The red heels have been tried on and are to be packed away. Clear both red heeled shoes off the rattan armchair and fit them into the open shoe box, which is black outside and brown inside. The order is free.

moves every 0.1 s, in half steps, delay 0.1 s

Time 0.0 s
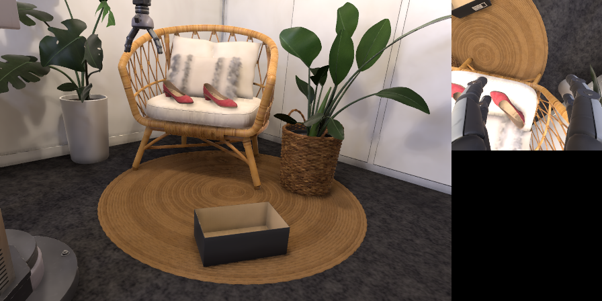C519 R408505609500600500400500502126t518426647i518574647m482574647r482426647e398444586

hold
R510500504500504500500t500506500i500494500m500494500r500506500
R527500511502512498500t500512500i500489500m500489500r500511500
R542500517505520497500t500511500i500489500m500489500r500511500
R549500519507524495500t500509499i500489499m500489499r500510499
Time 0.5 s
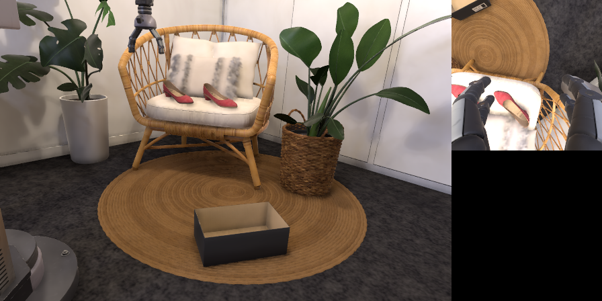C519 R412505611501600501400501508115t518435647i518565647m482565647r482435647e401444587

R555500520509530494500t500506500i500491500m500491500r500509500
R557498522509534494500t500505500i500496500m500496500r500504500
R555498522511536494500t500499500i500498500m500498500r500502500
R551498519511536494500t500504502i500485501m500485501r500515501
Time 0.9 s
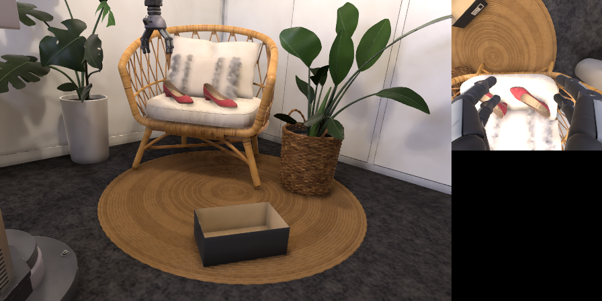C519 R424505616506600507405504531098t518443647i518556647m482556647r482443647e408444589

R548496518511536496500t500499500i500499500m500499500r500502500
R547496520511536496500t500502500i500498500m500498500r500502500
R546496518513536496500t500501499i500506499m500506499r500494499
R546496516513536496500
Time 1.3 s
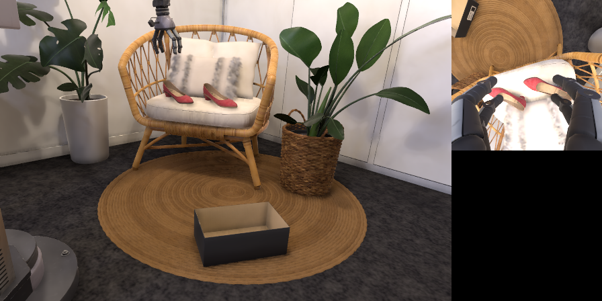C519 R435504620512598513417503556093t518443647i518552647m482552647r482448647e415443590

R544496516513536498500
R544496518512536500500
R542496517512536500500
R540496515512536500500
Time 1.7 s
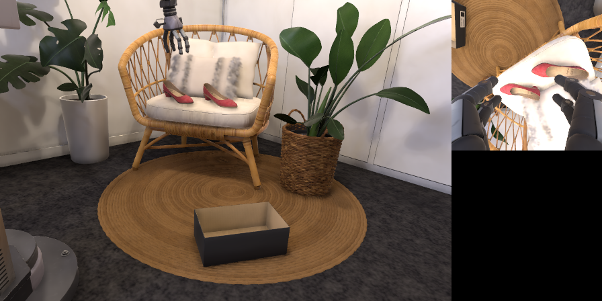C519 R445503624517597518435497576094t518445647i518554647m482554647r482446647e421443591

R542496515512538500500
R544498516512538502500
R542498517510536504500
R542498517509536506500
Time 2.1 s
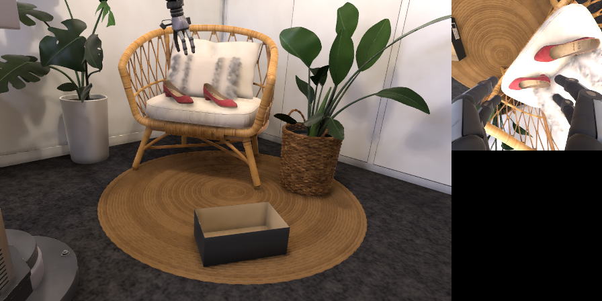C519 R454502627521595521460489591094t518445647i518554647m482554647r482445647e427444593

R542500517509536508500
R542500515507536507500
R544500516507536507500
R542500517507536505500
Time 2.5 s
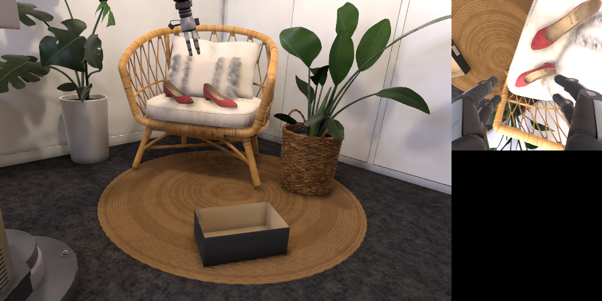C519 R463502631522595520487482598094t518445647i518555647m482555647r482445647e436444597

R542500517507536505500
R544500518509538508500
R548500518509536508500
R548498518507536505500
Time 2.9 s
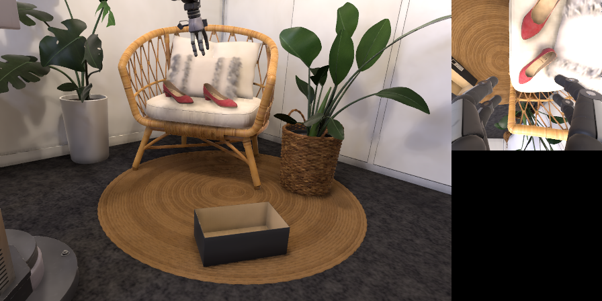C519 R473502635522595520516476596094t518445647i518555647m482555647r482445647e444444601

R549500521507538505500
R549500521509536508500
R553500521509536508500
R557498522507536505500
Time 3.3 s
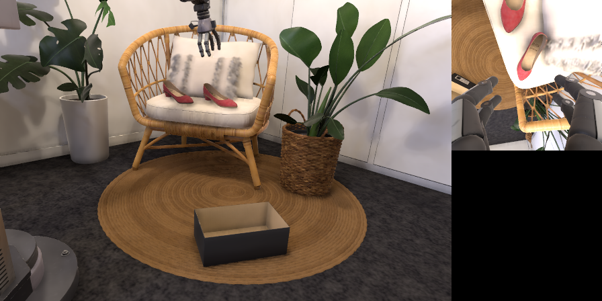C519 R484502639523595519543472586094t518445647i518555647m482554647r482445647e454444606

R559498523507534505500
R557500522507530505500
R553500521507526505500
R548500518506522503500
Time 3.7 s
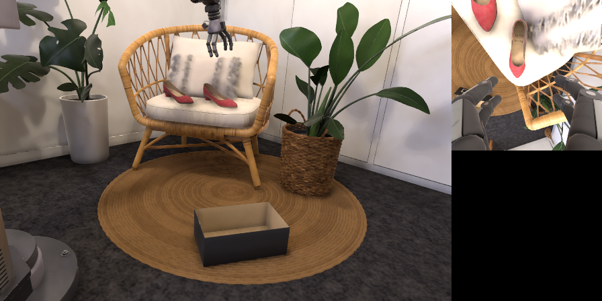C519 R497502644524595518564471571094t518445647i518555647m482555647r482445647e466443612

R532500512502514500500
R511500506500504500500
hold
hold
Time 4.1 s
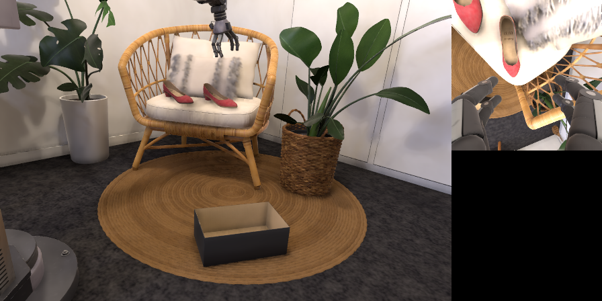C519 R502502646524595518570470565094t518445647i518555647m482555647r482445647e472443615

hold
R500506500e498506498
R500516500e500518498
R500528500e500528498
R500538500e500536500
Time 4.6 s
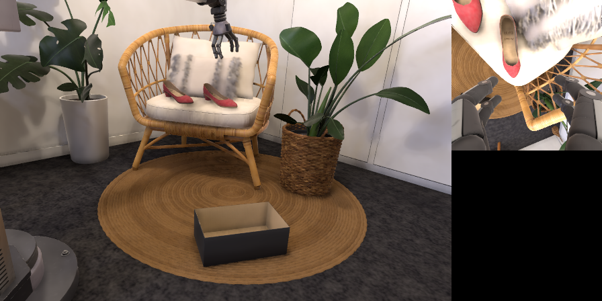C519 R502504646524595518570470565094t518445647i518555647m482555647r482445647e472445615

R500548500e502542500
R500556500e504544503
R500556500e504542503
R500556500e502544500
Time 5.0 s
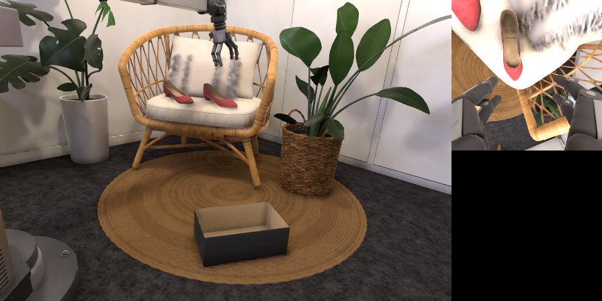C519 R502514646523596517570471565094t518445647i518555647m482555647r482445647e473454615

R500554500e500544500
R500552500e500544500
R500556500e500544500
R500554500e502542500
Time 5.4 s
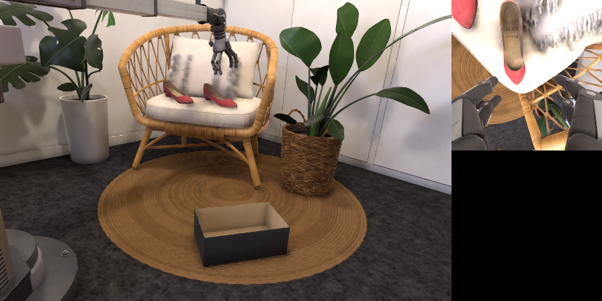C519 R502524646523596517570471565094t518445647i518555647m482555647r482445647e473464615

R500554500e500544500
R500556500e500544500
R500556500e500544500
R500556500e500544500
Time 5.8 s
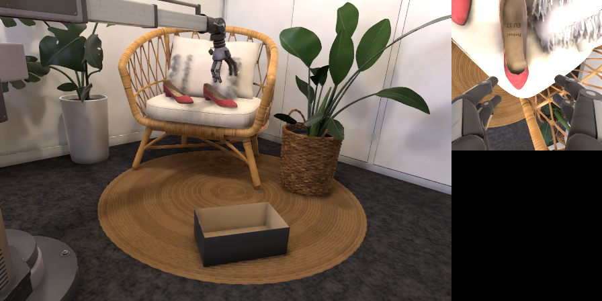C519 R502534646523596517570472565094t518445647i518555647m482555647r482445647e473474616

R500554500e500544500
R500554500e500544500
R500554500e500544500
R500556500e500544500
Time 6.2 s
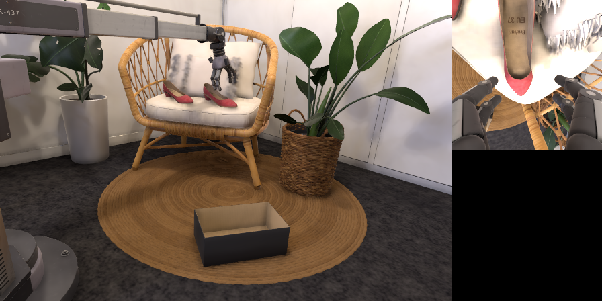C519 R502544646523596517570471565094t518445647i518555647m482555647r482445647e473484615

R500552500e500544500
R500542500e495542495
R500530500e494532497
R500514500e498514498
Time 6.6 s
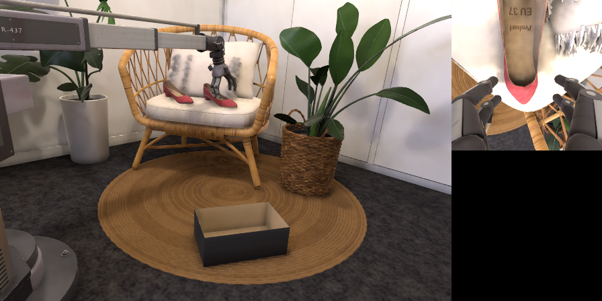C519 R502554646524595518570470565094t518445647i518555647m482555647r482445647e473494615

hold
hold
R497498504t500502500i500499500m500499500r500501500
R485500516t500504500i500496500m500496500r500504500
R470500529502500500500t500510500i500488501m500488501r500512501
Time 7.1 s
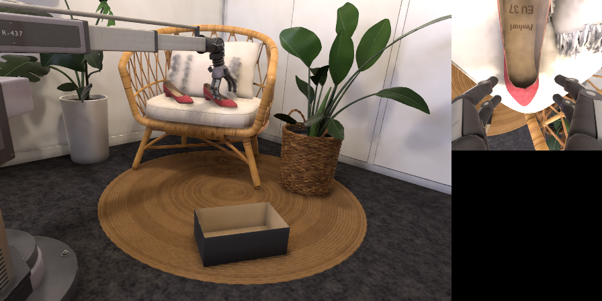C519 R502554646524595518570470565094t518445647i518554647m482554647r482445647e472496615

R458500543t500504500i500496500m500496500r500504500
R448500554502500502500t500502500i500496500m500496500r500504500
R443500559502500502500r500501500
R448500552502500502500t500501500i500496500m500496500r500504500
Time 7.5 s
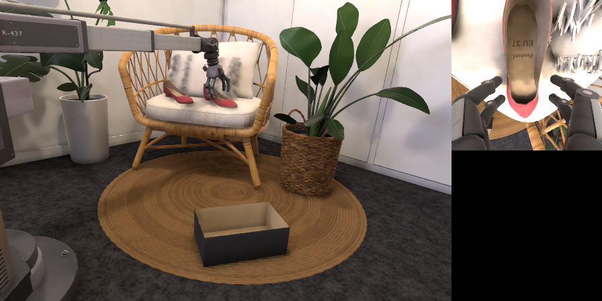C519 R493555656523595519570470565080t518451647i518548647m482548647r482452647e465496623

R456500545t500503500
R465500537502500502500t500505500i500495500m500495500r500504500
R475500528i500495500m500495500r500505500
R480498521502500500500t500503500i500495500m500495500
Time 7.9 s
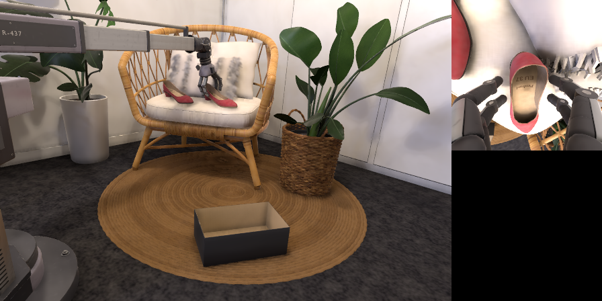C519 R483555666522595520570470565074t518454647i518544647m482544647r482456647e457496632

R488498512t500503500i500495500m500495500r500505500
R493500507t500504500i500495500m500495500r500505500
Rt500505500i500495500m500495500r500505500
Rt500505500i500495500m500495500r500505500
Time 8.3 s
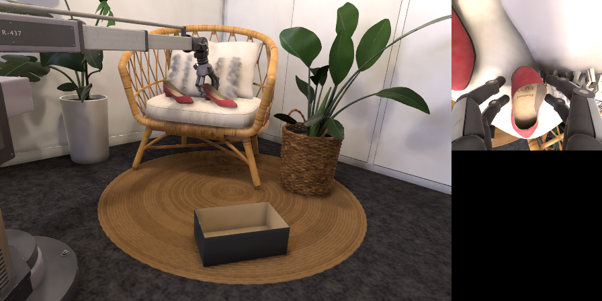C519 R480554669522595521570470564064t518458647i518538647m482538647r482461647e454496635

Rt500505500i500495500m500495500r500505500
Rt500505500i500495500m500495500r500505500
Rt500505500i500495500m500499500r500501500
Rt500505500i500495500
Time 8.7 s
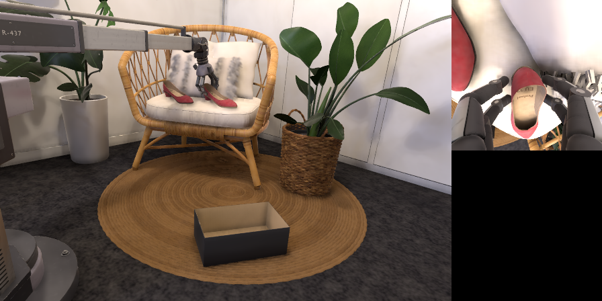C519 R480554669522595521570470564053t518464647i518533647m482534647r482466647e454496635

Rt500506500i500494500
Rt500506500i500494500
Rt500506500i500500499
Rt500508497i500487496m500487497r500513497
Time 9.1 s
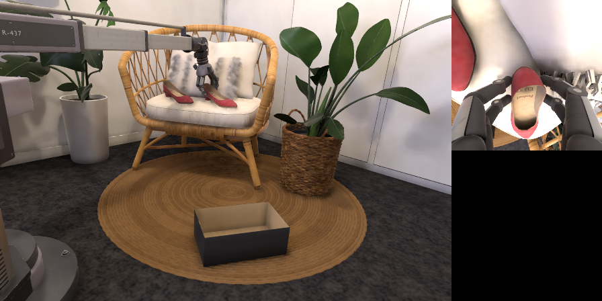C519 R480554669522595521570470564043t518470647i518529647m482534647r482465647e454496635

Rt500516495i500474491m500474493r500526493
Rt500523491i500464485m500464487r500535488
Ri500467486m500467488
Ri500469487m500470489
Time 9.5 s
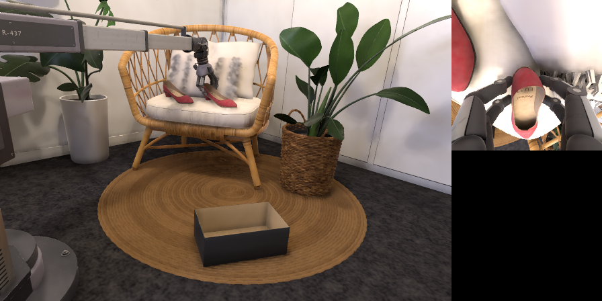C519 R480554669522595521570470564037t518472646i518525646m482530646r482468646e454496635

R500500500t500522492i500471488m500472490
R500490500r500531489e500490500
R500474500e500474498
R500458500e498462498
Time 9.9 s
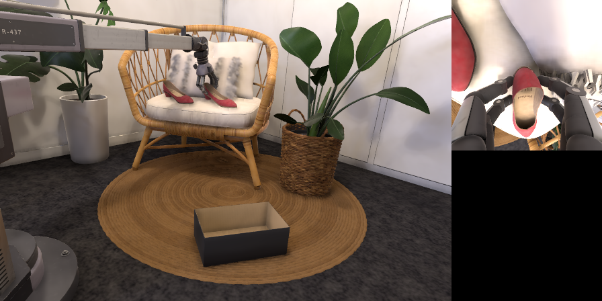C519 R480553669522595521570470564034t518474646i518524645m482528645r482470646e454495635

R500454500e500456500
R500460500e498462500
R500478500e500480500
hold
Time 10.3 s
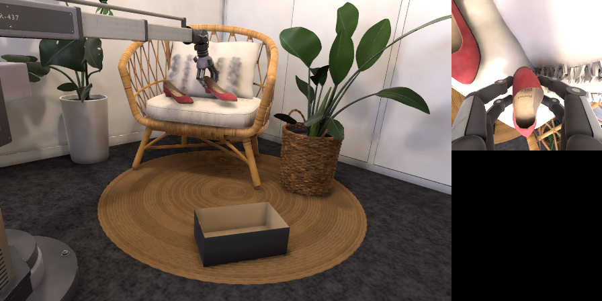C519 R480544669522595521570470564034t518474646i518524645m482528645r482470646e454486635

hold
R505500481500502500500
R514500458500506500500
R521498439500512500500
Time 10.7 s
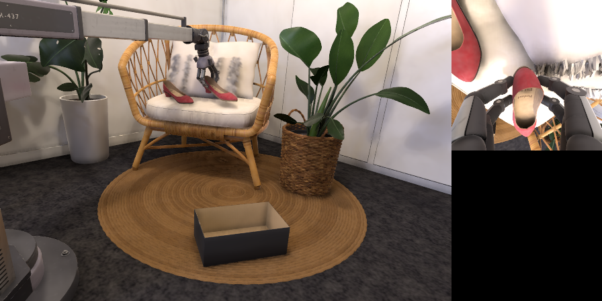C519 R481544666522595521571470563034t518474646i518524645m482528645r482470646e455486633

R525500425502516500500
R530498412502518502500
R533500404502522502500
R534500400504526503500
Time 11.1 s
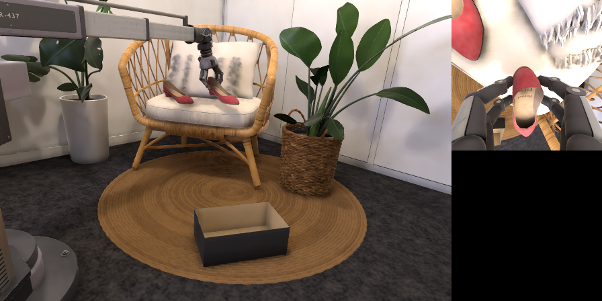C519 R487544649523595520579470553034t518474646i518524645m482528645r482470646e458486618

R534500400506528503500
R536498401505528505500
R536500401503530505500
R533500402505532505500
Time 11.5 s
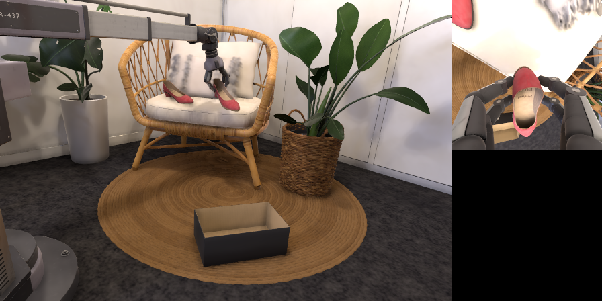C519 R495544627523595519589471534034t518474646i518524645m482528645r482470646e464486598

R534500400505534505500
R534500400505534505500
R533500402506534503500
R533500404506534503500i500472490r500531488
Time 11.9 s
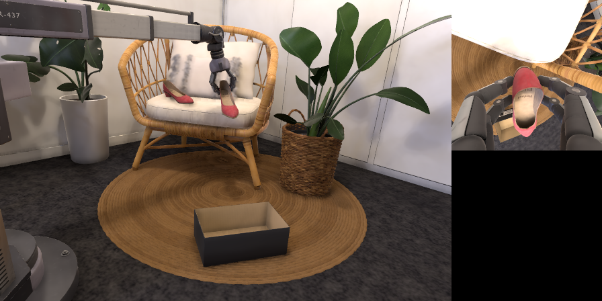C519 R502544605524595518596474509034t518474646i518524645m482528645r482470646e469486578

R533500404505536505500
R532500408507536505500
R532500408508534503500
R533500404506534503500
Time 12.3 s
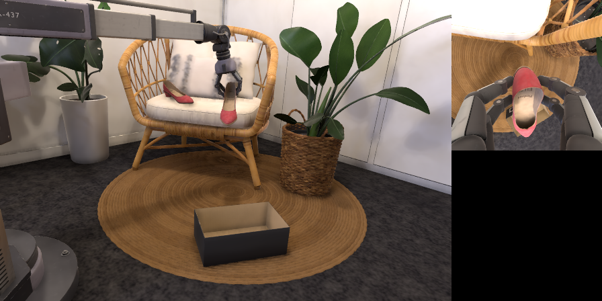C519 R509544584525595517596478481034t518474646i518524645m482528645r482470646e474486560

R531500406505536505500
R533500404505536505500
R533500404507536505500
R533500404508536503500
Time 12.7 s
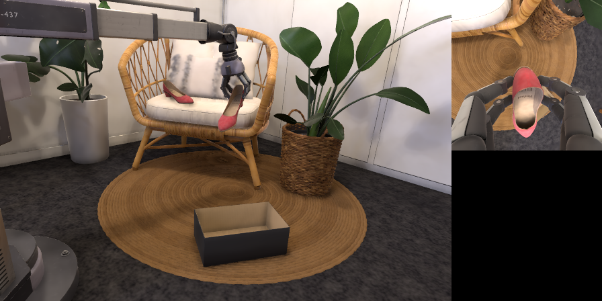C519 R516544563526595515588483455034t518474646i518524645m482528645r482470646e479486541

R533500404506534503500
R533500402506534503500
R534500400506534503500
R534500400506532503500
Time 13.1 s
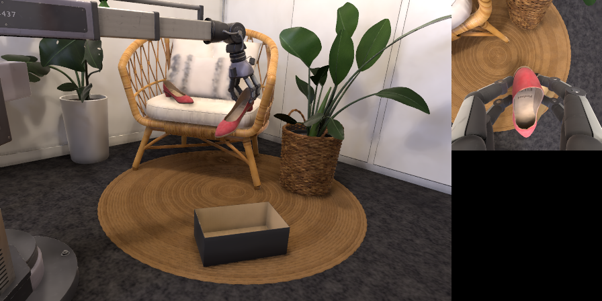C519 R524544542528595514573488433034t518474646i518524645m482528645r482470646e484486523

R533500402506530503500
R536500401504530503500
R533500402504528503500
R533500402504526503500
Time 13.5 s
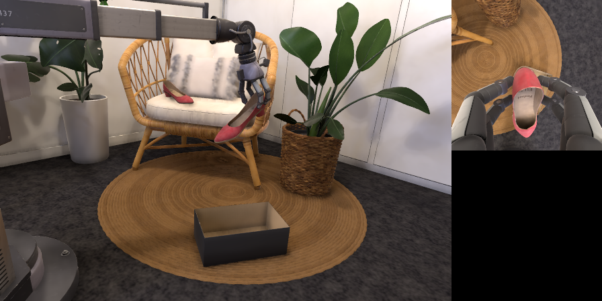C519 R531544520529595512556493417034t518474646i518524645m482528645r482470646e490486505

R533500404502524500500
R530500412502520500500
R526500419502516500500
R524500435500512502500
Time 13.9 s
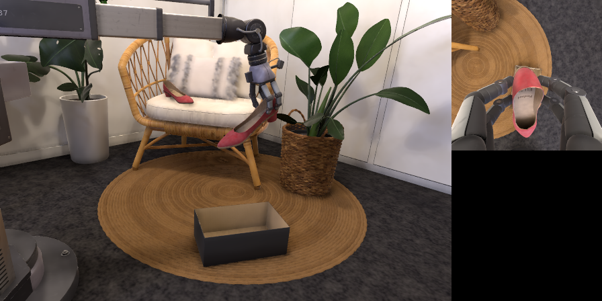C519 R538544499530595509541496409034t518474646i518524645m482528645r482470646e495486488

R517500452500510502500
R508500477
R501500492
hold
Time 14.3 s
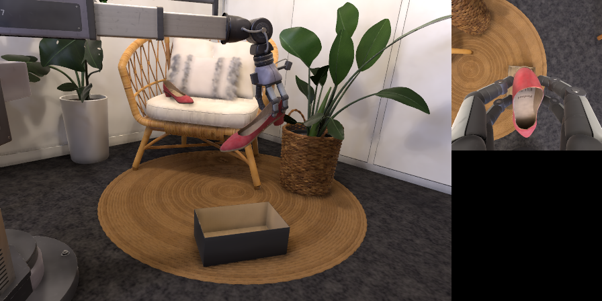C519 R541544491530595508536497407034t518474646i518524645m482528645r482470646e498486479

R500500500
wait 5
R500502500
R500508500e500508498
R500516500e500518498
R500526500e500528498
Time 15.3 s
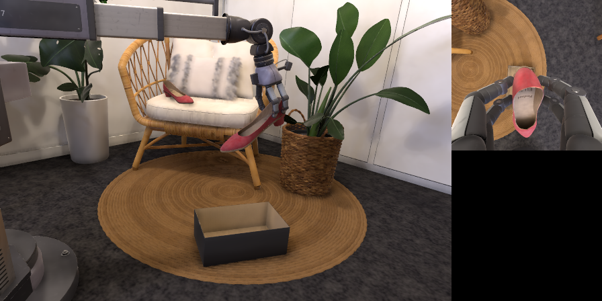C519 R541545491530595508536496407034t518474646i518524645m482528645r482470646e498486479

R500536500e500536500
R500544500e502542500
R500550500e504544501
R500556500e508544501
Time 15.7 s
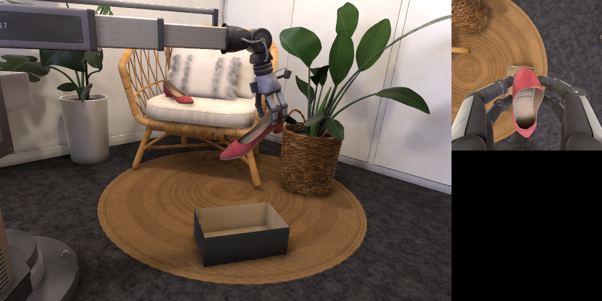C519 R541552491530595508536496407034t518474646i518524645m482528645r482470646e498494479

R500554500m500473491r500532487e506544501
R498554500e502542500
R498554500e502544500
R500556500e502544500
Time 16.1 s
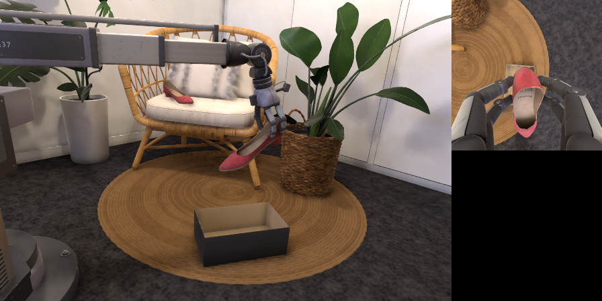C519 R541562491529595508536497407034t518474646i518524645m482528646r482470646e499504479

R500554500e504544501
R500554500e502544500
R500554500e502544500
R500554500e502544500
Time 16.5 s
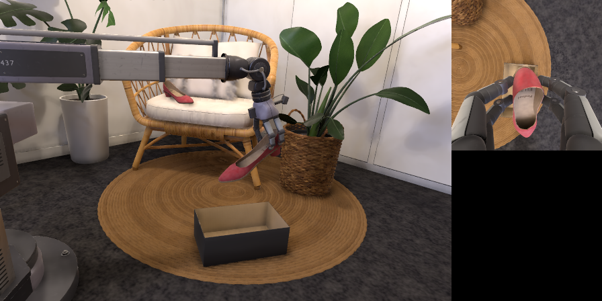C519 R541572491529595508536497407034t518474646i518524645m482528646r482470646e499514479

R500554500e502544500
R500552500e502542500
R500554500e502544500
R500556500e504544501
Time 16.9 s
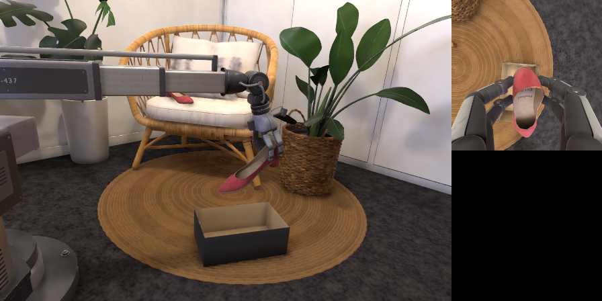C519 R541582491529595508536497407034t518474646i518524645m482528646r482470646e499524479

R500554500e502544500
R500554500e502542500
R498554500e502542500
R500554500e502544500
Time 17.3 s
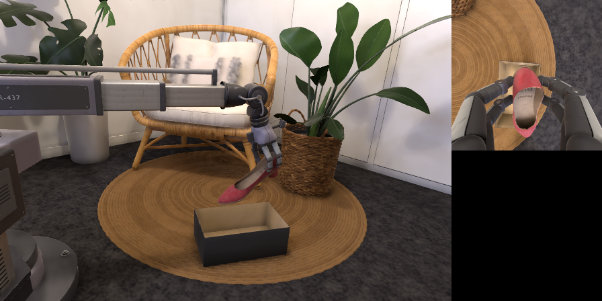C519 R541591491529595508536497407034t518474646i518524645m482528646r482470646e499534479

R500554500e502542500
R500554500e502544500
R500552500e502542500
R500550500e500544498
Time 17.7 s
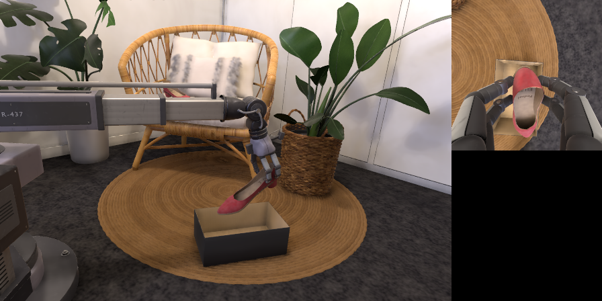C519 R541602491529595508536497407034t518474646i518524645m482528646r482470646e499544479

R500544500e496544497
R500534500e496536497
R500520500e498522498
R498508500e500508500
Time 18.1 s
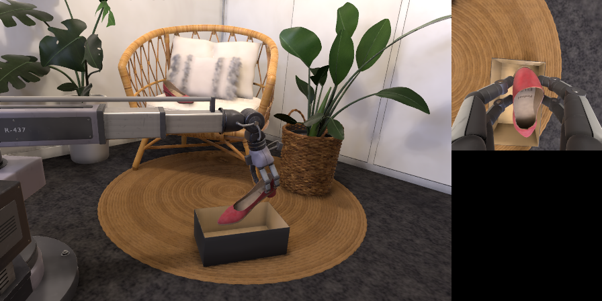C519 R541611491530595508536496407034t518474646i518524645m482528646r482470646e498553479

R498502500500500502500
hold
hold
R502502500497500506500
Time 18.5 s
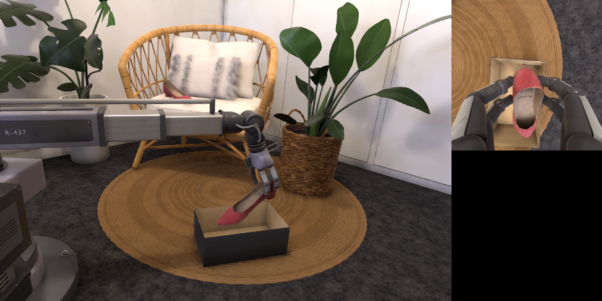C519 R541612491530595508536497407034t518474646i518524646m482528646r482470646e498554479

R504506503492500509500
R506508503488500512500
R504508501483502513500
R504504501486502512500
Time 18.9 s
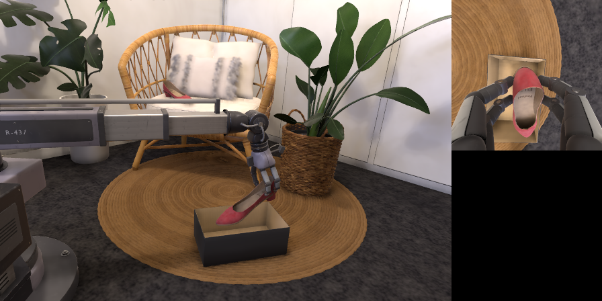C519 R541614491523597502536493407034t518474646i518524646m482528646r482470646e502554482

R504502503490500508500
R502500502493500507500
hold
R500500500
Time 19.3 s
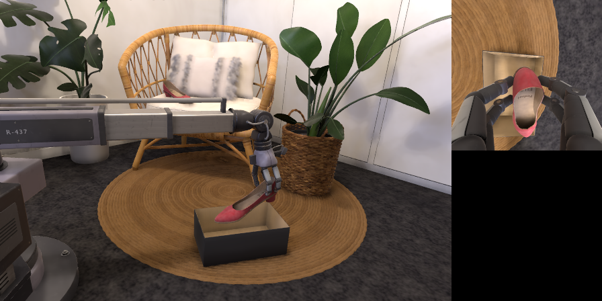C519 R542614491518598495536488407034t518474646i518524646m482528646r482470646e507554487

hold
hold
R500508500e498510500
R500520500e498522500
R500532500e498534500
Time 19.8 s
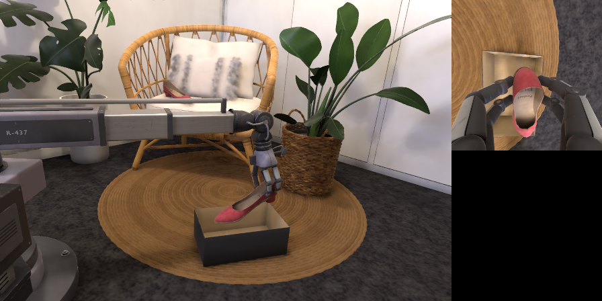C519 R542615491518598495536488407034t518474646i518524646m482528646r482470646e507554487

R500544500e500540498
R500554500e502544498
R500554500e502544498
R500556500e500544498
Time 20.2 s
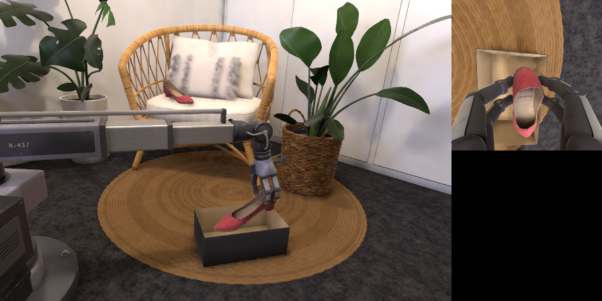C519 R542624491517598495536489407034t518474646i518524646m482528646r482470646e507563487

R500554500e500544498
R500552500e500542500
R500554500e500544500
R500556500e500544500
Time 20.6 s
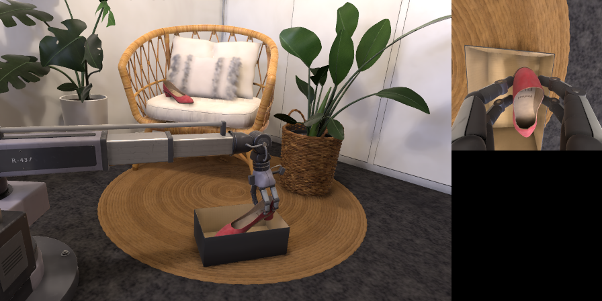C519 R542634491517598495536489407034t518474646i518524646m482528646r482470646e507573487

R500554500e500544500
R500552500e498542500
R500554500e500544500
R500552500e498544500
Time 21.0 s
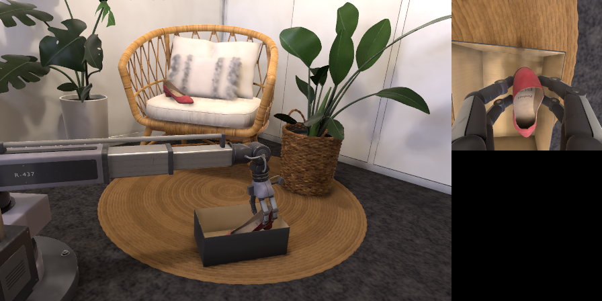C519 R542644491517598495536489407034t518474646i518524646m482528646r482470646e507583487

R500542500e496542501
R500526500e496528501
Re498510500
hold
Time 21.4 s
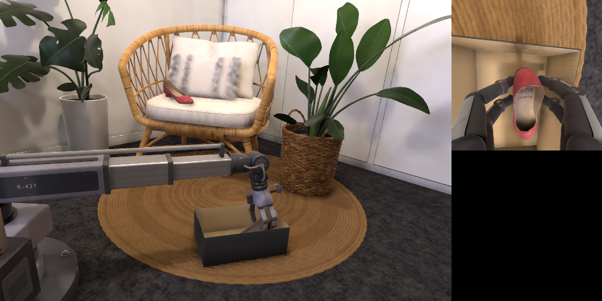C519 R542652491518598495536488407034t518474646i518524646m482528646r482471646e507591487

hold
hold
R500502500500500498500t500513496i500481494m500481495r500521493
Rt500503499i500495499m500495499r500505499
Rt500499500i500501500m500501500r500499500
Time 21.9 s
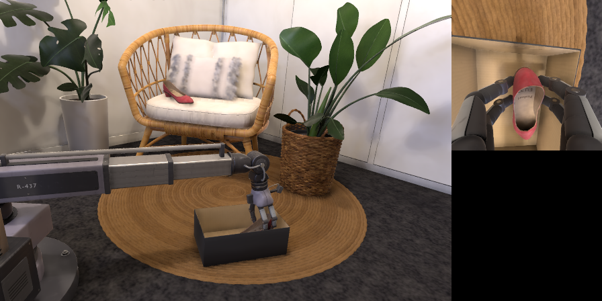C519 R542652491518598495536488407035t518474646i518525646m482528646r482471646e507591487

Rt500499500i500501500m500501500r500499500
Rt500499500i500501500m500501500r500499500
Rt500499500i500501500m500501500r500499500
Rt500494500i500508500m500505500r500496500
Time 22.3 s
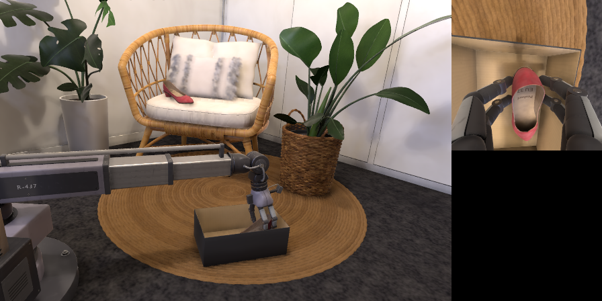C519 R542652491518598495536488407041t518471646i518528646m482531646r482467646e507591487

Rt500493500i500509500m500506500r500495500
Rm500505500
Rt500498500i500503500m500501500r500499500
R500498500502500498500r500502500
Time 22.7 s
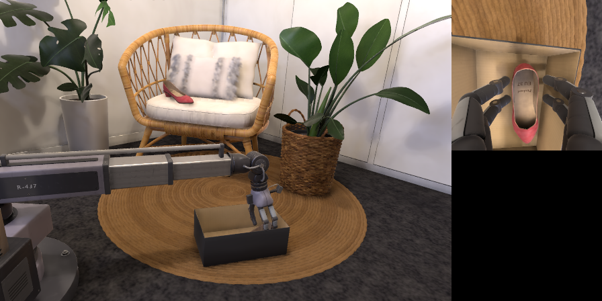C519 R542652491519598495536488407055t518464646i518535647m482537646r482462646e507591487

R498496500510500492500
R498494498517500487500
R498492498519498485500
R498492500517498487500
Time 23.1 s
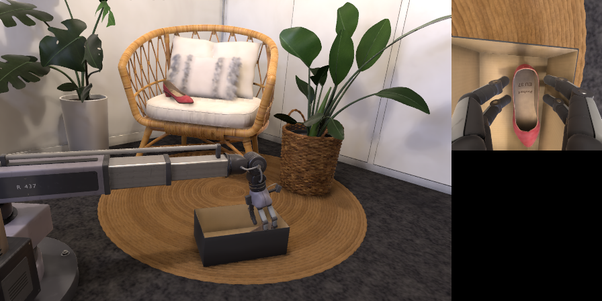C519 R542651491524597501535492407056t518464646i518536647m482536646r482464646e503591483

hold
hold
R500500500500500498500
R500498500
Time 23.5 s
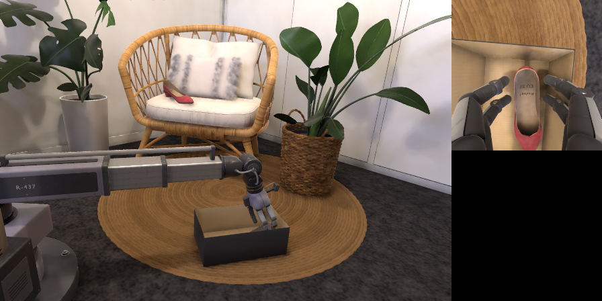C519 R542650491529595508536497407056t518464646i518536647m482536646r482464646e500591479

R500494500e500494500
R500486500e502486500
R500478500e502478500
R500472500e500470500
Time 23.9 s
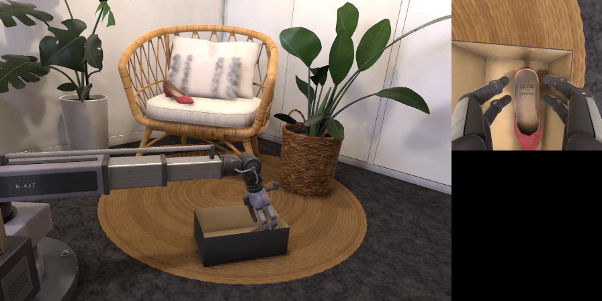C519 R542648491530595508536497407056t518464646i518536647m482536646r482464646e499590479

R500464500e500464500
R500458500e500460500
R500454500e498458500
R500448500e496456499
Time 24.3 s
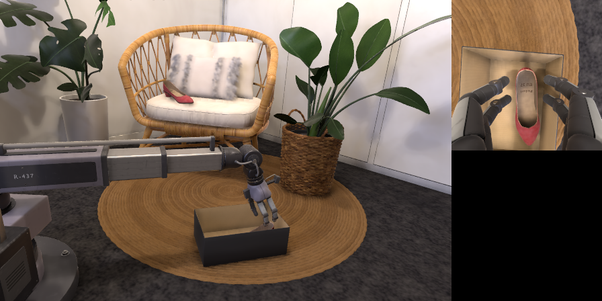C519 R542641491530595508536497407056t518464646i518536647m482536646r482464646e499582479

R500442500e492456497
R500444500e494456497
R500444500e498456500
R500448500e500458500
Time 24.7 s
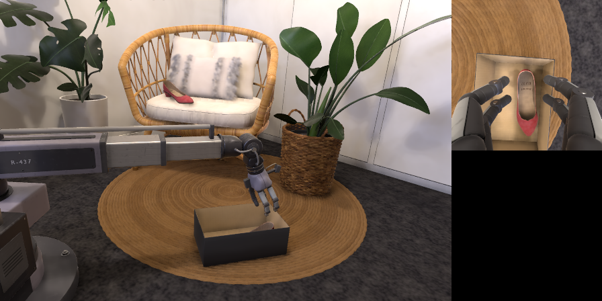C519 R542630491532594509536497407056t518464646i518536647m482536646r482464646e498572479

R500446500e498458500
R500446500e500456500
R500446500e500456500
R500446500e500456500
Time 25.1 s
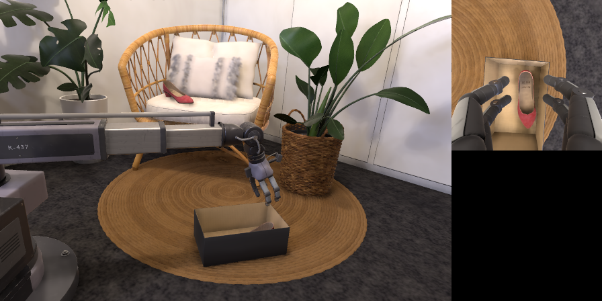C519 R542620491532595509536497407056t518464646i518536647m482536646r482464646e498562479

R500446500e500456500
R500446500e498458500
R500446500e498456500
R500444500e498456500
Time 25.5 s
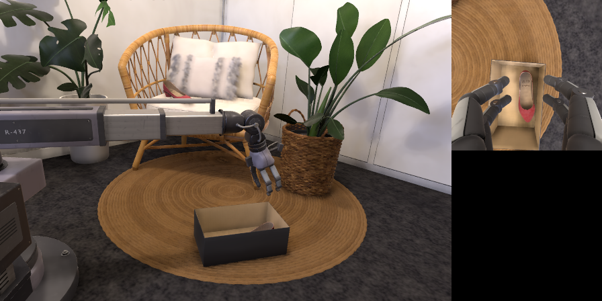C519 R542610491531595509536497407056t518464646i518536647m482536646r482464646e499552479

R500444500e498456500
R500446500e500456500
R500446500e500456500
R500446500e500456500
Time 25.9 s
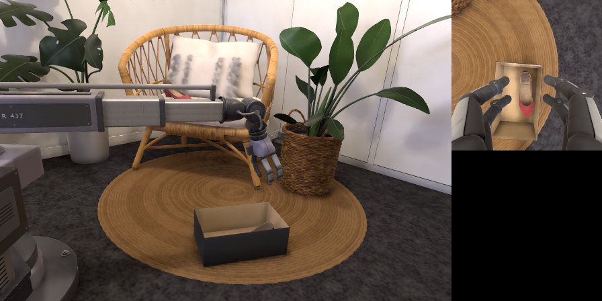C519 R542600491532594509536497407056t518464646i518536647m482536646r482464646e498542479

R500444500e500456500
R500446500e500458500
R500446500e500456500
R500446500e500456500
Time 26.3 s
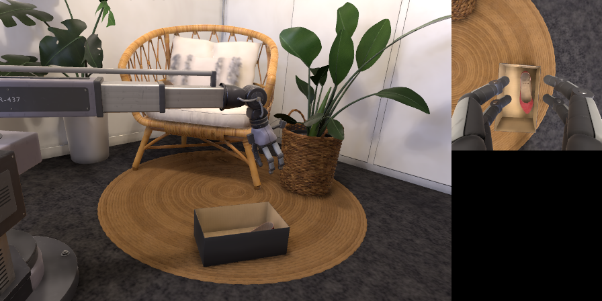C519 R542590491532594509536497407056t518464646i518536647m482536646r482464646e498532479

R500446500e498458500
R500448500e500458500
R500446500e500456500
R500446500e500458500
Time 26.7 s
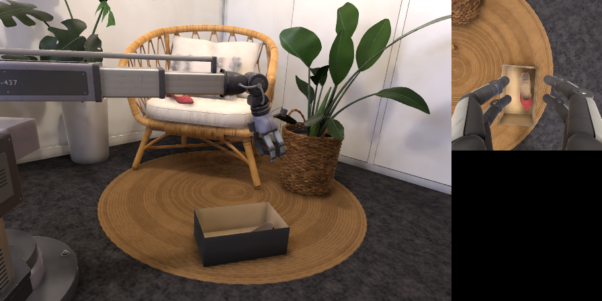C519 R542580491531595509536497407056t518464646i518536647m482536646r482464646e499522479

R500446500e500456500
R500446500e500456500
R500446500e498458500
R500446500e498458500
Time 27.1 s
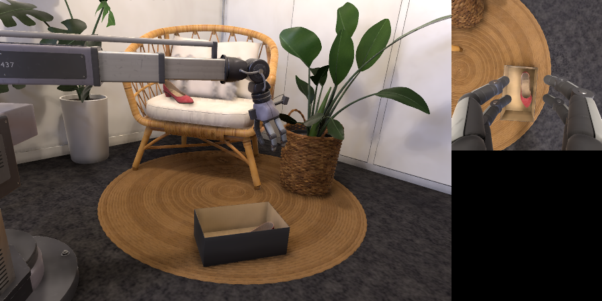C519 R542570491531595509536497407056t518464646i518536647m482536646r482464646e499512479

R500446500e500456500
R500450500e502458500
R500456500e506456501
R500464500e506462501
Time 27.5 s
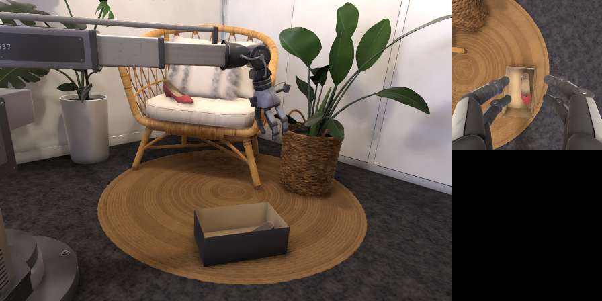C519 R542561491531595509536497407056t518464646i518536647m482536646r482464646e499502479

R500476500e502476500
R500486500e502486500
R500492500e500492500
hold
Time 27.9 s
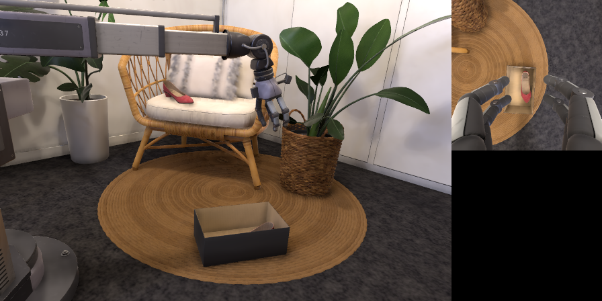C519 R542555491530595508536497407056t518464646i518536647m482536646r482464646e499496479

hold
hold
R491500517500498500500t500494500i500505500m500505500r500495500
R479500537498494500500t500489500i500511500m500511500r500489500
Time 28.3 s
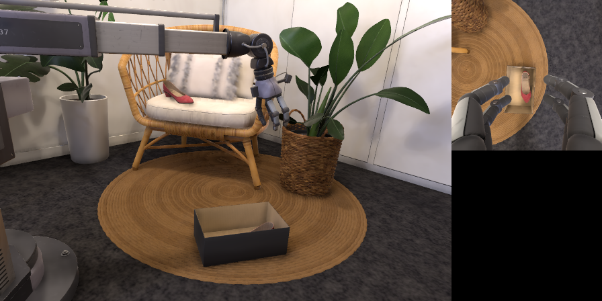C519 R542554491530595508536497407056t518464646i518536647m482536646r482464646e499496479

R466500557498490500500t500484500i500516500m500516500r500484500
R457500572496484499500t500486500i500515500m500515500r500485500
R453502583494480501500
R450502591494478501500r500495500
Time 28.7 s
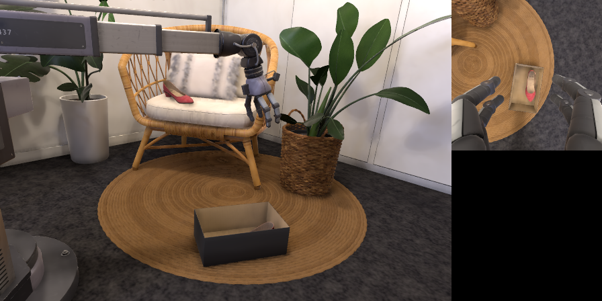C519 R534554505530595509545494411089t518447646i518552647m482552646r482448646e493496489

R447500594494474499500
R445500594492472499500
R445500592490472498500
R445500596490470498500
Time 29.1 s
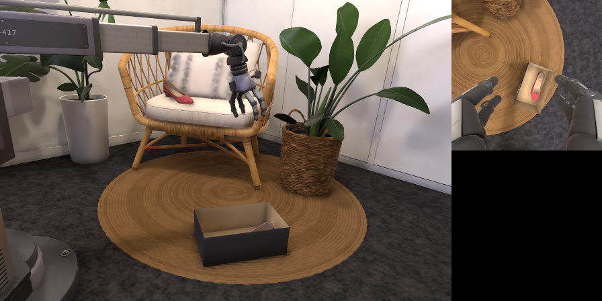C519 R522554526529595508561489422094t518445646i518555647m482555646r482445646e484496506

R445500594490468498500
R445500594490466498500
R445500594490466498500
R447500594490464498500
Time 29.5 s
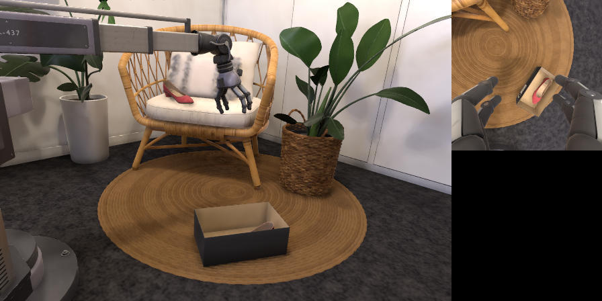C519 R510555546528596508578482440094t518445646i518555647m482555646r482445646e473496525

R447500594490464496500
R447500594492464497500
R447500592492464499500
R445500592492462499500
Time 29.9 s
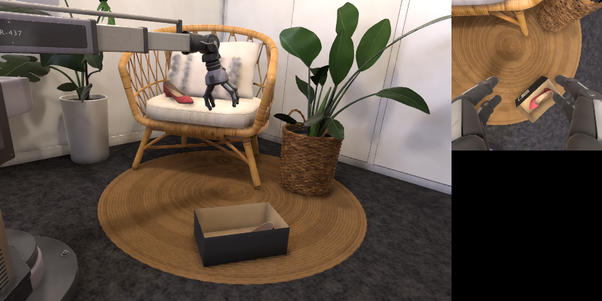C519 R499554567528596508591476465094t518445646i518555647m482555646r482445646e464496543

R445500594492462497500
R448500590492464497500
R448500590494464497500
R445500592494464499500
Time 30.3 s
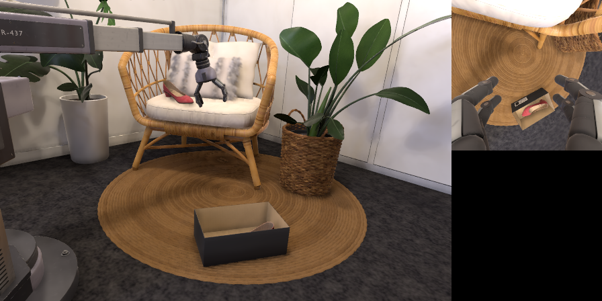C519 R487554587528595510596473493094t518445646i518555647m482555646r482445646e454496560

R445500596494464499500
R447500594494464497500
R445500596494464497500
R445500594494466497500
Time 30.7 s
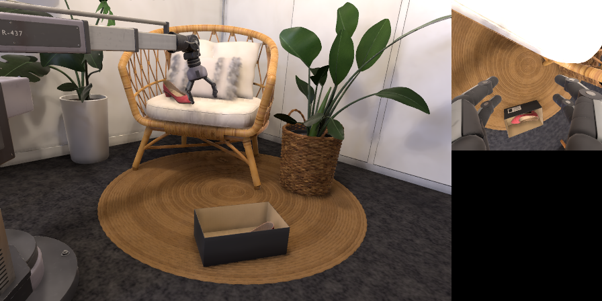C519 R475554608527595513593471521094t518445646i518555647m482555646r482445646e445496578

R447500592496468497500
R447500592496470497500
R447500592496470499500
R447500592496472499500
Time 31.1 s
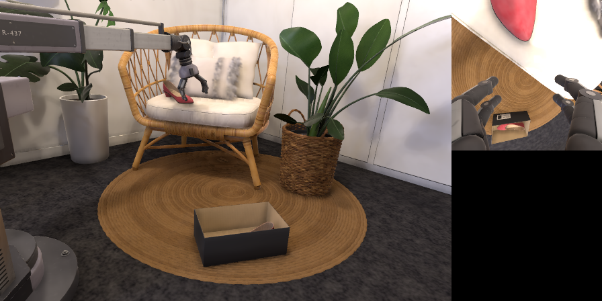C519 R463554629525595516585470544094t518445646i518555647m482555646r482445646e436496596

R447500592496474497500
R445500592496476497500
R451500585498480498500
R456500576500484500500
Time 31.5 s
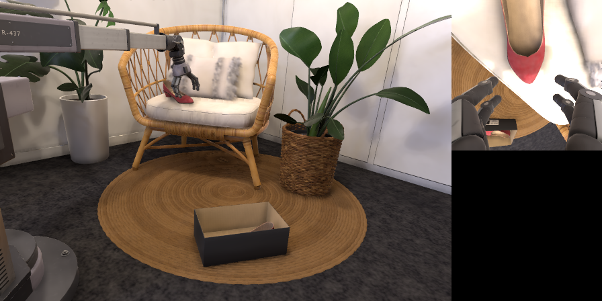C519 R451555649524596517574471560094t518445646i518555647m482555646r482445646e427496614

R465500561500488500500
R474500546500492500500
R486500524500496500500
R497500508
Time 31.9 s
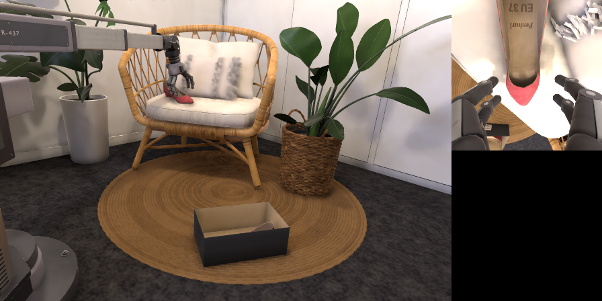C519 R444555662523596519569471566094t518445646i518555647m482555646r482445646e421496626

R500500500
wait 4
R502500498
hold
hold
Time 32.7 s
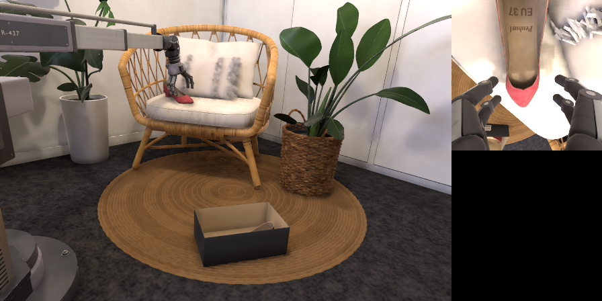C519 R444555662523596519569471566094t518445646i518555647m482555646r482445646e421496627

hold
R485500514t500503500i500497500m500497500r500503500
R469500529502498500500t500506500m500496500
R456500545i500495500m500495500r500505500
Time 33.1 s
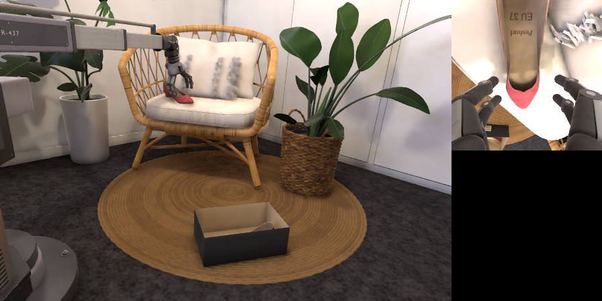C519 R442555664523596519569471566091t518447646i518554647m482554646r482446646e420496628

R446500553t500502501m500496501
R446500553502500502500t500509500i500486500m500485500r500515500
R446500551502498502500t500501500i500496500m500495500r500505500
R454500545t500501500i500495500m500496500r500504500
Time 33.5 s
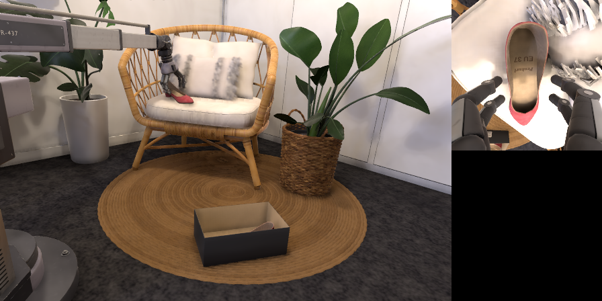C519 R431554675521595520569470566075t518454647i518545647m482544647r482455647e411496638

R463500536t500499500i500497500m500498500r500502500
R473500526502500502500t500502500i500495500m500495500r500505500
R480500519t500503500i500495500
R488500512t500505500i500495500m500495500r500505500
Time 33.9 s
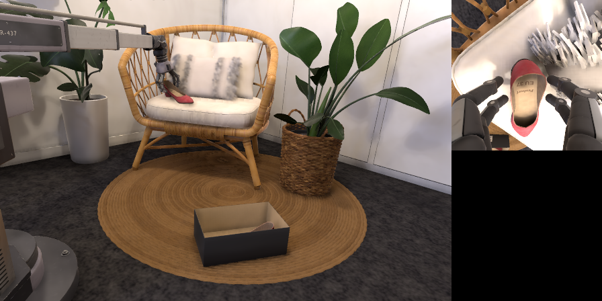C519 R424555682521596521568471567071t518455647i518541647m482540647r482459646e404496645

R492500509t500505500i500495500m500495500r500505500
Rt500505500i500495500m500495500r500505500
Rt500505500i500495500m500495500r500505500
Rt500505500i500495500m500495500r500505500
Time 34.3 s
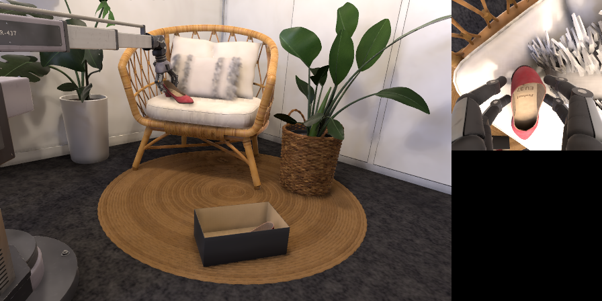C519 R422555684520596521568471567060t518460647i518536647m482535647r482465647e402496647

Rt500505500i500495500m500495500r500505500
Rt500505500i500495500m500501500r500499500
Rt500505500i500495500m500501500r500499500
Rt500505500i500495500
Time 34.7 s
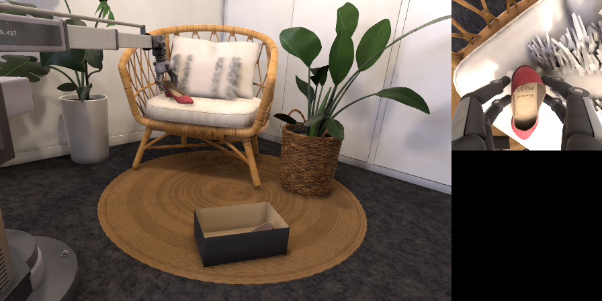C519 R422555684520596521568471567048t518466647i518530647m482534647r482465647e402496647

Rt500505500i500495500
Rt500505500i500499500
Rt500507498i500489497m500489498r500511498
Rt500515495i500476492m500476494r500524494
Rt500523492i500464485m500465488r500534489
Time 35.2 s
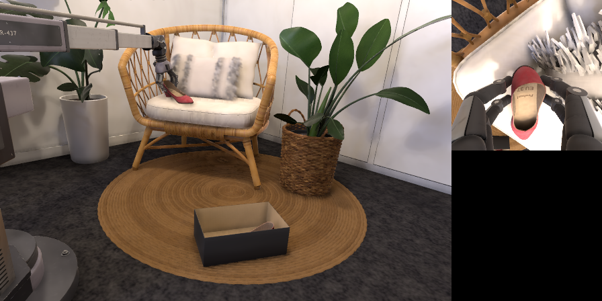C519 R422555684520596521568471567041t518471647i518528647m482533647r482467646e402496647

Rm500468489r500533489
Rt500522492i500468486
Ri500471487m500473490
hold
R500494500
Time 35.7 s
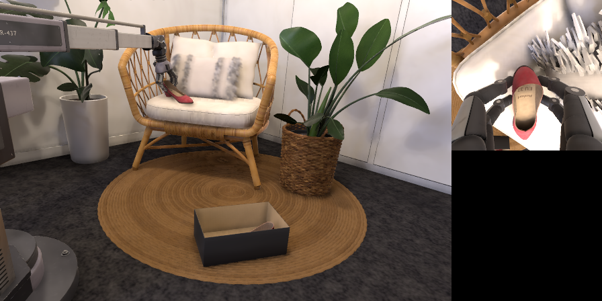C519 R422555684520596521568471567034t518473646i518523646m482527645r482470646e403496647

R500482500e498482498
R498466500e498468498
R500456498e498460498
R500454500e498458500
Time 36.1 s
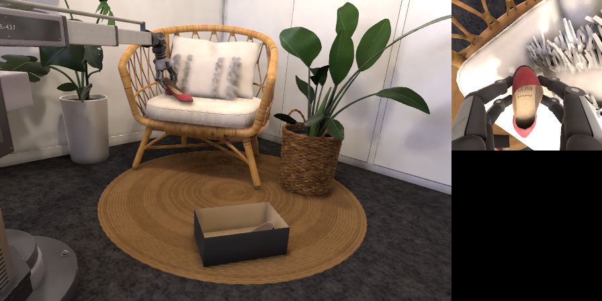C519 R422550684520596521569471567034t519473646i518523645m482527645r482470646e403492647

R500468500e498470500
Re498490502
hold
hold
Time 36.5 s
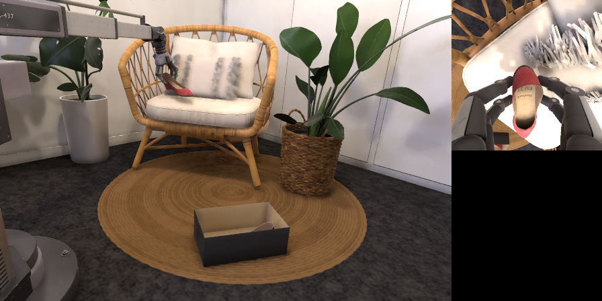C519 R422544684520596521569471567034t519473646i518523645m482527645r482470646e403485647

hold
R507500481498498498500
R515500460498496498500
R525500439498494498500
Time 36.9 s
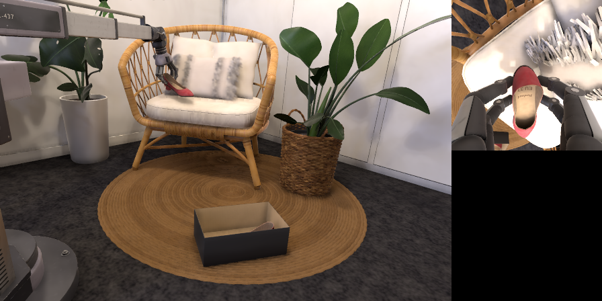C519 R423544681520596521568471568034t519473646i518523645m482527645r482470646e403486645

R531500426496492497500
R536500411495490495500
R537500405495488495500
R539500403495488495500
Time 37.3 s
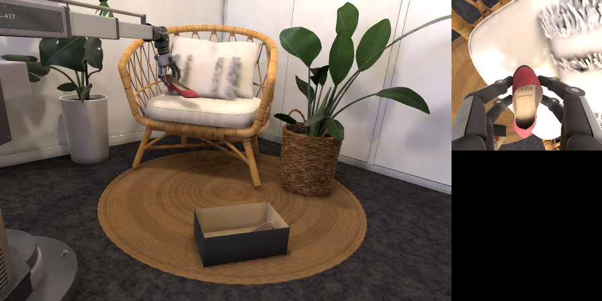C519 R430545664521596521562471573034t519473646i518523645m482527645r482470646e408486630

R539498403494486497500
R540498401494484497500
R540500399495484495500
R542502400495482495500
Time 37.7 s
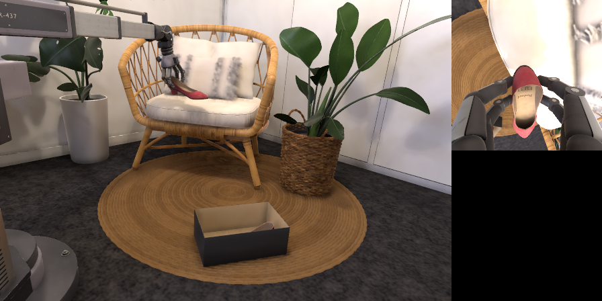C519 R439544642521596520553472580034t519473646i518523645m482527645r482470646e415485610

R542500402493482495500
R539500403493482495500
R540500401493482495500
R540500401493480495500
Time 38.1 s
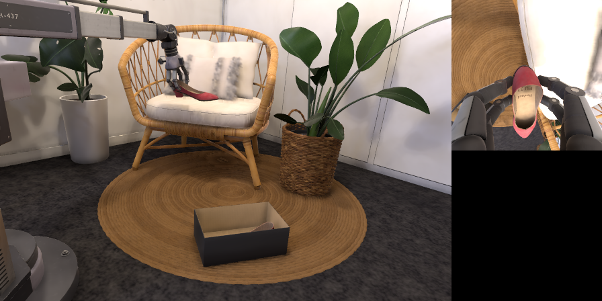C519 R448545620521596519540474588033t519473646i518523645m482527645r482470646e422486589

R540500401493480495500
R542498402495480495500
R539498403493480493500
R540500401493480493500
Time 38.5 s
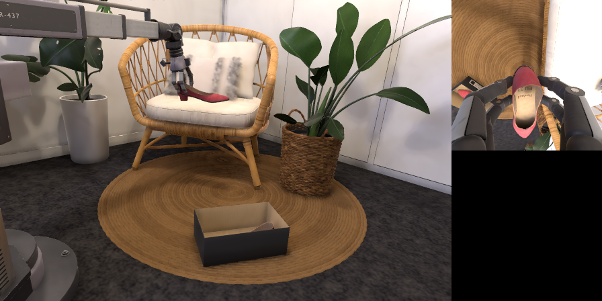C519 R456545599521596518526476594033t519473646i518523645m482527645r482470646e428486569

R540500401493480495500
R542500402493478495500
R540500401493478493500i500472489m500474491r500531488
R540500401493480493500
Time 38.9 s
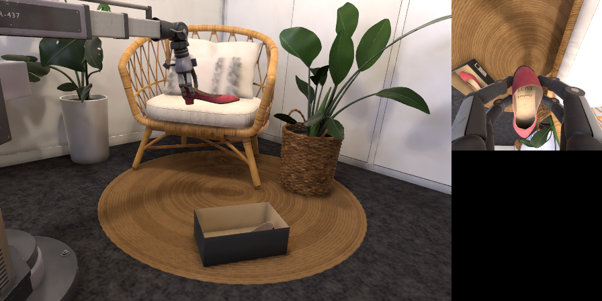C519 R465545577522596517509480598033t519473646i518523645m482527645r482470646e435485550

R540500401493480495500
R539498403493482495500
R540498401493482495500
R539500403493482495500
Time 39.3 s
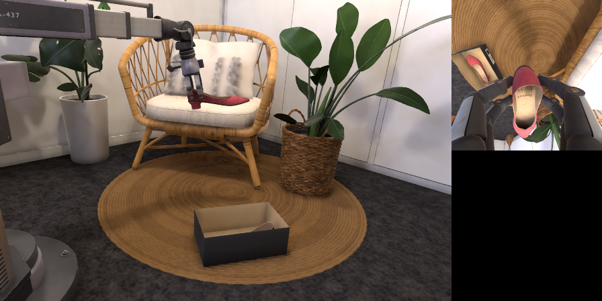C519 R474545555523596516494485599033t519474646i518523645m482527646r482470646e441486531

R542500402491482492500
R539498405493484493500
R540498401493484495500
R540500401493484495500
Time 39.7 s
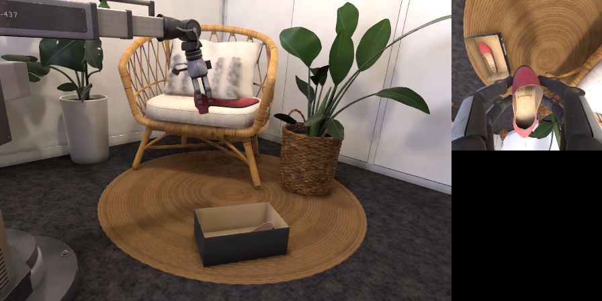C519 R483545534524596515480490597033t519474646i518523645m482527646r482470646e446486513

R539500403493486495500
R540498399493486495500
R539498403493488495500
R536498413493490495500
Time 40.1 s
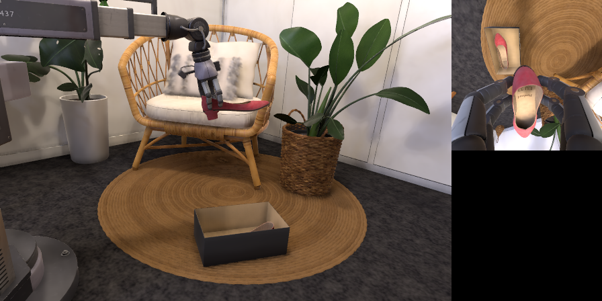C519 R491545512525596513469496595033t519474646i518523645m482527646r482470646e453486495

R532500422492492497500
R526500435494494497500
R520498453496496497500
R510498475
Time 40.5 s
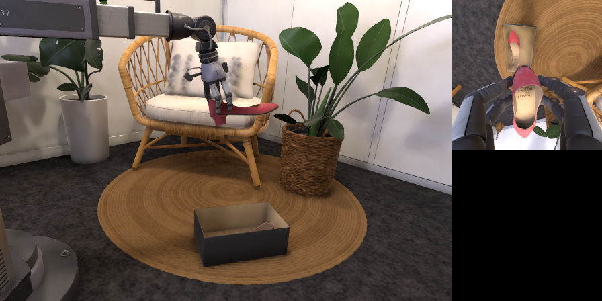C519 R498545496526596510463500593033t519474645i518523645m482527646r482470646e458486481

hold
hold
hold
hold
hold
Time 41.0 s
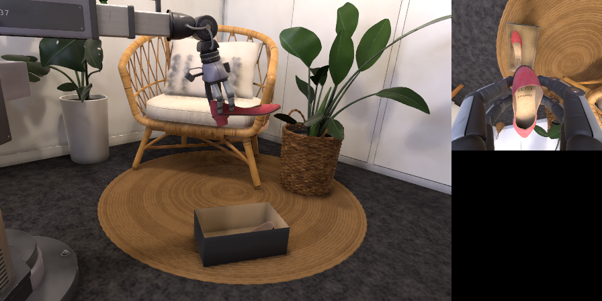C519 R499545494526596510463501593033t519474645i518523645m482528646r482470646e459486479

R498500502
hold
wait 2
R500502500
R500508500e498510498
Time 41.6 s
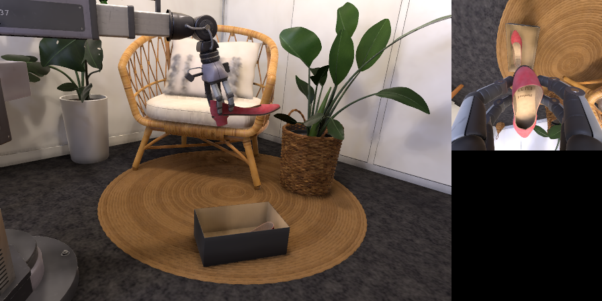C519 R498545494526596509463501593033t519474645i518523645m482528646r482470646e459486479

R500516500e498518498
R500524500e498526498
R500532500e498534498
R500540500e500540498
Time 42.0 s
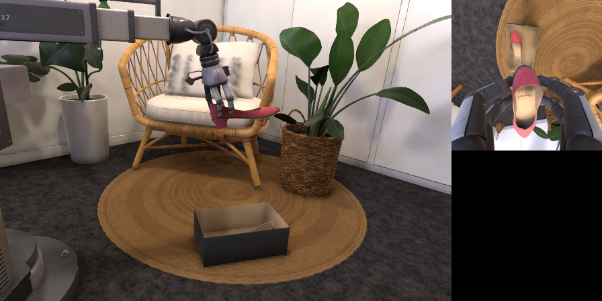C519 R498548494526596510463501593033t519474645i518523645m482528646r482470646e459489479

R500546500e502542500
R500554500e504544501
R500556500e504544501
R500556500e502544500
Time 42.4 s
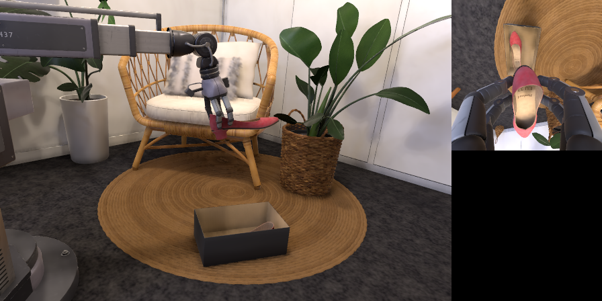C519 R498557494525596509463501593033t519474645i518523645m482528646r482470646e459498479

R498552500e498544498
R498556500e498544498
R500554500e500544500
R500554500e500542500
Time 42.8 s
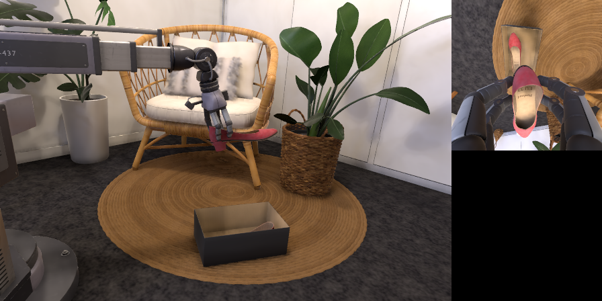C519 R498568494525596509463501593033t519474645i518523645m482528646r482470646e459508479

R500554500e500542500
R500554500e500544500
R500554500e500544498
R500554500e500544498
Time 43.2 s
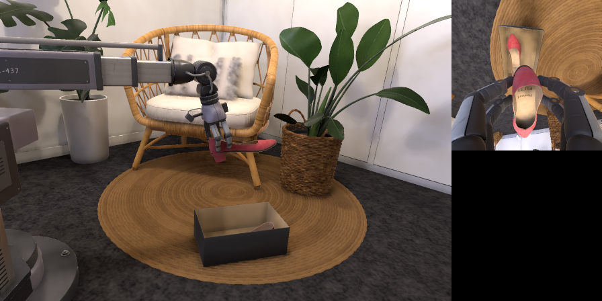C519 R498578494525596509463501593033t519474645i518523645m482528646r482470646e460518480

R500554500e500544500
R500554500e500542500
R500552500e498542500
R500552500e498544498
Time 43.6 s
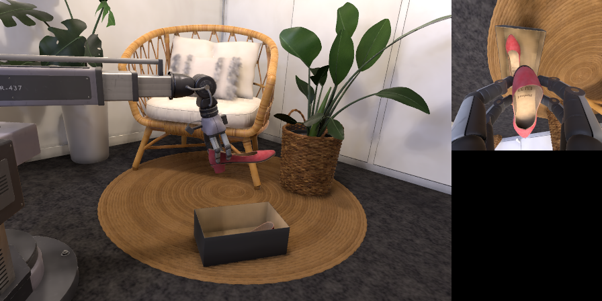C519 R498588494525596509463501593033t519474645i518523645m482528646r482470646e460528480

R498554500e498544500
R500554500503500496500e500544500
R500554500e500542500
R500552500e500544500
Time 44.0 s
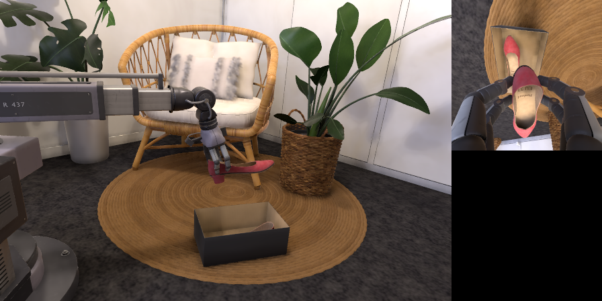C519 R498598494525596509463501593033t519474646i518523645m482528646r482470646e459538479

R500552500e498544500
R500552500e500544500
R500552500e500544500
R500548500e498544500
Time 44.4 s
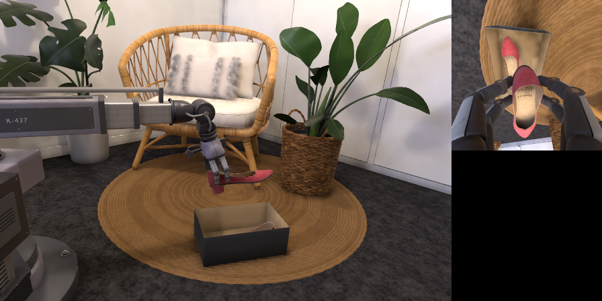C519 R498607494525596510463500593033t519474645i518523645m482528646r482470646e459548479

R500542500e494544499
R500530500e494532499
R500516500e498518500
R500506500e498508500
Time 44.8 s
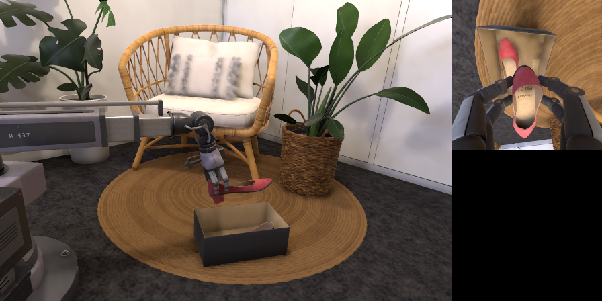C519 R498616494526596510463500593033t519474645i518523645m482528646r482470646e459557479

Rt500520493i500473490r500531487
hold
hold
R500504500499500508500
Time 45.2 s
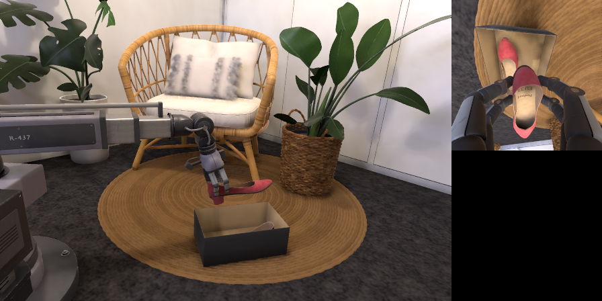C519 R498617494526596510463500593034t519474645i518523646m482528646r482470646e459558479

R500508500497498518500
R504510499496498526500
R504508499494498532500
R504504499494498533500
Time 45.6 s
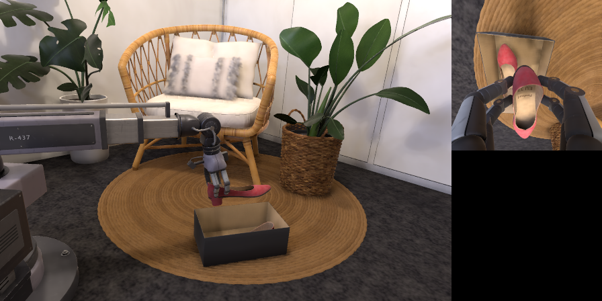C519 R498619494514599508462498592034t519474645i518523646m482528646r482470646e466558480

R504500499494498533500
R502496498495498528500
R502496498498498522500
R502496500500498512500
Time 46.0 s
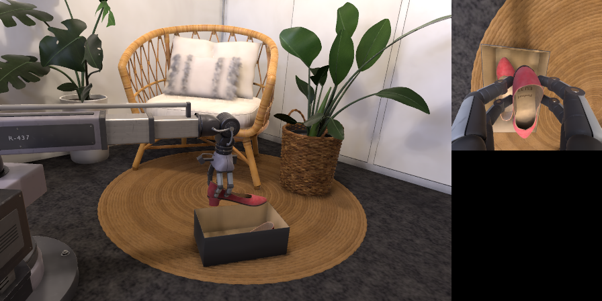C519 R498619494490599504462492592034t519474645i518523646m482528646r482470646e481558483

hold
R498500500500500500500
hold
hold
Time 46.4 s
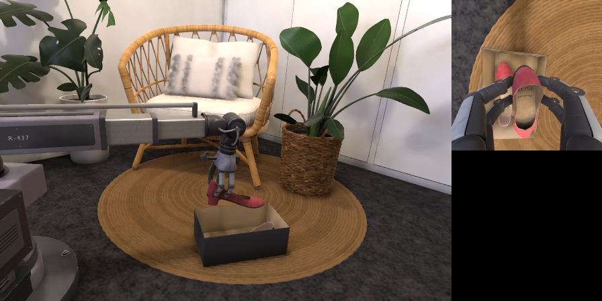C519 R498619494484599504462490592034t519474645i518523646m482528646r482470646e485558483

R502508500e502510502
R502520500e502522502
R500534500e500534502
R500546500e498540502
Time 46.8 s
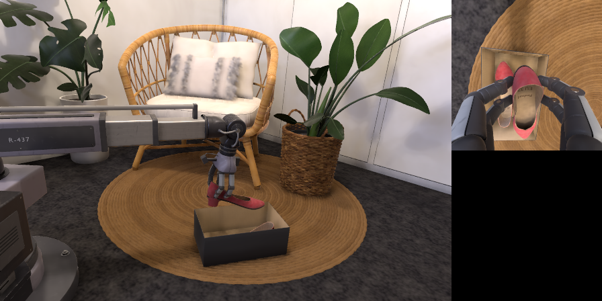C519 R498621493483599504462490592034t519474645i518523646m482528646r482470646e485560483

R500558500e496544501
R500558500e496544501
R500558500e498544502
R500554500e500542502
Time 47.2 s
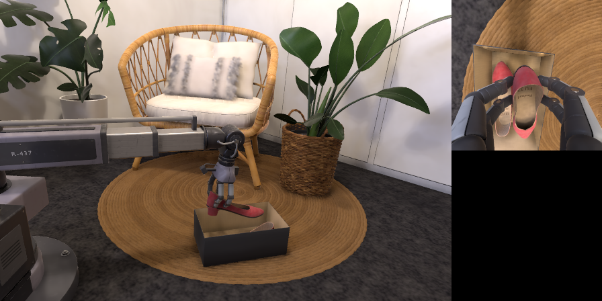C519 R498630493484599503462491592034t519474645i518523646m482528646r482470646e484570483

R500554500e500544502
R500554500e500544500
R500554500e500542500
R500554500e500544502
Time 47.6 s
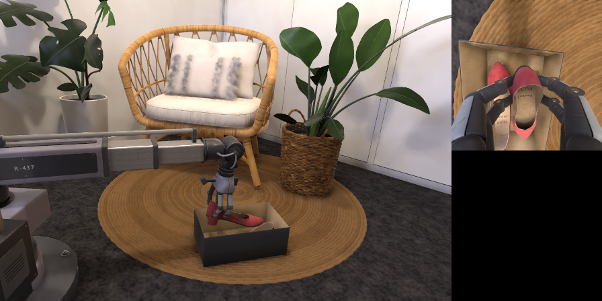C519 R498640493484599503462491592034t519474645i518523646m482528646r482470646e484580483

R500554500e500544502
R500546500e502544500
R500530500e504532501
R500512500e502514500
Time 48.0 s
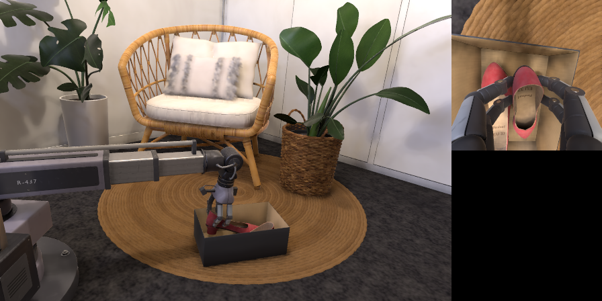C519 R498650493484599504462490592034t519474645i518523646m482528646r482470646e485590483

hold
hold
R500500500t500514496i500480494m500481495r500522493
Rt500504499i500494499m500494499r500507499
Rt500499500i500501500m500501500r500499500
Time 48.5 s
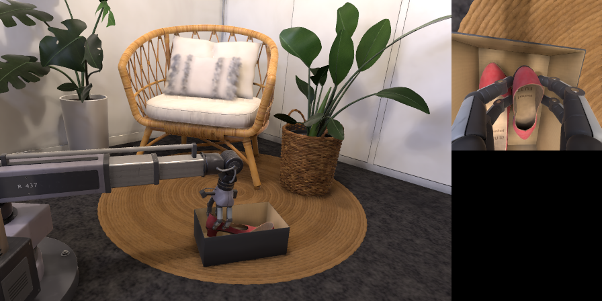C519 R498652493484599504462490592034t519474646i518524646m482528646r482470646e485591483

Rt500499500r500499500
Rt500499500i500501500m500501500r500499500
Rt500499500i500501500m500501500r500499500
Rt500495500i500507500m500505500r500495500
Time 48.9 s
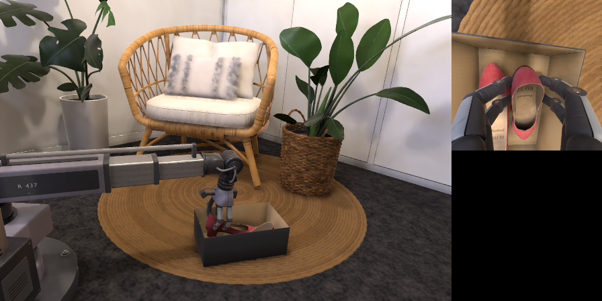C519 R498652494484599504462490592041t519470646i518527647m482532646r482467646e484591483

Rt500493500i500510500m500506500r500495500
Ri500510499m500505500r500495500
Rt500498500i500505499m500501500r500499500
Ri500501500r500502500
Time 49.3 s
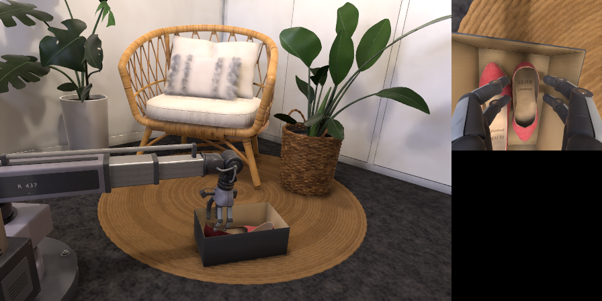C519 R498652494484599504462490592057t519464646i518536646m482537646r482462646e484591483

hold
hold
Ri500499500
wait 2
R500492500e502492502
R500478500e502480502
R500464500e502464502
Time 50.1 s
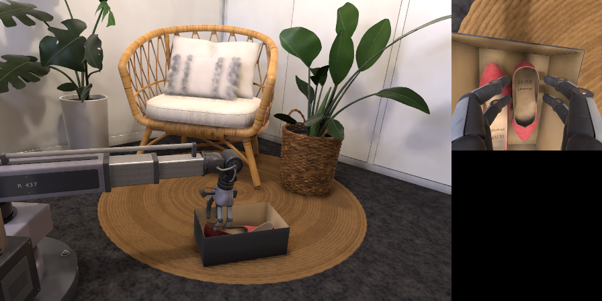C519 R498651494484599504462490592056t519464646i518536646m482536646r482464646e484591483

R500452500e504458501
R500442500e508456501
R500444500e506456501
R500444500498500500500e504458501
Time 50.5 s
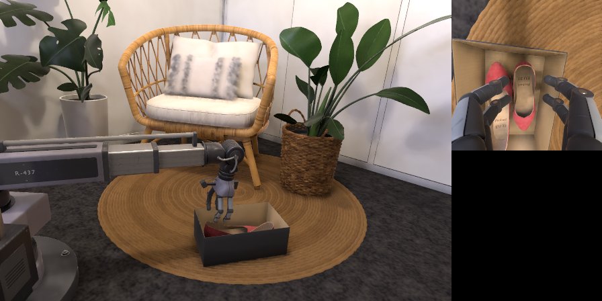C519 R498641494483598504462490592056t519464646i518536646m482536646r482464646e485582483

R500444500e504458501
R500444500e502456500
R500444500e500456498
R500446500e500458498
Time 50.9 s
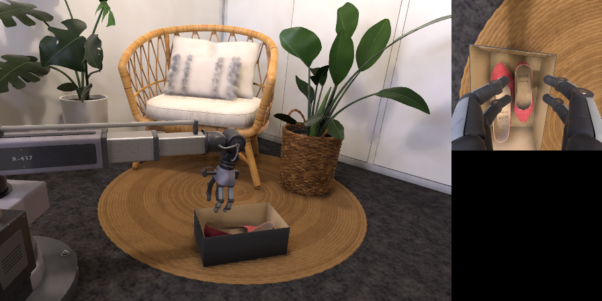C519 R498631493482598503462490592056t519464646i518536646m482536646r482464646e485572483

R500444500e500456498
R500448500e498456500
R500460500e496458499
R500478500e496476499
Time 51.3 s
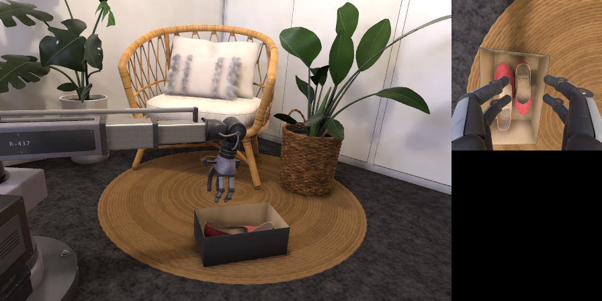C519 R498621493483598503462490592056t519464646i518536646m482536646r482464646e485562483

hold
hold
R489502496501500494500t500496500i500503500m500504500r500497500
R477504492502500486500t500491500i500509500m500509500r500491500
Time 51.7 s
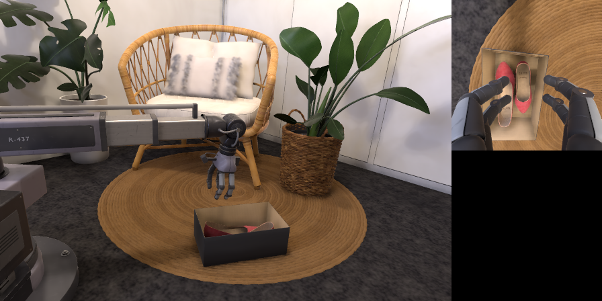C519 R498620493484599503462491592056t519464646i518536646m482536646r482464646e485559483

R470504489503502480500t500485500i500514500m500514500r500486500
R466502488504502476500t500483500i500518500m500517500r500482500
R464500488503502472500t500483500i500519500m500519500r500481500
R462496487503502470500t500483500i500519500m500519500r500481500
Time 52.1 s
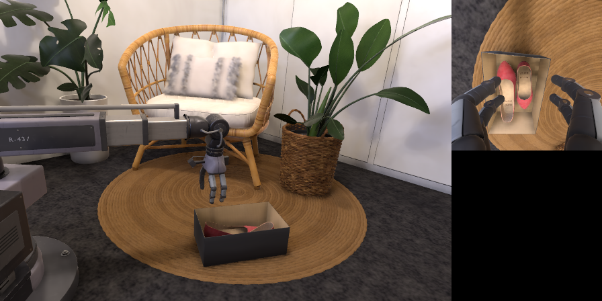C519 R492620491499600506461494592089t519447646i518552647m482552647r482448647e471559480

R464494486505500470500t500481500i500518500m500519500r500482500
R466492486505500472500t500490501i500513500r500487500
R470492489504500478500t500495501
R473492491503500484500t500496500i500502500m500502500
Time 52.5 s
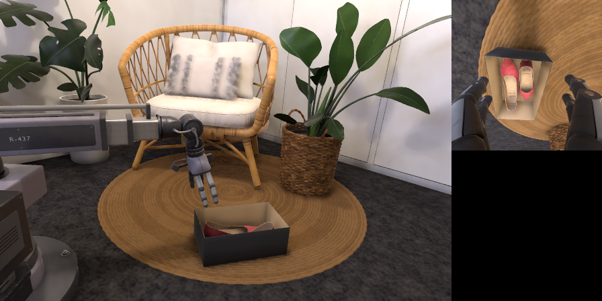C519 R485619488520598509461500592126t519428647i518573647m482573647r482427647e451559475

R485496495t500498499
hold
R500500500
hold
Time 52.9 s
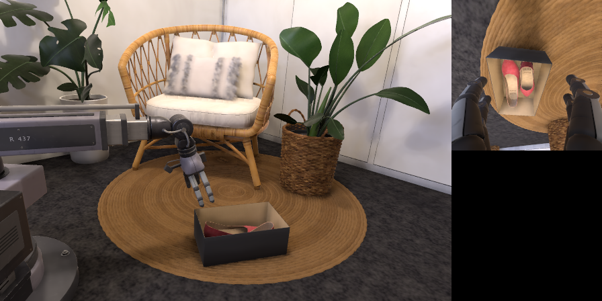C519 R482618487525596509461501592126t519426646i518574647m482574647r482426647e443559473

hold
hold
hold
hold
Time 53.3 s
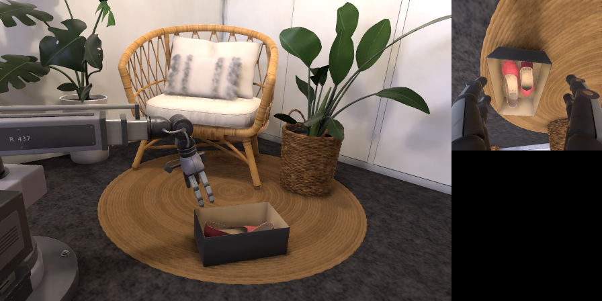C519 R482618487525596510461501592126t519426646i518574647m482574647r482426647e443559473

hold
hold
hold
hold
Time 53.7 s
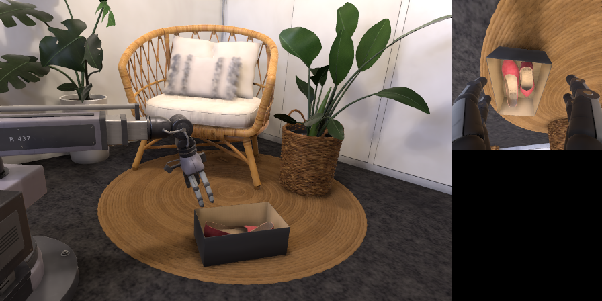C519 R482618487525596510461501592126t519426646i518574647m482574647r482426647e443559473

done
